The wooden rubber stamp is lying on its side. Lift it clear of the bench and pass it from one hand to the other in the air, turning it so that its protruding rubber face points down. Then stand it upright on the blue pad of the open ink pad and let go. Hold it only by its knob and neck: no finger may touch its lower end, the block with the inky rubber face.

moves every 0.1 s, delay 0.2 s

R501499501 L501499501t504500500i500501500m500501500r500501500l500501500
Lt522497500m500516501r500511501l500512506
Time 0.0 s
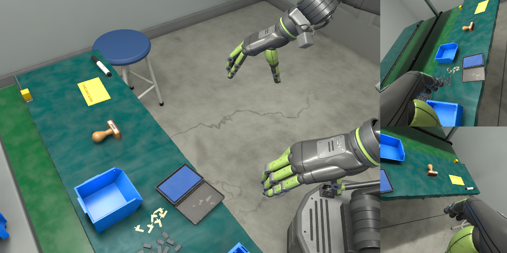C547 R539636421500600500402500522096t515488623i521606624m504606625r487607622l472604602e598607483 L548627333500600500598500479096t515512623i521394624m504394625r487393622l472396602e606629283

Li501509502m500520501r499520503l498516507
Lt519498499i500512503m499516502r497520502l496518506
Lt518499496i500512502m499519497r497520500l497518505
Lt519499495i500508500m500519496r499520498l499518503
Lt519499494i500505500m501519495r501519497l502518501
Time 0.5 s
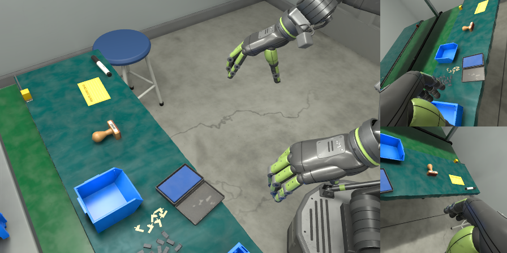C547 R539636422500600500402500522096t515488623i521606624m504606625r487607622l472604602e598607483 L548627333500600500598500479085t539510623i521405627m503413627r485414624l469414610e606629283

Lt516499494i500506499m501517493r503518495l504517500
Lt516498493i500507499m501517492r503517494l505516498
Lt516498492i500506499m501516491r502517492l506515496
Lt516497491i500504499m501515490r502516491l506515495
Lt515497491m500513489r502515490l506514494
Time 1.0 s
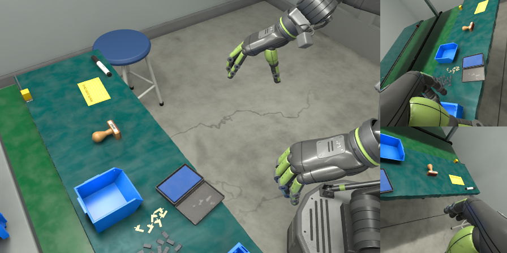C547 R539636422500600500402500522096t515488623i521606624m504606625r487607622l472604602e598607483 L548627333500600500598500479062t568507613i521417626m505444616r488444617l473442611e606629283

Lt514497490m501512488r502514489l506514492
Lt514496489m500511487r502512488
Lt513495489m500510487r502511487l503506495
L502498501t512495489m500508487r501510487l503503495
L503497501t511495488m500504489r501506489l502503496
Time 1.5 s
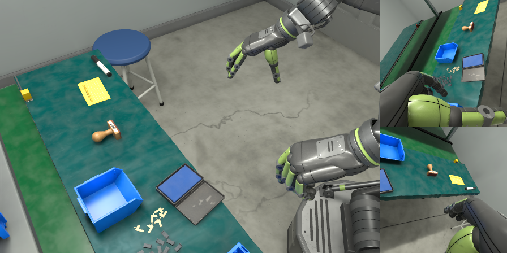C547 R539636422500600500402500522096t515488623i521606624m504606625r487607622l472604602e598607483 L548627333500600500598500479045t592502597i521420625m505465598r491467600l480463601e606629283

Lt511494486m500501492r500503491l503502496
Lt511493485m500499494r500501493l503502495
Lt509494487m500498494r500500494
Lt508494486m500498494r500499494l502501496
R503499504 L497500503t505494489m500498495r500499494l503501495
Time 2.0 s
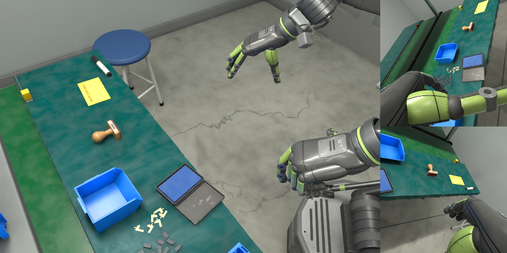C547 R539636422500600500402500522096t515488623i521606624m504606625r487607622l472604602e598607483 L549627333500600500598500479033t610493576i521420625m505469582r492474585l481468594e606629283

R509500515 L480509510500498502500t503496493m500498495r500499495l503501495
R514502526 L464517518500497504500m500497495r500498495l502501495
R515503531 L457520521500497504500r500498495l502501495
R516503531 L456521521500496505500r499498495l502501495
R517503530 L457521520500495506500r499498495l502500495
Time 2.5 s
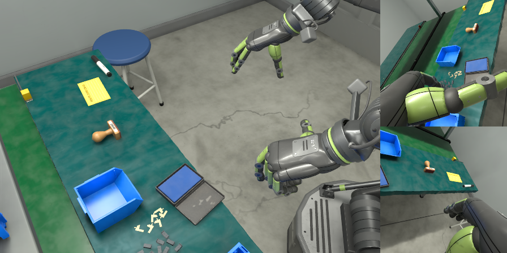C547 R543636429500600500402500522096t515488623i521606624m504606625r487607622l472604602e600607489 L537632338497600500598503482028t617486563i521420625m505465573r492472576l482470587e601632287

R517502530 L457521520500495506500r499497495l502500495
R516502530 L457521520500495507500r500497496l502500495
R516503530 L457521520500495507500l501500495
R516503530 L457521520500494508500r500499499l501500495
R516502530 L459520520500492510500l501500495
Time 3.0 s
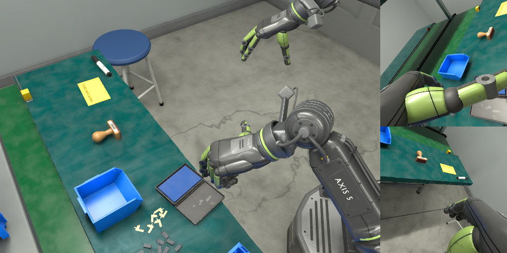C547 R552638445500600500402500522096t515488623i521606624m504606625r487607622l472604602e609610505 L513645349488599499599512491029t617486563i521420625m505465573r491468567l483471579e589640300

R517502530 L466518517500490512500l501499495
R515502527 L476513513500489513500l501499495
R509501516 L488506507500493509500l501499495
Ll501499495
R501499499 L500499499l501498496
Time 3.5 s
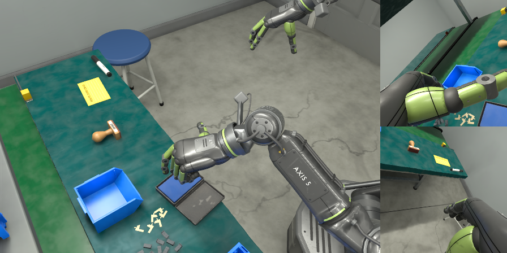C547 R560640461500600500402500522096t515488623i521606624m504606625r487607622l472604602e622613518 L494654357471596496595529507029t617486563i521420625m505465573r491467566l482470572e583647313

Ll500498496
Ll500498496
Ll500498496
R501498501 Ll500498496
hold
R502498500
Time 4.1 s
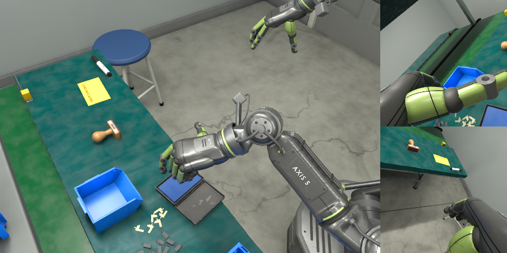C547 R560640461500600500402500522096t515488623i521606624m504606625r487607622l472604602e623613519 L493654357469595495595531507029t617486563i521420625m505465573r491467567l481467564e583647314

hold
Ll501500500
hold
R501501500 L501501500
R501507500e499511500 L501507500e500506499
R501516500e500519500 L501515500e500514499
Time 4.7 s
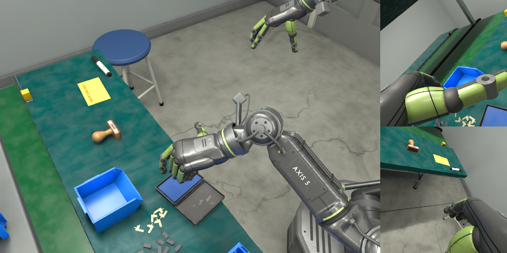C547 R560640461500600500402500522096t515488623i521606624m504606625r487607622l472604602e623613519 L493654357469595496595531507029t617486563i521420625m505465573r491467567l481466562e583647314

R501522500e500523500 L501521500e500520500
R501522501e501522501 L501522500e500521500
R501521501e501521501 L501521500e500521500
R501520500e500521500 L501519500e500521501
R501518500e500520500 L501517500e499519501
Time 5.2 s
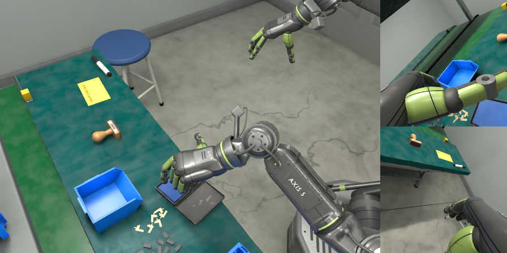C547 R560651461500600500402500522096t515488623i521606624m504606625r487607622l472604602e623622519 L493665357469595495595531507029t617486563i521420625m505465573r491467567l481466562e583655313

R501518500e500520500 L501518501e499519501
R501519500e500520500 L501518500e500520501
R500517500e500519500 L501517500e500519501
R500512500e499516499 L501512500e498516501
R501505500e499509499 Le498509500
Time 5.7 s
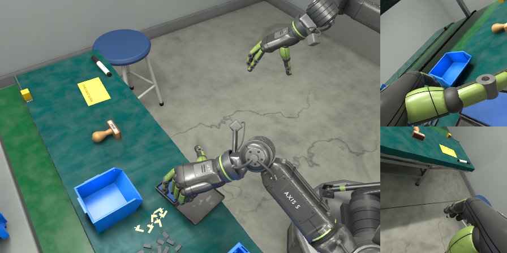C547 R560662461500600500402500522096t515488623i521606624m504606625r487607622l472604602e623633519 L493676357469595495595531507029t617486563i521420625m505465573r491467567l481466562e583667313

hold
R501498500
hold
hold
L499506499
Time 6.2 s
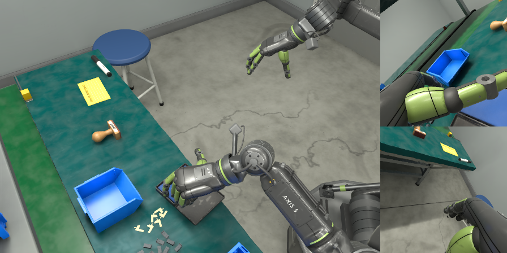C547 R560664461500600500402500522096t515488623i521606624m504606625r487607622l472604602e623637519 L493678357469595496595531507029t617486563i521420625m505465573r491467567l481466562e583671313

L499512497500499500500
L500515498
L500515499
L501516500
L501514500
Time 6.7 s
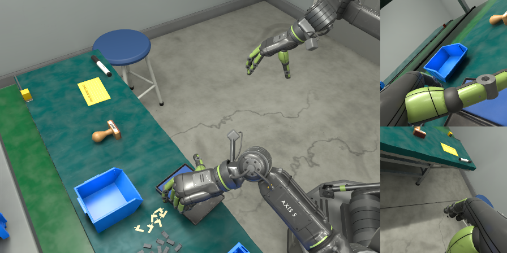C547 R560664461500600500402500522096t515488623i521606624m504606625r487607622l472604602e623637519 L493684356469595495595531508029t617486563i521420625m505465573r491467567l481466562e584673313

L504508503
L508502506
L509499508
L509499507
L509499508i499501501
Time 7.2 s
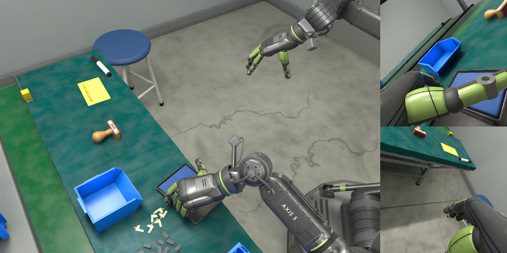C547 R560664461500600500402500522096t515488623i521606624m504606625r487607622l472604602e623638519 L495689358469595495595531508029t617486563i521419625m505465573r491467567l481466562e586676313

L509499507
L506499505i499502501
Li500504500
Li501504499
Li502502498
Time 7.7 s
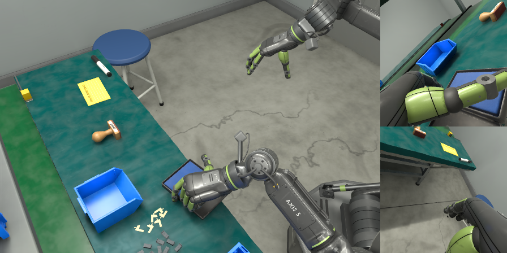C547 R560664461500600500402500522096t515488623i521606624m504606625r487607622l472604602e623638519 L498689361469595495595531508029t617486563i520420626m505465573r491467567l481466562e586677313

Li502499498
Li501497499
Li500498501
L503491500500503503500i499499501
L507480500499508507500
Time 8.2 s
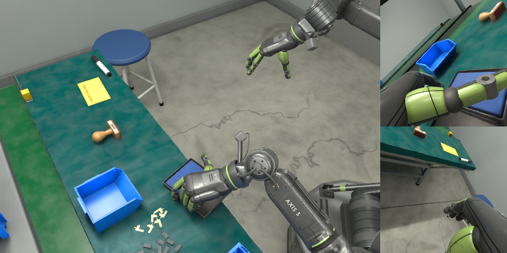C547 R560664461500600500402500522096t515488623i521606624m504606625r487607622l472604602e623638519 L498689361469595495595531508028t617486563i522420624m505465573r491467567l481466562e586677313

L509478500498512509500
L510485501498514509500
L510491502497515509500
L511492502497516510500
L512493501497516510500
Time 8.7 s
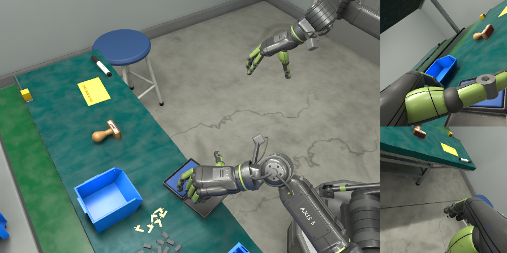C547 R560664461500600500402500522096t515488623i521606624m504606625r487607622l472604602e623638519 L501681361456590499589543489029t617486563i521420625m505465573r491467567l481466562e590676306

L513494501497515510500e518492477
L514495502496514511500
L515495503496514511500
L517496503497514512500
L518497503497513512500
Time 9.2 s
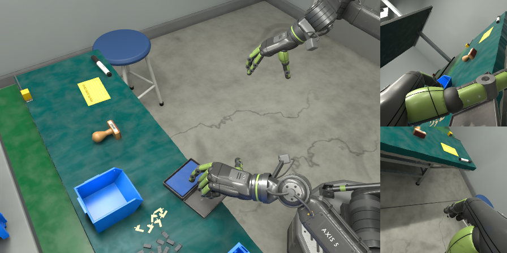C547 R560664461500600500402500522096t515488623i521606624m504606625r487607622l472604602e623638519 L507678363440580508572558462029t617486563i521420625m505465573r491467567l481466562e600673294

L519498503498512513500
L519499503499512514500
L521501504501512514500
L522502505504510515500
L522504505507507515500
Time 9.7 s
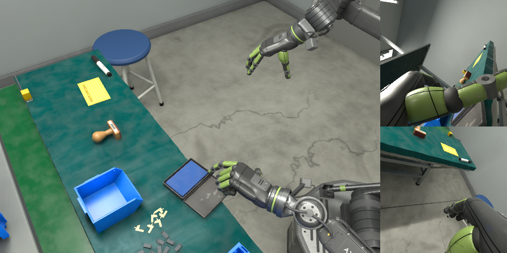C547 R560664461500600500402500522096t515488623i521606624m504606625r487607622l472604602e623638519 L516676365426563521544571445029t617486563i521420625m505465573r491467567l481466562e611671285

L521506504510504514500
L519506502513501513500
L517507502515498512500
L514508502515495510500
L512509502514493509500
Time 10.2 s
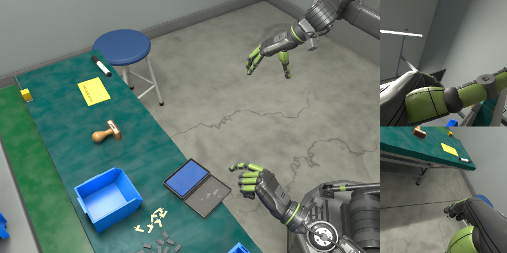C547 R560664461500600500402500522096t515488623i521606624m504606625r487607622l472604602e623638519 L527679367415537537518588456029t617486563i521420625m505465573r491467567l481466562e629694292

L510510502514492508500
L509510503514491508500
L507510503514489507500
L505511502513487506500
L503512502511486506500
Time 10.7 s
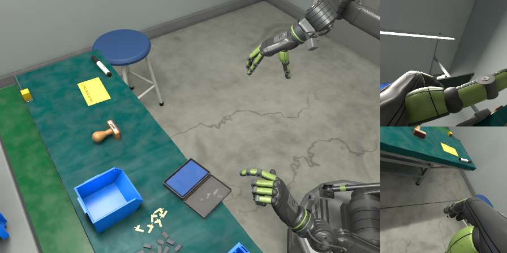C547 R560664461500600500402500522096t515488623i521606624m504606625r487607622l472604602e623638519 L533684368406513531507598483029t617486563i521420625m505465573r491467567l481466562e648719325

L500513501509485505500e509500559
L499509500506488503500e504498537
hold
L500500500
hold
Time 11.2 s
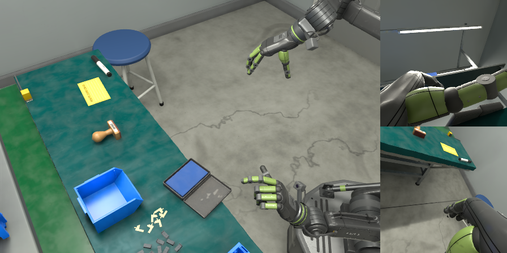C547 R560664462500600500402500522096t515488623i521606624m504606625r487607622l472604602e623638519 L534689368400501509501600500029t617486563i521420625m505465573r491467567l481466562e655722358

hold
hold
L500499499
L499500498
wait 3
Lt498503504i500498501m500500501
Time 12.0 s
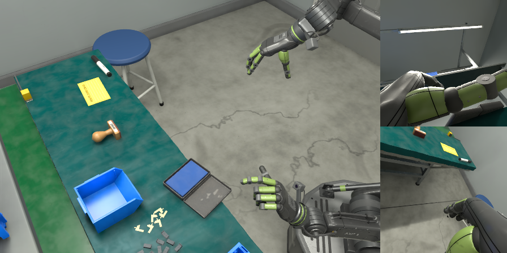C547 R560664461500600500402500522096t515488623i521606624m504606625r487607622l472604602e623638519 L533689368400501509501600500029t617486563i521420625m505465573r491467567l481466562e655722358

Lt483514526i500492502m500498514
Lt457522546i501483501m500479540r499498500l500499500
Lt428522550i502482500m500452549r499495500
Lt420512534i502484498m501434535r500496500l499497499
Lr500498500l499496497
Lt473500503m501473500r500498500
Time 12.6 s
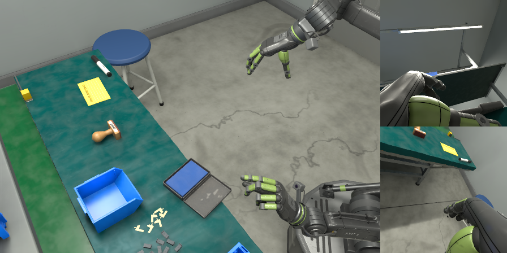C547 R560664461500600500402500522096t515488623i521606624m504606625r487607622l472604602e623638519 L533690368400501509501600500079t560512616i523401626m505433620r490464567l480465562e655722358

Lt488500500l500498499
Lt494499500i500501500m500500499r499497499l500499500
L499499500t496488501i500511500m500512500
L496500500m500513500
L494500500t500486500i501508499m500513500e494500497
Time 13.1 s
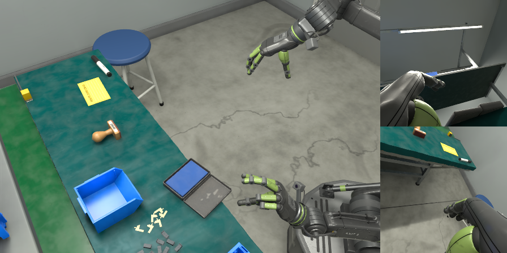C547 R560664461500600500402500522096t515488623i521606624m504606625r487607622l472604602e623638519 L533690368400501509501600500096t516511623i523399626m506396625r490460566l479461560e655722358

L494500500t500488500i501509499m500512500e493501495
L494500500t500486500i500512500m500512500e493501495
L494500500t500486500i500512500m500512500e493501496
L495500500t500488500i500512500m500511500e494500496
L495500500t500497500i500502500m500501500e494500496
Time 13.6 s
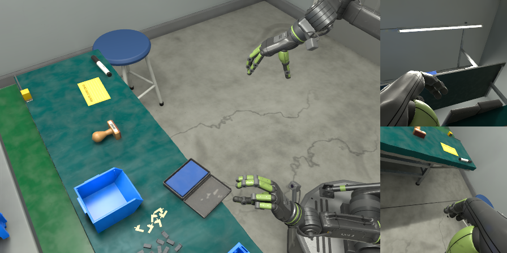C547 R560664461500600500402500522096t515488623i521606624m504606625r487607622l472604602e623638519 L530690369400501509501600499057t515489624i524417625m506417625r490460566l479461560e652722356

L494499501501500501500t501488498i499506499m500505499r500500498l500500498e493500496
L494500501t500498500i500503500m500503500r500500501l501500500e493500496
L494500500t500494499i500505499m500505499r500500499l500500499e494500496
L495500500t501486497i499510499m500509498r500499498l500499498e494501496
L495500500t500496500i500502500m500502500r501500500l500500501e494501496
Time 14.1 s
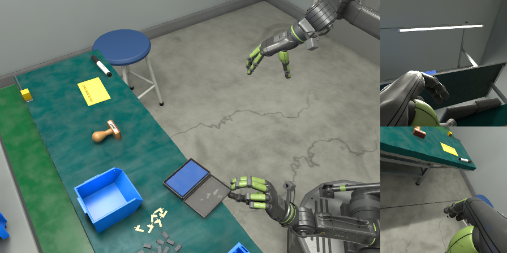C547 R560664461500600500402500522096t515488623i521606624m504606625r487607622l472604602e623638519 L527690369400500509500600500035t515477624i523427625m506427625r490460566l479461559e648722354

L494500500t499506501i500497501m500498501r500500502l500500501e494500496
L494499500t499511502i501494501m500495502r500500502e493499496
L494500501e494500496
L495500501e494500498
L495499500e494500499
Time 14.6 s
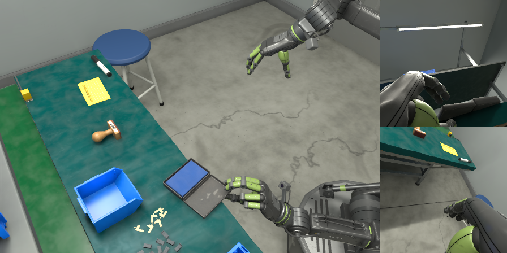C547 R560664461500600500402500522096t515488623i521606624m504606625r487607622l472604602e623638519 L524690369400500509500600500035t515478624i524427625m506428625r490460566l478461559e645722352

L494499500e494499500
L494500500e494499500
L496500500e496500500
Le498500500
hold
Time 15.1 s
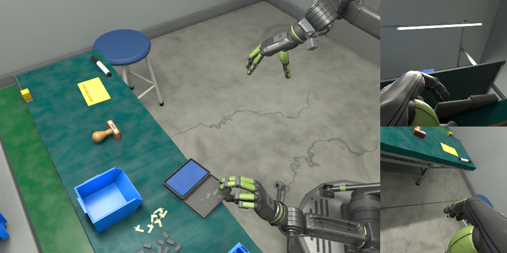C547 R560664461500600500402500522096t515488623i521606624m504606625r487607622l472604602e623637519 L520691370400500509500600500037t515479624i524427625m506427625r490459566l478461559e641722352

hold
Lt500499500i500501500m500501500
L501499499499501500500t500495500i500505500m500505500
hold
L501499499t500496500i500505500m500505500
Lt500496500i500505500m500505500
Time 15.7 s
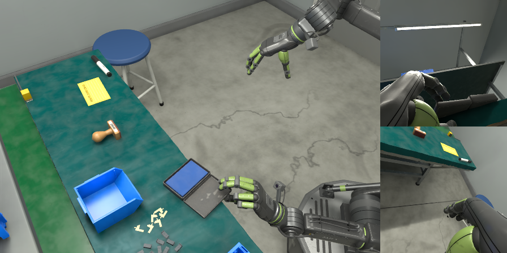C547 R560664461500600500402500522096t515488623i521606624m504606625r487607622l472604602e623638519 L520691370400500510500600499032t515477624i524430625m506430625r490459566l478461559e641722351

Li500505500m500505500
Lt500497500i500505500m500505500
Lt500496500i500505500m500505500
Lt500496500i500505500m500505500
Lt500496500i500505500m500506500
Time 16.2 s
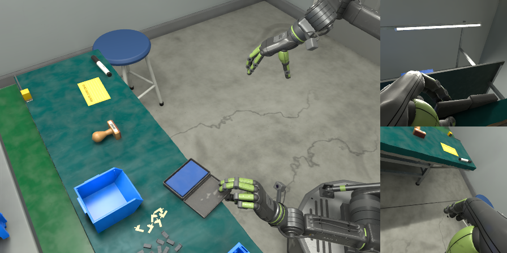C547 R560664461500600500402500522096t515488623i521606624m504606625r487607622l472604602e623638519 L520691370400500510500600499019t515472624i524437625m506438626r490459566l478461559e641722350

Lt500496500i500505500m500506500
Lt500496500i500505500m500506500
Lt500496500i500506500m500503500
Lt500496500i500506500m500500499
Lt500496500i500501499
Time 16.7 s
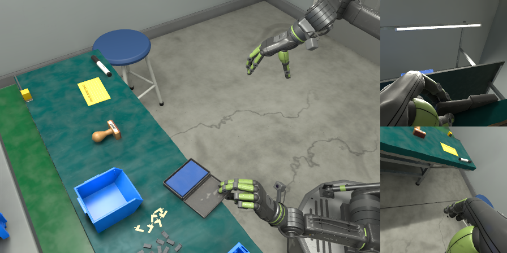C547 R560664461500600500402500522096t515488623i521606624m504606625r487607622l472604602e623638519 L520691370400500510500600499005t515465624i524445626m506445626r490459566l478461559e641722350

Lt500496500
Lt500495498i498506498m500504499
Lt501486494i497513496m499510496r500500497l501500498
L501500500t503477489i495518493m499514493
Lt503474488i495516493m499513493r500500497l501500497
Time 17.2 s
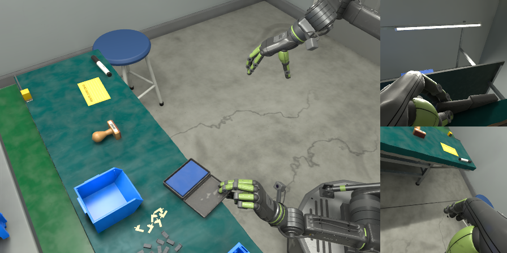C547 R560664461500600500402500522096t515488623i521606624m504606625r487607622l472604602e623638519 L520691370400500510500600499001t515462624i524446626m506445625r490459566l478461559e641722350

Lr500500497
L501499499i500517493r500500497l501500498
L500494498i502518493r500500497l500500498
L500488498r500500497l500500498
L499484499t502474488i497515493l500500498
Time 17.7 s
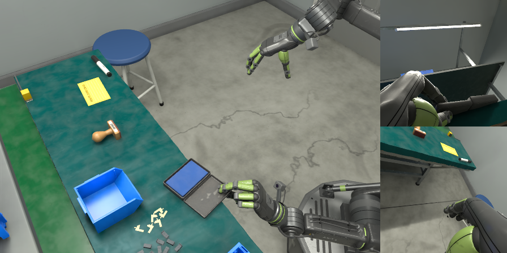C547 R560664461500600500402500522096t515488623i521606624m504606625r487607622l472604602e623638519 L520690370400500510500600499000t515461624i521448626m506448625r490460561l479461555e641722350

L499484499i495511495r500499497l500499498
L500483498i494508496l500499498
L500485498
L500490499i496511495r499499499l500499499
hold
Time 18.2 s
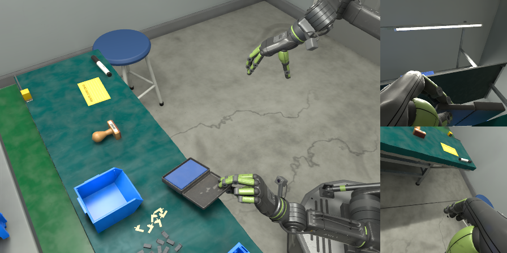C547 R560664461500600500402500522096t515488623i521606624m504606625r487607622l472604602e623638519 L520682369400500510500600499000t514462624i524450625m507447625r490459557l479460552e639722351

hold
Lt504473488m498513493r500498499l500499499
L499496500501501500500
L492483502503506496500
L485469504505510492500
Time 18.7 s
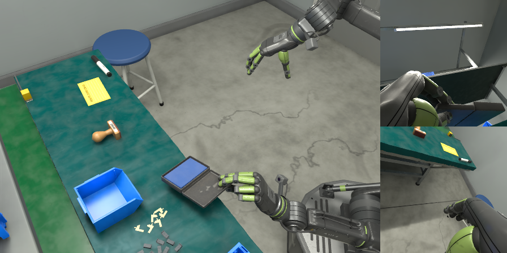C547 R560664461500600500402500522096t515488623i521606624m504606625r487607622l472604602e623638519 L519681369400501510500600499000t513462624i526451625m503447625r490457556l478458551e639722351

L478464509506511490500
L472466515506511488500
L468469521507509486500
L465473525508506485500t506473487i494512494
L464475528508504485500e457477539
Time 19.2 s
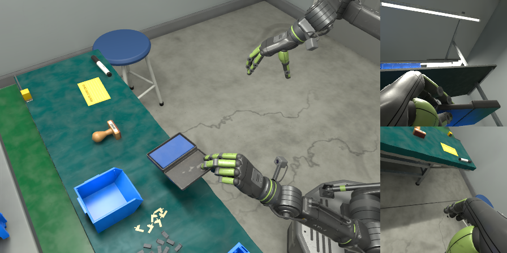C547 R560664461500600500402500522096t515488623i521606624m504606625r487607622l472604602e623638519 L507666375405516528519598508000t513463624i526451625m501448625r490457556l478458551e624719348

L464477529508502484500e460472539
L465481528509498484500e465468541
L467484528509495485500e471466541
L470487526509493486500e476464542
L473489524509491486500i493512495m503512493e481462540
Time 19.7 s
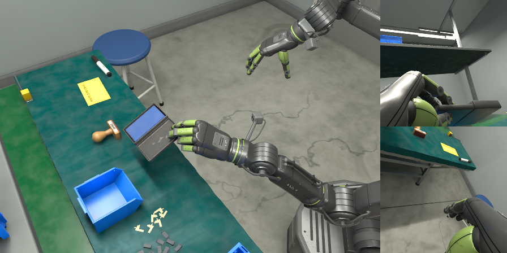C547 R560664461500600500402500522096t515488623i521606624m504606625r487607622l472604602e623637519 L488655391414538535547585523000t514464624i527452624m501448624r490457556l478458551e602705367

L476491522508489487500e484462535
L478493520507487488500e485462527
L481495519506486489500t506471488i493513493m504512493e485464518
L483495517505486490500e483463509
L485495516502485491500e480458505
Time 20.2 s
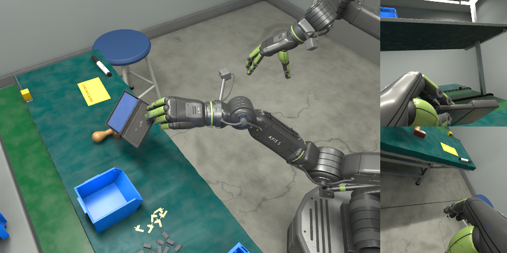C547 R560664462500600500402500522096t515488623i521606624m504606625r487607622l472604602e623638519 L474651403420554526559567545000t514464624i526452625m501449624r490457556l478458551e591685385

L487493513500486492500e481454503
L494494506500491495500e488469501
hold
L501499499
Lt505472487i498516493m503512493
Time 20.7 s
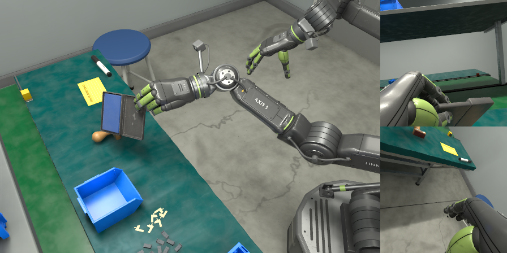C547 R560664462500600500402500522096t515488623i521606624m504606625r487607622l472604602e623637519 L468649409424564509556558560000t514462624i522449626m502449624r490457556l478458551e582665388

hold
L501499499i499515493m502511494
L501499499500500500500t503473487i502513494m498506497
L501502500498502501500i502513494m497508495
L501508502496506502500i501514494e500514492
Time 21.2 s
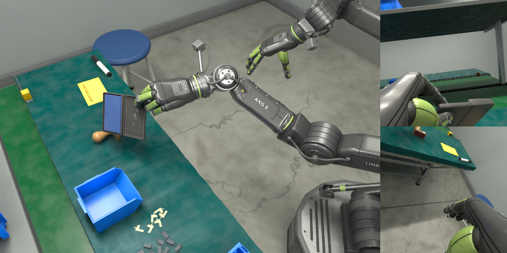C547 R560664462500600500402500522096t515488623i521606624m504606625r487607622l472604602e623637519 L467650409424564510556558559000t515464624i518451625m508451623r490457556l478458551e582664388

L501514502494508503500t503474489i497516493m499513493e500521485
L502516500494509503500t504473488m500514492e500523482
L502516498495508503500t506473488e500521481
L502515498496506502500e500517482
L505511500498505501500t506472488i501514494m501510494e500514484
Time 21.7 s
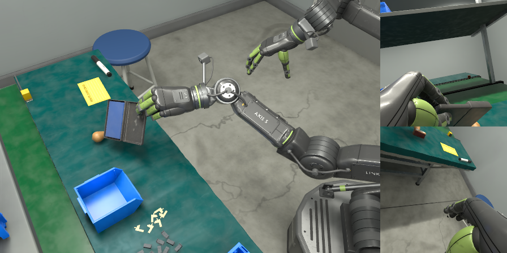C547 R560664461500600500402500522096t515488623i521606624m504606625r487607622l472604602e623637519 L468656410423562513560565547000t512463624i519450625m503450624r490457556l478458551e582672383

L510505503e500510488
L513499505e500506491
L514498506501501499500m498508495e500505492
L514498507501502499500e499504492
L513498507e499503492
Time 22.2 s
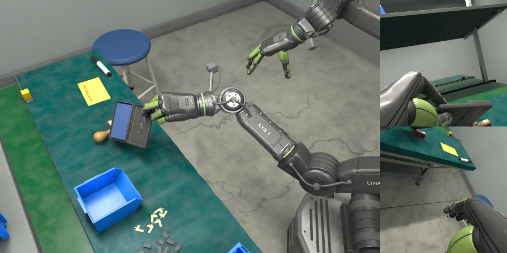C547 R560664461500600500402500522096t515488623i521606624m504606625r487607622l472604602e623637519 L472660411423562516562567542000t514464624i518451625m507451623r490457556l478458551e582679375

L513498507501501499500e498502492
L514498506e497501492
L514498506501501499500e497500491
L513498507501502499500e497499492
L506492502499504499500e495495490
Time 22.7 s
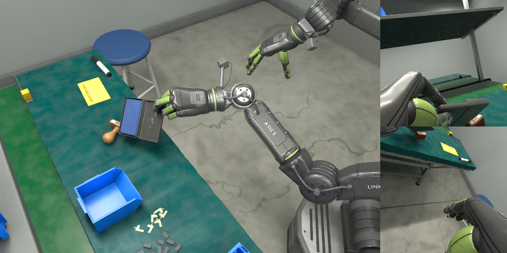C547 R560664462500600500402500522096t515488623i521606624m504606625r487607622l472604602e623638519 L479660416424562518563565541000t514464624i517450625m507450623r490457556l478458551e582681371

L494480494496507499500e490487488
L483475486495509500500e487482485
L476478483495510500500e486478484
L472485483494510500500
L470490482494510500500
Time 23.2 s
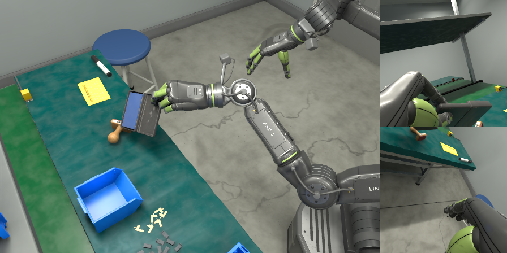C547 R560664462500600500402500522096t515488623i521606624m504606625r487607622l472604602e623638519 L476652414427565523568566530000t514463624i517450625m507450623r490457556l478458551e577677365

L471496483494511500500
L475501485493513500500
L483502488495510500500
L493500493498505501500
hold
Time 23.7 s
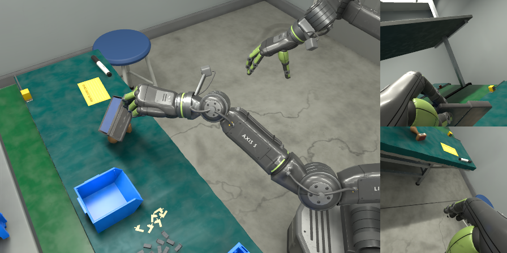C547 R560664461500600500402500522096t515488623i521606624m504606625r487607622l472604602e623637519 L461651406434569530573568507000t514463624i517450625m507450623r490457556l478458551e572664357

Lt506472488
hold
hold
hold
L502499499
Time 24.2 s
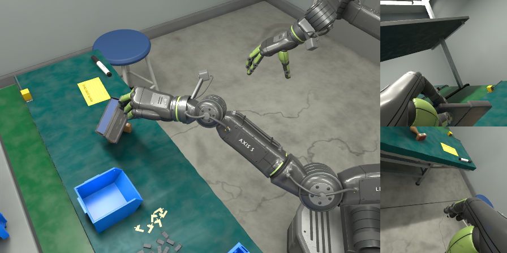C547 R560664461500600500402500522096t515488623i521606624m504606625r487607622l472604602e623637519 L460651405434569531573568505000t514463624i517450625m507450623r490457556l478458551e571662355

hold
hold
hold
L501502501503500500500
L501507502505501500500
L500511501505501500500
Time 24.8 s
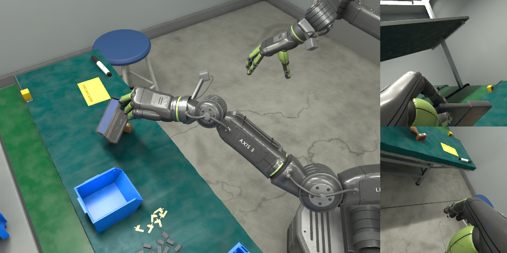C547 R560664461500600500402500522096t515488623i521606624m504606625r487607622l472604602e623637519 L460651405434569531573568505000t514463624i517450625m507450623r490457556l478458551e571663355

L500511498503501500500
L501512497502501500500
L502510497502500500500
L509506497504499499500
L516501498506499498500
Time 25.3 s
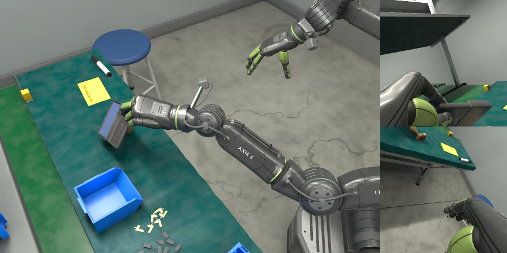C547 R560664461500600500402500522096t515488623i521606624m504606625r487607622l472604602e623637519 L460657405435567536573567508000t514463624i517450625m507450623r490457556l478458551e572667354

L519499497507498497500
L519499497507498497500
L518500498506499497500e506513492
L518500498506499497500
L519500497507499497500
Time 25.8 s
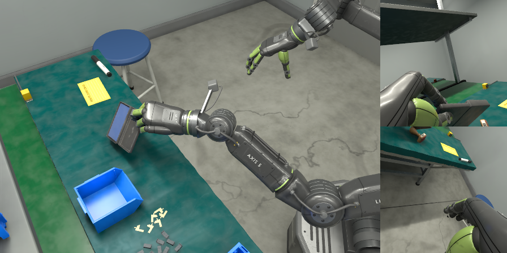C547 R560664461500600500402500522096t515488623i521606624m504606625r487607622l472604602e623637519 L468659404436565541576563517000t514463624i517450625m507450623r490457556l478458551e576676352

L517499498506499497500
L509491501498504501500
L501484505491510505500
L497482507489512507500
L495484509489512507500
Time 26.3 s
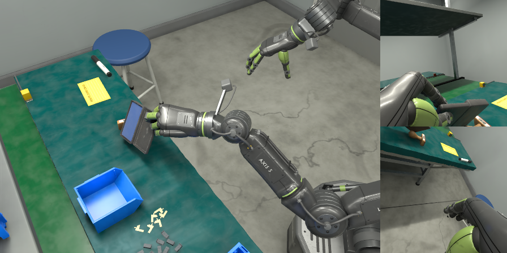C547 R560664461500600500402500522096t515488623i521606624m504606625r487607622l472604602e623638519 L476658404439564546578559521000t514463624i517450625m507450623r490457556l478458551e578681348

L494487512488511507500
L494490514488511508500
L494493515489512508500t506472488i502515493m499508496
L493495515489512507500
L494496516488512507500
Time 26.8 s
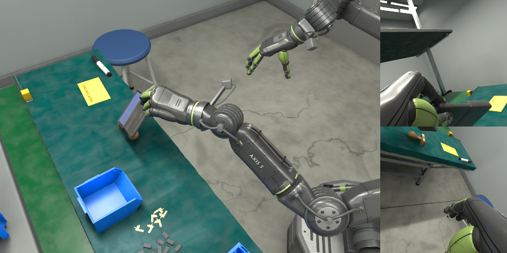C547 R560664461500600500402500522096t515488623i521606624m504606625r487607622l472604602e623638519 L472651410440566545570570490000t514463624i517450625m507450623r490457556l478458551e573669344

L495498516488512507500t505473488i497518491m497509495
L495500515489511507500
L495502513489511507500
L496502511488511508500t506473488m498511494
L498502509488512508500
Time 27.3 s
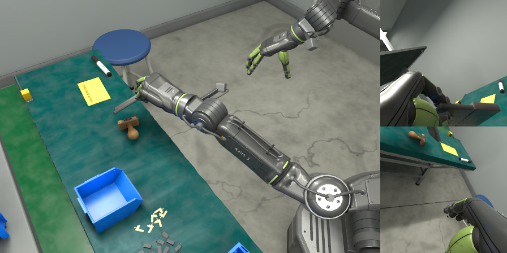C547 R560664461500600500402500522096t515488623i521606624m504606625r487607622l472604602e623637519 L468650419442569543555573459000t515463624i523451625m507448625r490457556l478458551e570656347

L500504506489512508500i496518490m500512493
L502505504490511507500i495519490m501512492
L502502502493507505500
Lm499509495
Lm497507497
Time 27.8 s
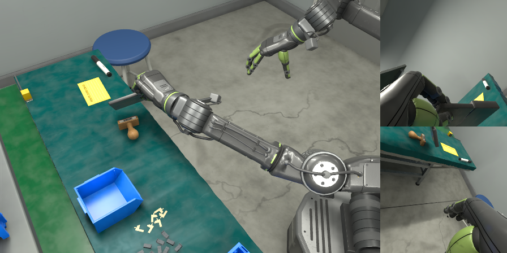C547 R560664461500600500402500522096t515488623i521606624m504606625r487607622l472604602e623637519 L467653423442570541534567434000t516463624i523451625m506449624r490457556l478458551e569649358

hold
Li494519490m498509494
Lm499511493
hold
L502498499m498509495
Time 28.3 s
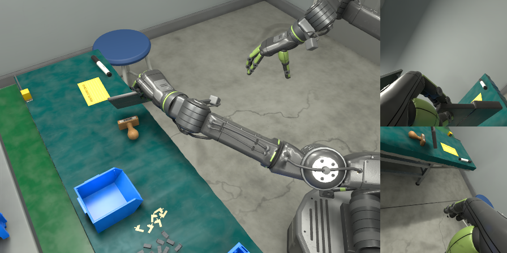C547 R560664461500600500402500522096t515488623i521606624m504606625r487607622l472604602e623637519 L467653423441570541531566432000t517463624i524451625m506449625r490457556l478458551e569648359

Lm497507496
hold
L502499499m499511494
hold
L502499495500499500500
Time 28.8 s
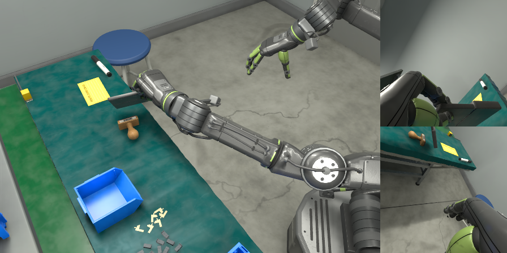C547 R560664461500600500402500522096t515488623i521606624m504606625r487607622l472604602e623637519 L467653423441570541531566432000t516463624i523451625m506448624r490457556l478458551e569648359

L503499490501496500500t505473488i495518490m498508495
L504503490501495501500
L505509494501495501500
L505513499502496501500
L504513501502497501500i496518491m498509495
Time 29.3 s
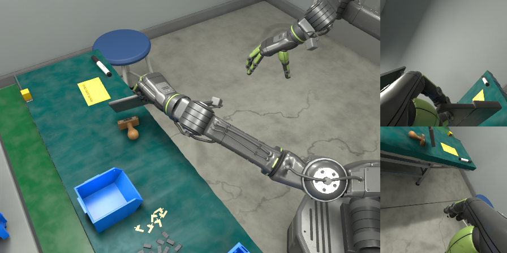C547 R560664461500600500402500522096t515488623i521606624m504606625r487607622l472604602e623637519 L467654420439569538534567434000t517463624i523451625m507449624r490457556l478458551e569652352

L504509500500498500500
L504503495498499499500m499510494
L505498491497500499500i496518491m499512493e499496490
L506496491497500499500m499511494e499495489
L509497488497500499500t505473488m497506497e501499484
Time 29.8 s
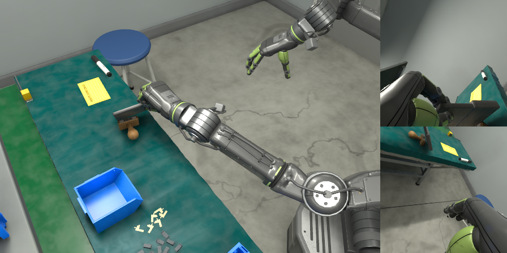C547 R560664461500600500402500522096t515488623i521606624m504606625r487607622l472604602e623637519 L469660419437569535538567436000t516463624i522451625m506449624r490457556l478458551e570657348

L514498482498501499500e503503475
L518499477499501499500i495518490m498508495
L520498477499501499500m499511494
L520498478498501499500
L519498478i495518491m498508495
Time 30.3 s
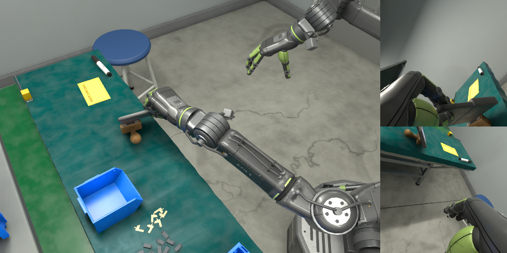C547 R560664461500600500402500522096t515488623i521606624m504606625r487607622l472604602e623638519 L474659411438572532538563433000t517463624i523451625m506449624r490457556l478458551e571658335

L519498478499501499500t505473488m497506497
L519499478499501499500
L519498478499501500500m498509495
L519498477498501499500m499511493
L515489485500499499500
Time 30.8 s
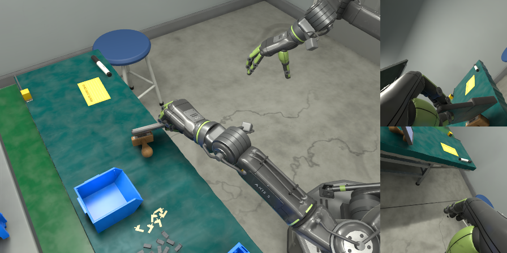C547 R560664461500600500402500522096t515488623i521606624m504606625r487607622l472604602e623638519 L485659399440573532538561431000t517464624i524451625m506449624r490457556l478458551e576660319

L508474499502496501500
L504475507504493502500m498506497
L505490507506489503500
L506501504506490503500e503514501
Lm498509495
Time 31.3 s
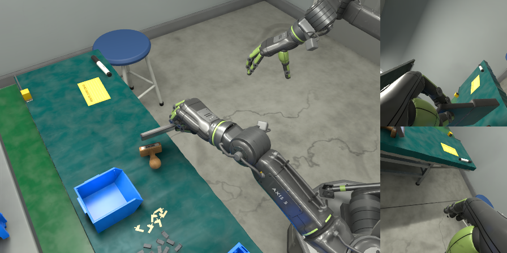C547 R560664461500600500402500522096t515488623i521606624m504606625r487607622l472604602e623638519 L491651394437572530541563434000t517464624i524451625m508449624r490457556l478458551e579659313

L501498500501499501500
hold
hold
L507499492503503507500
L513499484505505513500
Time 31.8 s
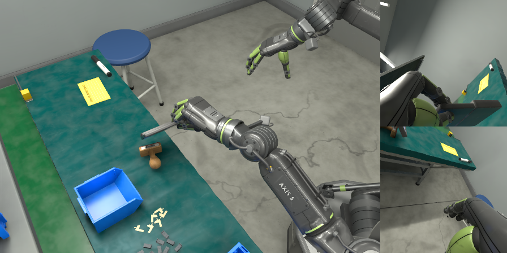C547 R560664461500600500402500522096t515488623i521606624m504606625r487607622l472604602e623638519 L492652394432568528545568442000t517464624i524451625m508449624r490457556l478458551e580663313

L517501478506505515500
L520504479507505516500
L522510479508503516500
L523515479509501515500t506473488
L522519480511499513500
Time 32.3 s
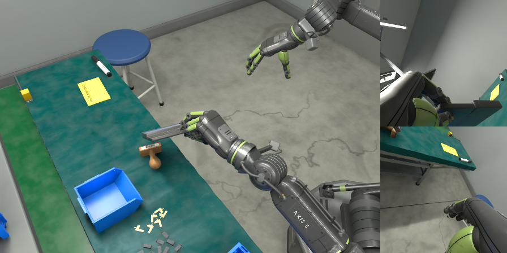C547 R560664461500600500402500522096t515488623i521606624m504606625r487607622l472604602e623638519 L498652386422550538525580446000t517464624i524451625m508449624r490457556l478458551e590670303

L521521482512497512500
L519521483514494510500
L516521485515493507500
L514520488515492505500
L512520491515491504500
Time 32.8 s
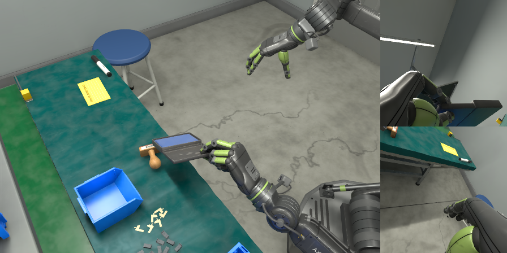C547 R560664461500600500402500522096t515488623i521606624m504606625r487607622l472604602e623638519 L509662376412521542505593464000t517464624i524451625m508449624r490457556l478458551e610697305

L510520492515490503500
L509519494514489503500
L508519495514488503500
L507519496513487502500
L505520498511486501500
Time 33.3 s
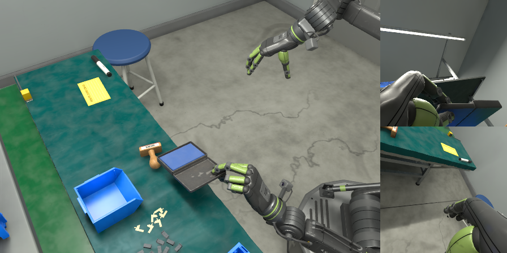C547 R560664461500600500402500522096t515488623i521606624m504606625r487607622l472604602e623638519 L516673370405504530502600491000t517464624i524451625m508449624r490457556l478458551e628717328

L503519500509487501500
L502511500506492501500
L501503500
hold
L500499500500500500500
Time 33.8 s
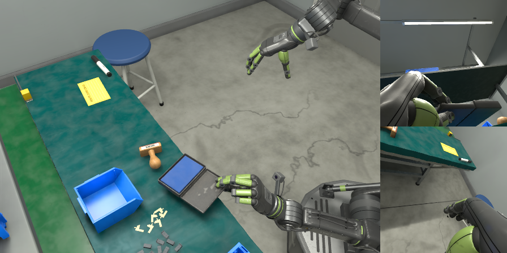C547 R560664461500600500402500522096t515488623i521606624m504606625r487607622l472604602e623638519 L518682369400498509499600510000t517464624i524451625m508449624r490457556l478458551e637722353

hold
L501503500
L501508500501501500500
L500511500501502500500
L500511500
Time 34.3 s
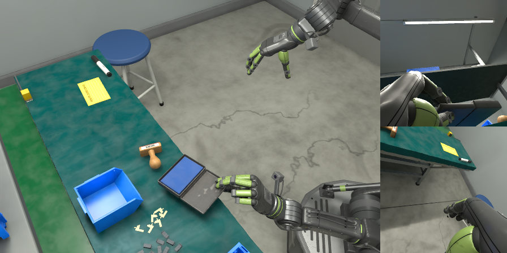C547 R560664461500600500402500522096t515488623i521606624m504606625r487607622l472604602e623638519 L518683369400498508499600510000t517464624i524451625m508449624r490457556l478458551e637722353

L501508500t507473489
L501505500
L500503500
L500503499
hold
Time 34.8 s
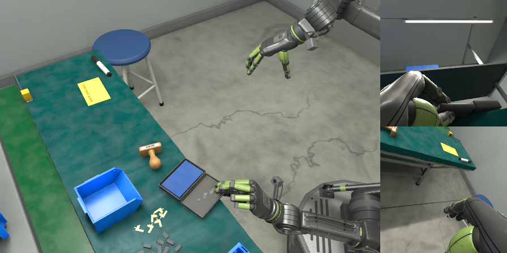C547 R560664461500600500402500522096t515488623i521606624m504606625r487607622l472604602e623638519 L518689369401499510500599511000t518464625i524451625m507449624r490457556l478458551e638722351

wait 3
L500499500
hold
L499500500
hold
hold
Lt505480492i496514493m498507496
Lt502493498i498505498m499502499
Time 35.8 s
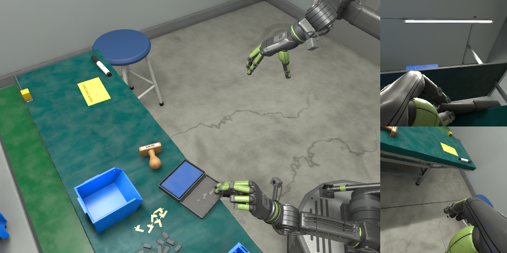C547 R560664461500600500402500522096t515488623i521606624m504606625r487607622l472604602e623638519 L518690369401498510500599511000t518464625i524451625m508449624r490457556l478458551e638722351

Lt500501500i501499500m500499500
Lt501503500i502498500m501497500
Lt500505500i501496500m501495500
L500499499t499516499i502478500m501482499r500502504l501502503
Lt497525499i500478500m500478501r500501503l500501503
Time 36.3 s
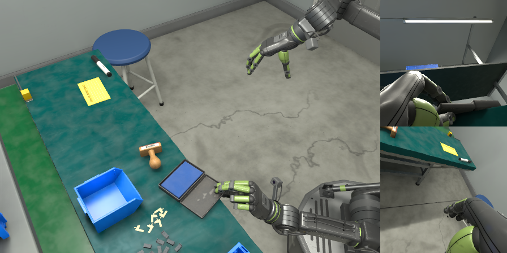C547 R560664461500600500402500522096t515488623i521606624m504606625r487607622l472604602e623638519 L518690369401499510500599511003t518466625i523448625m508446625r490457556l478458551e638722351

Lt497524498i500480499m499483500r500502506l501502506
Lt497517498i499492500m498492501r500501503l500501503
Lt498504499i500497500l501502503
Lt500493501r500500502l501501503
Lt501490502
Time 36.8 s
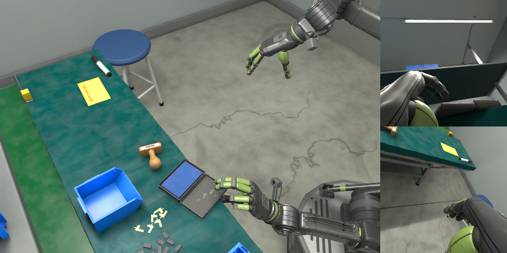C547 R560664461500600500402500522096t515488623i521606624m504606625r487607622l472604602e623638519 L517690369401499510500599511054t515493623i523424625m507424625r490459562l478460556e638722351

Lt500489501r500500502
Lt499492501r500500502l500500501
Lt499493500
Lr500500502
Lr500501501
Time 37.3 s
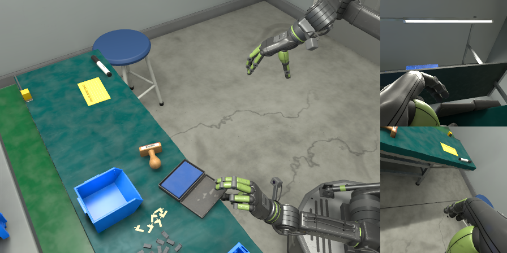C547 R560664461500600500402500522096t515488623i521606624m504606625r487607622l472604602e623638519 L518690369401499510500599511044t516483625i524424625m506423625r490459564l479461559e638722351

Lt498498500
hold
Lt497499500
Lt497500499
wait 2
Lt497501500
L502499499t497501500
L512499498
L523499497
L528498497t501501500
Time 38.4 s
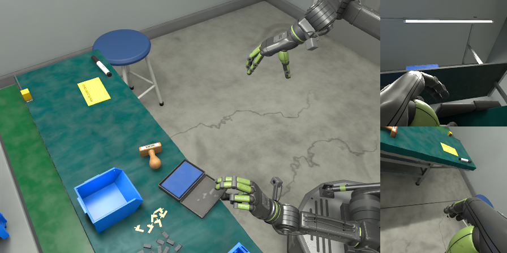C547 R560664461500600500402500522096t515488623i521606624m504606625r487607622l472604602e623638519 L518690369401498510500599511042t515481624i524424625m506423625r490460566l479461559e638722351

L526495497501501500500
L512478501500505497500t502501500
L495461507500509493500
L480458513500511490500
L471464517500510489500
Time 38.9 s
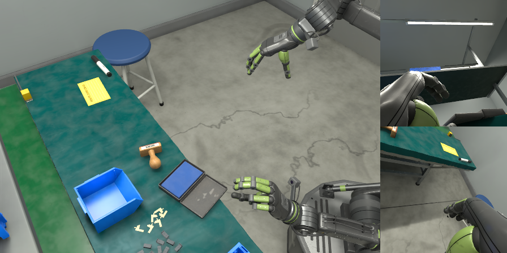C547 R560664461500600500402500522096t515488623i521606624m504606625r487607622l472604602e623638519 L529686369401501513502599511043t514482624i524424625m506423625r490460566l479461559e649723349

L464471520500508487500
L460476522500507485500
L459482522500505484500e450483526
L459487521500503483500e452479522
L460491520500501482500e455476518
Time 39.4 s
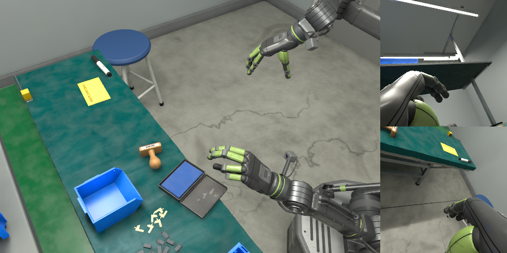C547 R560664461500600500402500522096t515488623i521606624m504606625r487607622l472604602e623638519 L513668379407523530527596509044t515483624i524424625m506423625r490460566l479461559e626720355

L462494518500499482500e458474515
L465497516500498482500e461474511
L469499514500497482500e464473508
L472500512499495483500e467471507
L474500511499494483500e470470506
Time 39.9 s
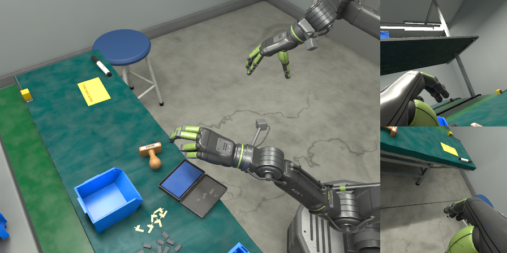C547 R560664461500600500402500522096t515488623i521606624m504606625r487607622l472604602e623638519 L492666390420552531557582509044t515483624i524424625m506423625r490460566l479461559e602707364

L477502508498494483500e472469505
L480503506498494484500e474468504
L484503505498493484500e477468502
L487503503497492484500e478467501
L490502502496493485500e480466501
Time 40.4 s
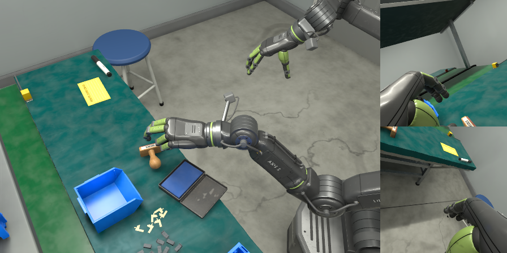C547 R560664461500600500402500522096t515488623i521606624m504606625r487607622l472604602e623638519 L478668395439576522579560514044t515483624i524424625m506423625r490460566l479461559e586690367

L493500501495495485500e483465501
L496499501495496485500e484463504
L497499501494496484500e486459506
L497499501494496484500e486452507
L497498501495496485500
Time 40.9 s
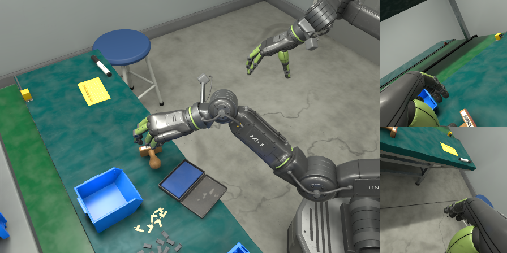C547 R560664461500600500402500522096t515488623i521606624m504606625r487607622l472604602e623637519 L474670395462592509591536521044t515483624i524424625m506423625r490460566l479461559e576671368

L498499500496496489500
L498500501498497492500
L497501499499497495500
L499502497502497500500e498492496
L500504496504497505500e497528486
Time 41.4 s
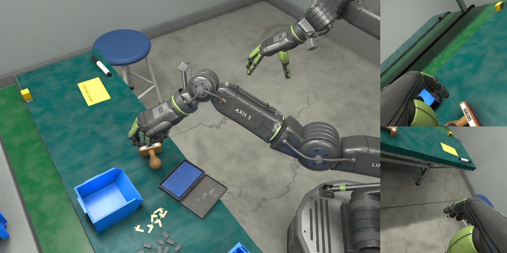C547 R560664461500600500402500522096t515488623i521606624m504606625r487607622l472604602e623637519 L473671396486599499596514526044t515483624i524424625m506423625r490460566l479461559e572646373

L501506497504498505500e498530488
hold
hold
hold
hold
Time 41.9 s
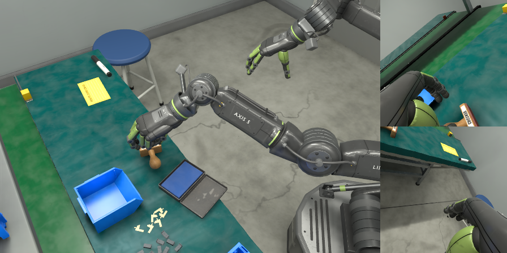C547 R560664461500600500402500522096t515488623i521606624m504606625r487607622l472604602e623637519 L472672395481598503594517531044t515483624i524424625m506423625r490460566l479461559e571650370

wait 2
Lt500504501i499495501m500506497
Lt500513502i497485502m499518486
Lt500523500i495477500m499530468
Lt500524498i494477497m500524460
Lt500517497i494485496m501513469
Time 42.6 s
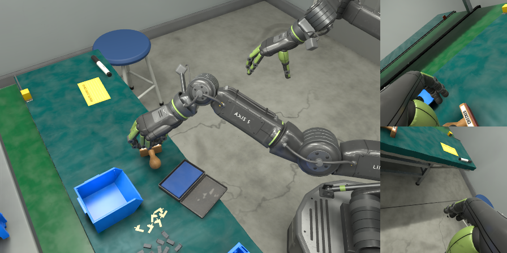C547 R560664461500600500402500522096t515488623i521606624m504606625r487607622l472604602e623637519 L472672395481598503594517531048t515488625i522418627m506432621r490460566l479461559e571650370

Lm501503482
Lm500501491
hold
hold
hold
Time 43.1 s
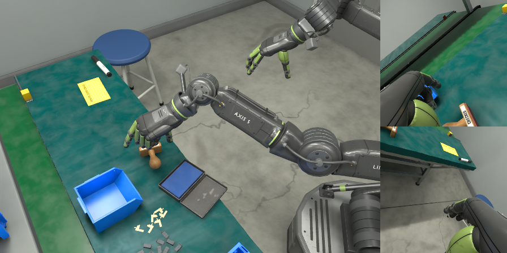C547 R560664461500600500402500522096t515488623i521606624m504606625r487607622l472604602e623637519 L472672395481598503594517531072t515512623i515394623m506456576r490460566l479461559e571650370

Ri501500500r500487501l500497502
Ri502500500m501500500r500460494l502476507
Ri502500500m502500500r502439468l506444494
Rm502500500r503450451l507439465
Rr502476453l504463454
Rr501496474l501491465
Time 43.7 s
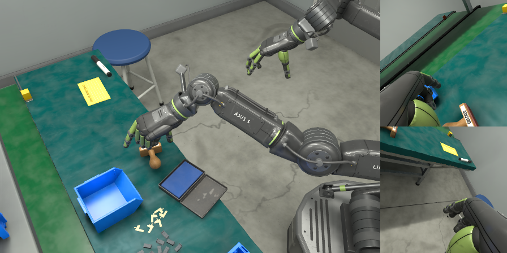C547 R560664461500600500402500522096t515488623i523605624m505606625r487564613l474575609e623637519 L472672395481598503594517531072t515512623i515394623m506456574r490460566l479461559e571650370

Rr500500491l500500488
Rl501500498
Rl501500498 Lt500492501i500508502
Rl500501497 L502499499t500483501i500519502
L503499498
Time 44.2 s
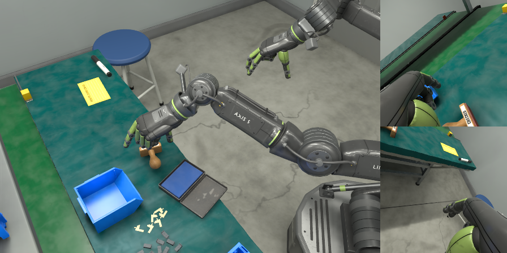C547 R560664461500600500402500522096t515488623i523606624m506606625r490540567l478538563e623637519 L472672395481598503594517531072t515512623i515394623m506456574r490460566l479461559e571650370

Rl500501499 L503500498t500487500i500513500
L503500498t500486500i500512500
L503500498t500485500i500513500
L502500498500499501500t500496500i500503500
L502502499t501489499i501510499m500500498r500500499l500499499
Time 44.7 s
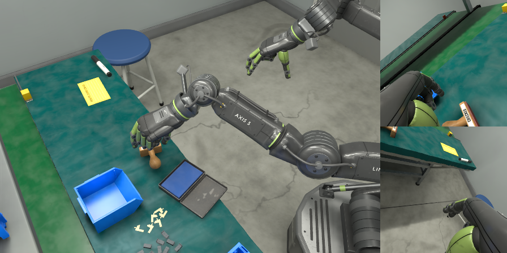C547 R560664461500600500402500522096t515488623i523606624m506606625r490540567l478539560e623637519 L473672395481598503594517531040t515491624i515417625m506456574r490460566l479461559e571652369

L502503499t500498500i500504500m501500500r500500501l500499500
L502504499t500498500m500500501r500500501l500500501
L502505499t500498500i500503500m500500501l500500501
L502506499t501487498i502514497m500500498r500500498l501500498
L501508499t500498500i500503500m500500501r500500499l501500500
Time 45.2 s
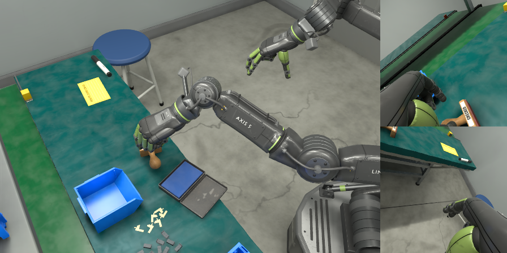C547 R560664461500600500402500522096t515488623i523606624m506606625r490540567l478539560e623637519 L473674394481598503593518532023t515480624i515427625m506457574r490460566l478461559e572655368

L501510499t499503501i499495501m500500501
L501511499t499507501r500500501l500500501
L501511499
L501512499
L501512499
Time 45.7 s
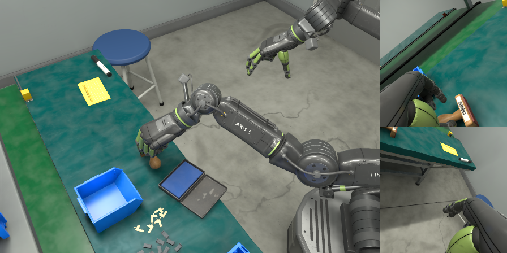C547 R560664461500600500402500522096t515488623i523606624m506606625r490540567l478539560e623637519 L474680394481598503593518532021t515478624i515428625m506457574r490460566l479461559e572658368

L501511499
L501506500
hold
hold
L501499499
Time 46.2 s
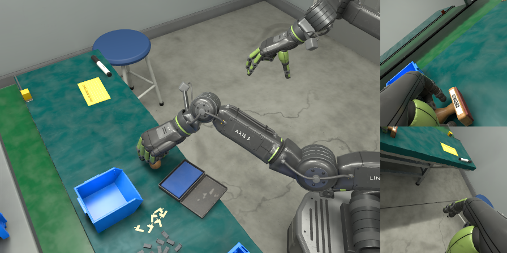C547 R560664461500600500402500522096t515488623i523606624m506606625r490540567l478539560e623637519 L474686394481598502593518532023t515480624i515427626m506457574r490460566l479461559e573662368

Lt500495500i500505500
Li500506500
L500500499500500499500i500506500
Lt500496500i500506500
L501499499i500506500
Lt500496500i500506500
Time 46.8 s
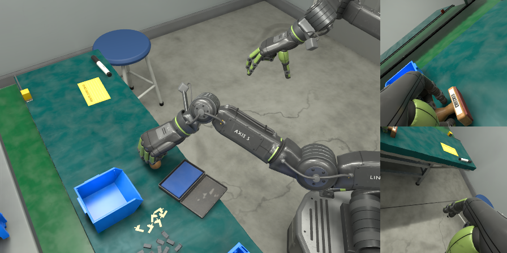C547 R560664461500600500402500522096t515488623i523606624m506606625r490540567l478539560e623637519 L473686394482598502593517532015t515475624i515433626m506457574r490460566l479461559e573661368

Lt500496500i500506500
Lt500496500i501506500
Lt500496500i501507500
Lt500496500i501507500
Lt500498499i500504498
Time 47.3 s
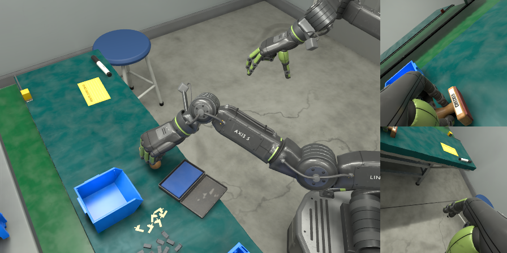C547 R560664461500600500402500522096t515488623i523606624m506606625r490540567l478539560e623637519 L473686394482598502593517532005t515470624i516442626m506457574r490460566l479461559e573661368

Lt501494498i501508497m500500498r500499498l500500499
Lt501491497i502508496m500500497r500500497l500500497
Lt501490497i501508497m500500497r500500497l501500497
Lt501491498m500500497r500500497
Lm500500497r500500497l501499498
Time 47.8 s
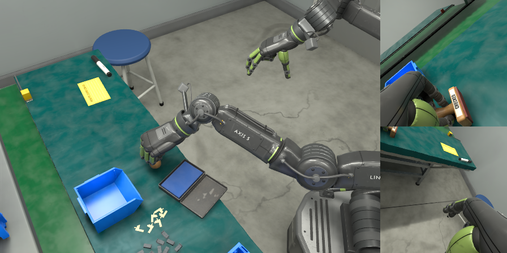C547 R560664461500600500402500522096t515488623i523606624m506606625r490540567l478539560e623637519 L473686394482598502593517532002t515468624i517445625m506456572r490460564l479461557e573661368

Lt501495499i501504499m500500497r500500497l500500498
Li501505499m500500497r500500497l500500498
L502498499m500500497r500499498l500499498
Ll500499499
hold
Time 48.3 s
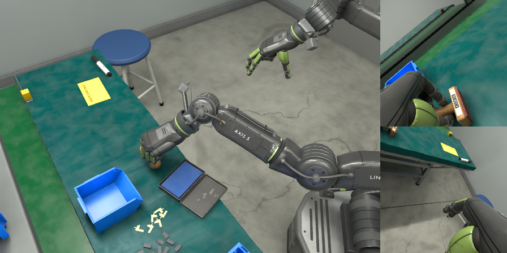C547 R560664461500600500402500522096t515488623i523606624m506606625r490540567l478539560e623637519 L474686394482598502593517532003t515468624i516444626m506456568r490460560l479460554e573661368

hold
L502492500
L502485501
L503482501
L504484501
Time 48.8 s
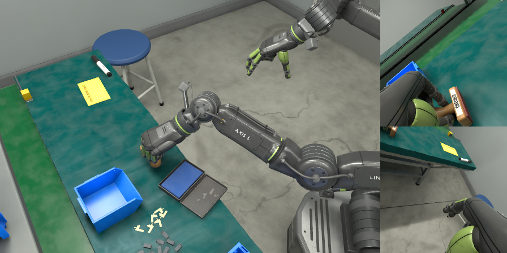C547 R560664461500600500402500522096t515488623i523606624m506606625r490540567l478539560e623637519 L474684394482598502593517532003t515468624i516444626m506456566r491459559l479459553e573661368

L503484501
L503484501
L502490500
L501496499
hold
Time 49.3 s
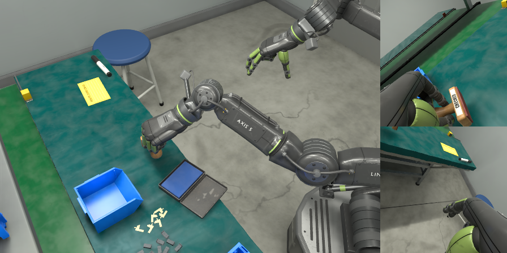C547 R560664461500600500402500522096t515488623i523606624m506606625r490540567l478539560e623637519 L475676395481598502593517532003t515468624i516444626m506456566r491459559l479459553e572657368

hold
Rt500511501i500485501m500488500 L502495499499503508500
L504491499498506515500
Rt500514501i501488500m500488500 L506492499498507517500i501506498m500500501
Rt500512500i501489500m500488500 L506492499499508517500t501494499i501507498r499499500
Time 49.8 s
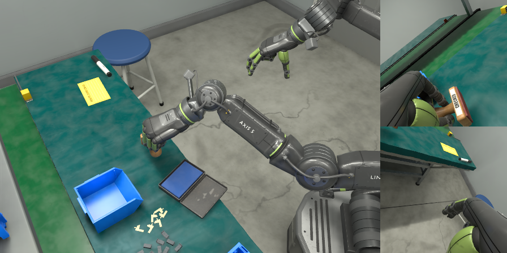C547 R560664462500600500402500522089t515494624i523596626m506600625r490540567l478539560e623637519 L475675395474597502593525528003t515468624i516444626m506456566r491459559l479459553e572660367

Rt500512500i500490500m500488500 L506493499499509517500i501507497m500499499e508529477
Rt500510500i500495500m500489500 L506492500498509517500i501506498r500499499l500500499e507523473
Rt500504500i500497500m500495500 L507492500497508517500i500505498m500500499e507519475
Rt500499500i500499500m500499500 L508492500497508516500i500504499
Rt500507499i500494499m500497499r500500498l501500499 L510492500496509516500t501493498i501506498l500500501
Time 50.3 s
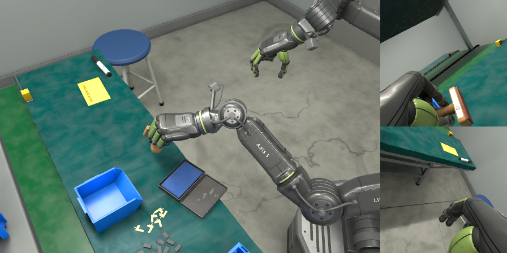C547 R560664461500600500402500522056t515511624i524582625m506582625r490540567l478539560e623638519 L476670395445583505583554513003t515468624i517445625m506455566r490458558l478459553e577678355

Rt500502500i500499500m500499500r500500499l501500500 L510492500495509516500t501492498i501507498l500499500
Rt500508500i500496500m500495500r500500499l500500499 L511493500495509515500t501491498i501509497m500500499
Rt500498500i500502500m500501500r500500501l500500501 L512494500494509515500t501490497i501510496m500499498r499499499l500499499
L512494500493509515500t501489497i502511496r499499498l500500499
L513494501492510515500t501493498i501506498m500500498
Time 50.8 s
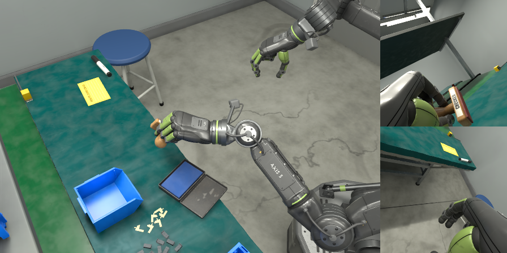C547 R560664461500600500402500522046t515517624i524578625m506578625r490540566l479539559e623638519 L481665396424564509564577494002t515468624i516445626m506456565r490458558l478459553e582687343

L514495501492510514500t501495499i501504499m500501500r500501500
L514496501492509514500m500501501r500501501l501500501
L515496501491509514500m500500502r500501502
L516496501490510513500m500500502l501501502
L516497501490510512500
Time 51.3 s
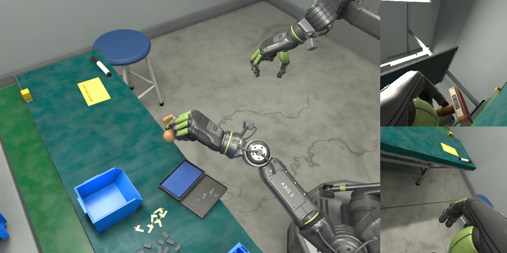C547 R560664461500600500402500522052t515513624i524580625m506581625r490540566l479539560e623638519 L487662397411543516537588472003t515468624i517445626m506456564r490458557l478459552e588692333

L516498501490510512500
L516497502490510512500
L516498502490510512500
L517498502489511512500
L518499502489511511500
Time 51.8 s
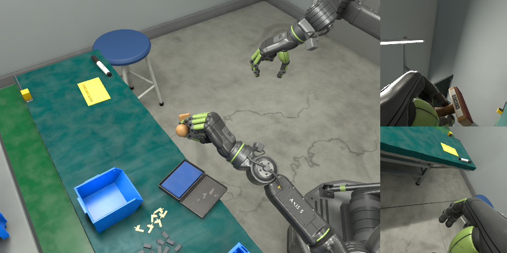C547 R560664461500600500402500522052t515513624i524580625m506581625r490540566l479539560e623638519 L496661398407525527509586450003t515468624i517445626m506456566r490458559l478460554e592693323

L518499503489511510500
R500497498500499501500 L517499503489511510500
R497486489500495503500 L517498503489511511500t501494498m500500501
R493474478499490506500 L518499503489511511500r500500501
R491470474499489507500 L518500503489512510500
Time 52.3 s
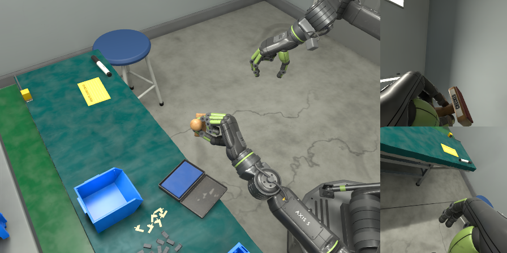C547 R560663460499600500402499520052t515513624i524580625m506581625r490540567l479539560e623638519 L505660400410514542480572434003t515468624i517445626m506456566r490458559l478460554e595690314

R491472474499489508500 L518500504489512509500
R490475475499488508500 L518500505489512509500
R491478476499488507500 L518499505489513509500e496491496
R491481476499489507500 L518500505489513509500e496492498
R491483476498489508500 L518500506490513509500i500506498r500500499e494490498
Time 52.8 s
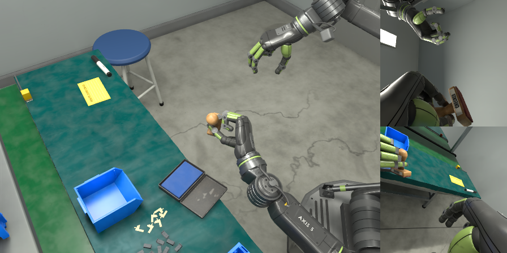C547 R554649446486599497401486499052t515513624i524580625m506581625r490540566l479539560e617633514 L515660403420508559452551428002t516468624i517444626m506456567r490459560l479460554e594685308

R492485477498488508500 L518500507490514509500t500495499i500505498
R492487477499488507500 L517499507491514509500
R491489478499489507500 L517499508491515508500t501494498i501506498m500500499
R491493478498489508500 L517499509491515508500t501494499i501504499l500500499
R492496479498488508500 L517499509491515508500i501505498
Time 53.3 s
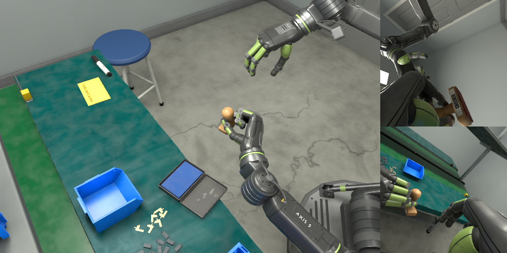C547 R548640433474596491407473478052t515513624i524580625m506581625r490540566l479539560e612631508 L525661407436508576428528437002t516468624i516445625m506456567r490459559l479460554e591679307

R492497479499488507500 L517499510492515507500t500495499i501504499
R492499480499489507500 L516499511492516507500l501500500
R493502481498490507500 L514499511493515507500m500500501
R496502489499494505500 L509499507495509504500i500506498
L503498503498503501500i500505498l500500501
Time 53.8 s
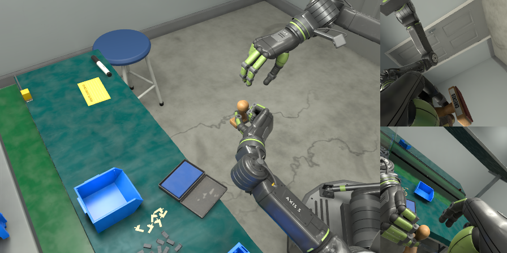C547 R542639421464592482418460459052t515513624i524580625m506581625r490540566l479539560e608635504 L535661413459514590409507458002t516467624i517444626m506456566r490459559l479460553e585674312

L501498500r500500501
L501499500
hold
hold
L501499502
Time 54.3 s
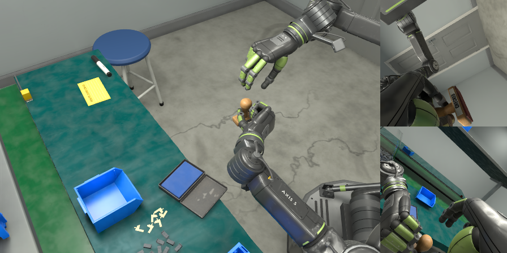C547 R541639419462590480421457457052t515513624i524580625m506581625r490540567l479539560e608636504 L536661414464516592407504463002t516468624i516445625m506456567r490459560l478460554e583672315

hold
hold
L501499501
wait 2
R499505499t500504500i500498500m500499500r500500499l500500499 L501499500
R497512497499501500500t501517498i499492500m500493499r500501498l500500498
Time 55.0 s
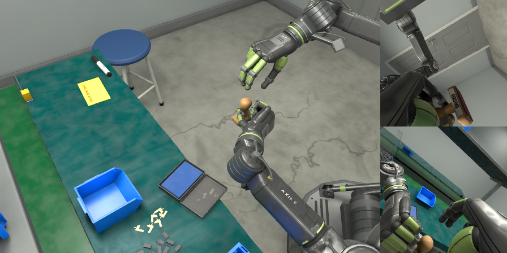C547 R541640419462590480421457457052t515513624i524580625m506581625r490540566l479539560e608637504 L536661415464516592407504463002t516468624i516445625m506456567r490459560l478460554e582672315

R495515497t500506500i500497500m500497500r500500499l500500499
R496514497500502499500t501518497i499490499m500490498r500500498l500500499
R496514497t499493501i500502500m500501501r500500501l500500501
R495514497500502500500
R495514497
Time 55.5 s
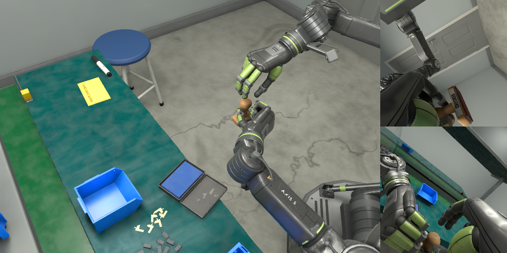C547 R539647417463591481419458459029t516528623i523572625m506573624r490540565l478539558e607640503 L536661415464516592407504463002t516468624i516445625m506456567r490459560l478460554e582672315

R495512497
R498507498
R500502500
hold
hold
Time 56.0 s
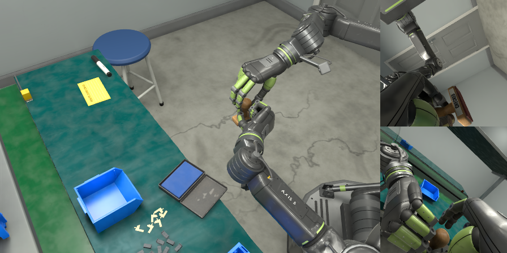C547 R536653416462591481419458460045t514517624i523577625m506577625r490540566l478539559e605644501 L536661415464516592407504463002t516468624i516445625m506456567r490459560l478460554e582672315

R502499501500501500500t501506500i500496500m500495500
R502500501500502501500
Ri500496500m500495500 Lt499495498
Rt500504500i500496500m500495500
Rt500504500i500496500m500495500
Rt500504500i500496500m500495500
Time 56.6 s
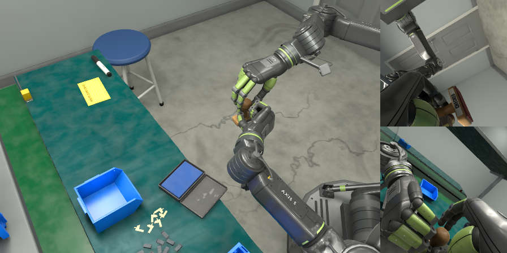C547 R536653416461590482418457461036t515522624i523573625m506572625r490540566l478539559e606644501 L536661415464516592407504463002t516468624i516445625m506456567r490459560l478460554e582672315

Rt500505500i500496500m500495500 Lt500495499
Rt501505500i500496500m500495500
Rt501506500i500496501m500495500 Lt500494499
Rt501502499i500501500m500494499 Lt501493498i501504499m500500499r500500499l501500499
Rt501507499i500499500m500498499 Lt501492498i501505499m500500498r500499498l500499499
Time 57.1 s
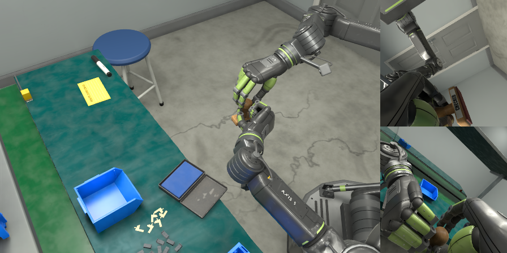C547 R536653416461590482418457461026t514525625i523567625m506564626r490540566l478539559e606644501 L536661415464516592407504463001t515467624i516446625m506456567r490459560l478460554e582672315

Rt502514496i500496498m500496497r500500498l501500498 Lt501491497i501507498m500500497l500499498
Rt502513497m500497498r500500497 Lr500499498
Rt501510498i500497499l501501497 Lt501490497i501507497m500499498r500499498l500499498
Rt501511497i499496499m500496498r500500497 Lt501489497i501508497
Rt502513497i499495499m500495498r500500497l501500498
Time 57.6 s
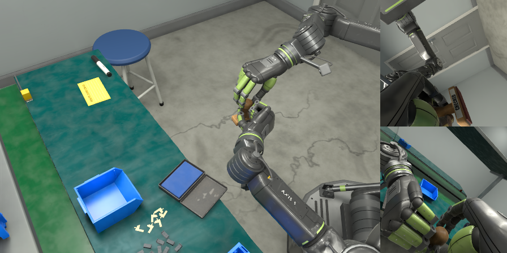C547 R536653416461590482418457461023t514526624i524566625m506563625r490540564l479539558e605644501 L536661415464516592407504463001t515467623i516447625m507456564r490458558l478459552e582672315

Rr500500497l500500498 Lm500500499
Rt502514497i499494499m500494498r500500497l500500498 Lt501491498i501506498
Rt502516496i499493499m500493498l500500498 Lt500497499i500502499
Rt502518495i499492498m500493497r500501497l500501498 Lt500501500i500499500m500500501
Rl500501498 Lt500503500i500497500
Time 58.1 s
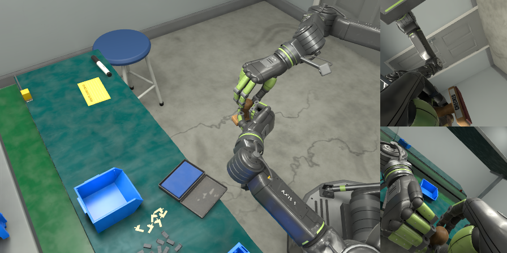C547 R536653416461590482418457461023t514527624i524566625m506563625r490540560l479540555e605644501 L536661415464516592407504463001t515466624i516447625m507455563r490457556l478458551e582672315

Rt502519495i499491498m499491497l500501498 Lt500504500i499495500
Rr500501499 Lt500506500i498488500m500500502r500500503l500500502
Lt501504500i498486500m500502506r500500504l501502505
Lt501500501i499487501m500501504r500501505l501503505
Ri498490497r499501499l500501499 Li499496501m500503505l501502505
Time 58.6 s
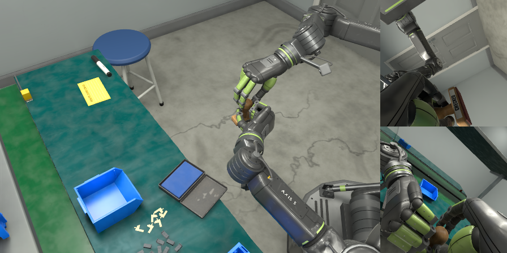C547 R536653416461590482418457461022t514528624i524566626m506562625r490541557l478541552e605644501 L536661415464516592407504463008t514471624i516443624m507455564r490457557l478458551e582672315

Li500501500m500501504r500503504l500500503
Li500504500r500502504l500500502
Ll500500502
Lm500499502r500500502
hold
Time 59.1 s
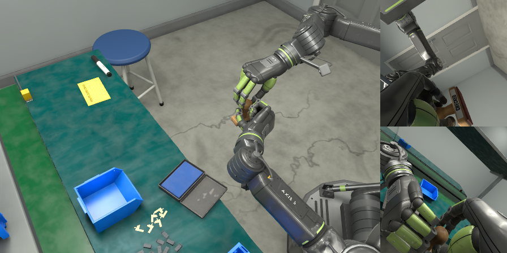C547 R536653416461590482418457461021t514528624i524566626m505562625r490542556l478542551e605644501 L536661415464516592407504463011t515472625i515433625m507457572r490460564l478460558e582672315

hold
R501499503 L503499495t500510500i500490500
R500499505 L506500489t500513500i500488500
R499498506 L508500483
R497498507 L510498478
R494499505 L513496468500495500500
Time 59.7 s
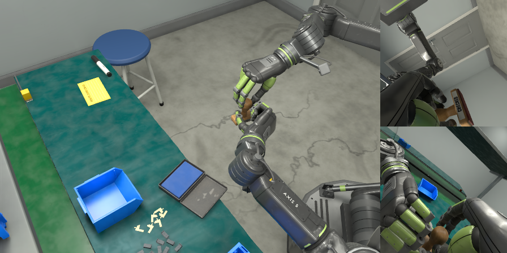C547 R536653417461590482418457461021t514528624i524566626m505562625r490542556l478542551e606644502 L537662412464516592407504463022t515479625i515427625m507456574r490460566l478461559e584672313

R491499501 L516494458500491500500
R487499495500499499500 L517493453500490500500
R482499491 L515493453500491500500
R477500486 L513493453500491500500
R474500481 L511493453501492500500
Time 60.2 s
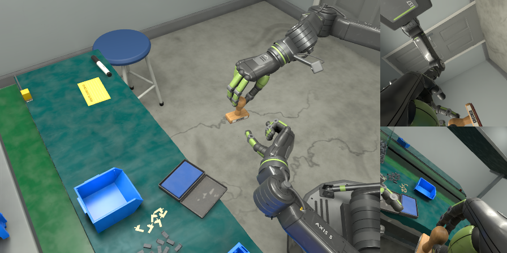C547 R531653418462591482418458461021t514528624i524566626m505562625r490542556l478542551e605644500 L544660393453516587412504452030t515484625i515423625m507456574r490460566l478461559e598670294

R471500476500499500500 L510493453501493500500
R469500471 L510494452500493500500
R470500468 L509493452500493500500
R471501466499500500500 L508493453500493500500
R472502466499499500500 L507492453500493500500e529436497
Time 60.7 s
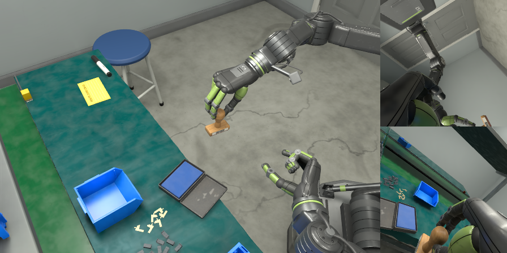C547 R515654406464591481418459460021t514528624i524566626m505562625r490542556l478542551e597642484 L549657365440515579421504439030t515484625i515423625m507456574r490460566l478461559e621653276

R474504466500499500500e493488449 L506491455500494500500
R478505468500499500500e497484451 L504493472500496500500
R481506472e501488453
R486509479500500500500e503495458
R491510484500499500500e504500465
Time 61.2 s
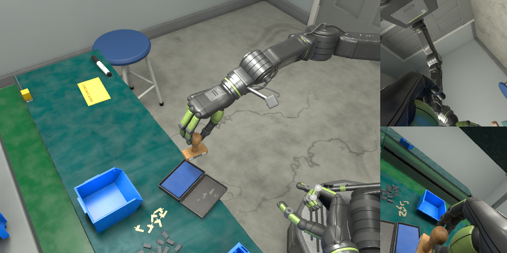C547 R500657388465592480418460458021t514528624i524566626m505562625r490542556l478542551e592637458 L552653342432516572428504431030t515484625i515423625m507456574r490460566l478461559e635625273

R496510491e503502480
R500509497e500503492 L501499501
R501505500e499502495
hold
hold
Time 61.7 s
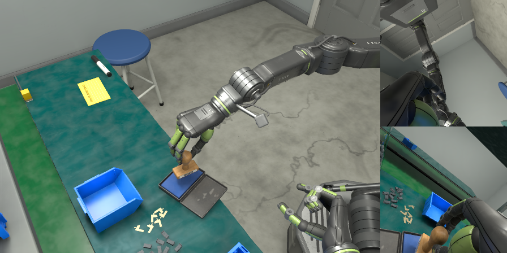C547 R495663380466592480419461457021t514528624i524566626m505562625r490542556l478542551e593636444 L552653342432516572428504431030t515484625i515423625m507456574r490460566l478461559e635625273

hold
hold
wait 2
R502498502
Rt501518495m501493497r500501500
hold
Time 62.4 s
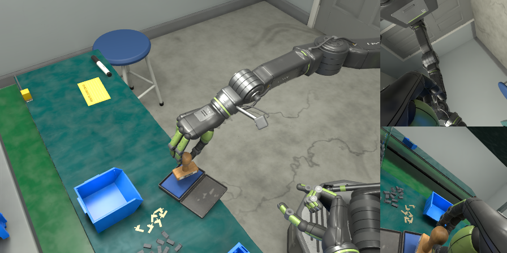C547 R495663380466592480419460457021t514528624i524566626m505562625r490542556l478542551e593636444 L552653342432516572428504431030t515484625i515423625m507456574r490460566l478461559e635626273

hold
R500503502499499499500
R499507504
R499509504
R500508503
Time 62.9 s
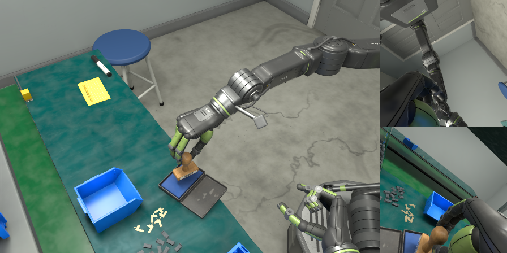C547 R495665380467592479419461457022t514527624i524566626m507562625r490543556l478542551e593637444 L552653342432516572428504431030t515484625i515423625m507456574r490460566l478461559e635626273

R501506501
R502504501
R502503501
R501502501
hold
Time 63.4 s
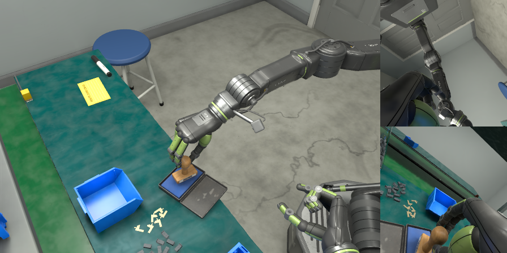C547 R495669381467592479419461457022t514527624i524566626m507562625r490543556l478542551e593639445 L552653342432516572428504431030t515484625i515423625m507456574r490460566l478461559e635626273

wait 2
Rt501509498i499495499m500496499
Rt501500500i500499500m500499500
Rt500498500i500502500m500502500
Rt500496500i500504500m500504500
Rt500491499i500510499m500513499r500499502l500499501
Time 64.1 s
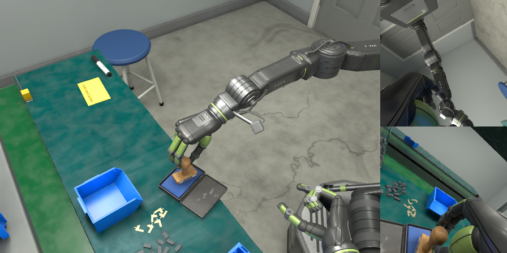C547 R495669381467592479419461457024t514526625i524567626m507563626r490543556l478542551e593640445 L552653342432516572428504431030t515484625i515423625m507456574r490460566l478461559e635626273

Rt501481499i500519499m500523499r500500504l501497503
Rt501485500i500515500m500518500r500499504l500498504
Rr500497504l501498506
Rt500498500r500498504
Rr500499505l501500504
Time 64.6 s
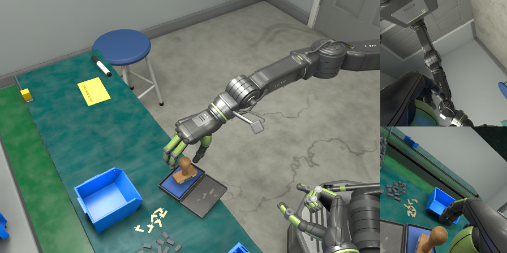C547 R495669381467592479419461457061t515509624i524585625m507585625r490542560l478540554e593640445 L552653342432516572428504431030t515484625i515423625m507456574r490460566l478461559e635626273

hold
Ri500499500l500500502
Rr500500501
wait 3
R503495502
R505487503
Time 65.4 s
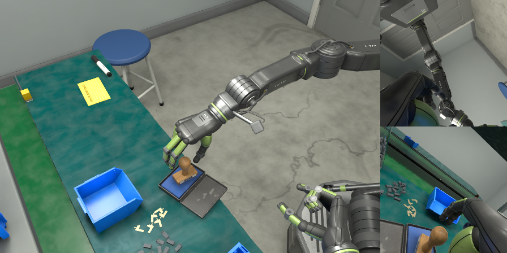C547 R495669381467592479419461457062t515508624i524585626m507586625r490540566l478539560e593640445 L552653342432516572428504431030t515484625i515423625m507456574r490460566l478461559e635626273

R506482505
R507480505
R513478509501502499500
R523473516502505499500
R531474524502507499500
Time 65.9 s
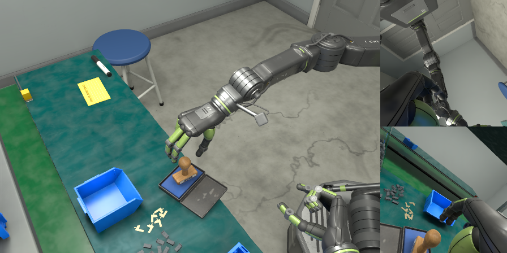C547 R497663382466592479419461457062t515508624i524585626m507586625r490540566l478539560e593636449 L552653342432516572428504431030t515484625i515423625m507456574r490460566l478461559e635626273

R535478528501507498500
R537483530501506498500
R538486530501504498500
R538487530501504499500
R538488530501504499500
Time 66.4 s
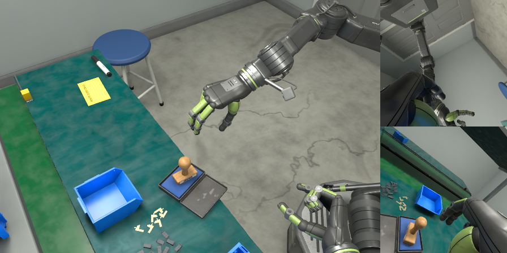C547 R513651395466593485414463466063t515508624i524585626m507586625r490540566l478539560e596623472 L552653342432516572428504431030t515484625i515423625m507456574r490460566l478461559e635626273

R539489531501503498500
R539490531501503498500
R530492524
R514496511
R503499502501500499500
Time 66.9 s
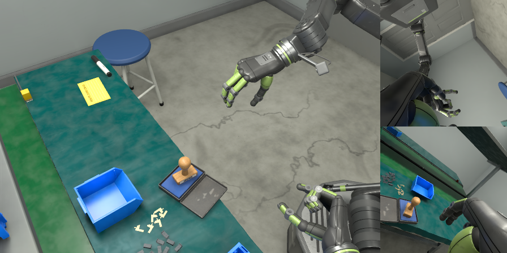C547 R533645411467594489411465471062t515508624i524585626m507586625r490540566l478539560e606616492 L552653342432516572428504431030t515484625i515423625m507456574r490460566l478461559e635626273

hold
hold
hold
hold
R500499502
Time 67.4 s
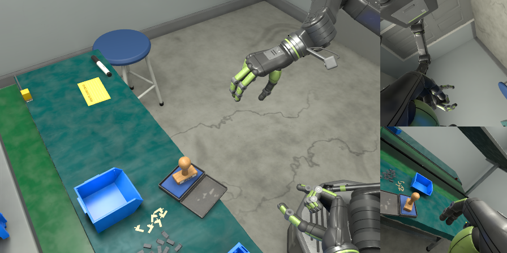C547 R537644413467594490410466471062t515508624i524585626m507586625r490540566l478539560e608615495 L552653342432516572428504431030t515484625i515423625m507456574r490460566l478461559e635626273

hold
R500500501
hold
hold
hold
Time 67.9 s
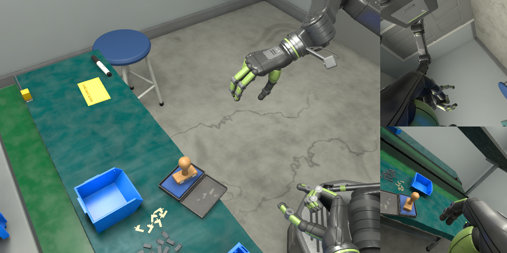C547 R537644414467594490410466471062t515508624i524585626m507586625r490540566l478539560e608615495 L552653342432516572428504431030t515484625i515423625m507456574r490460566l478461559e635626273

hold
hold
hold
hold
hold
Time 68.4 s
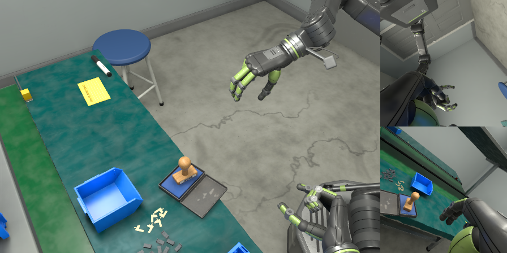C547 R537644414467594490410466471062t515508624i524585626m507586625r490540566l478539560e608615495 L552653342432516572428504431030t515484625i515423625m507456574r490460566l478461559e635626273

done
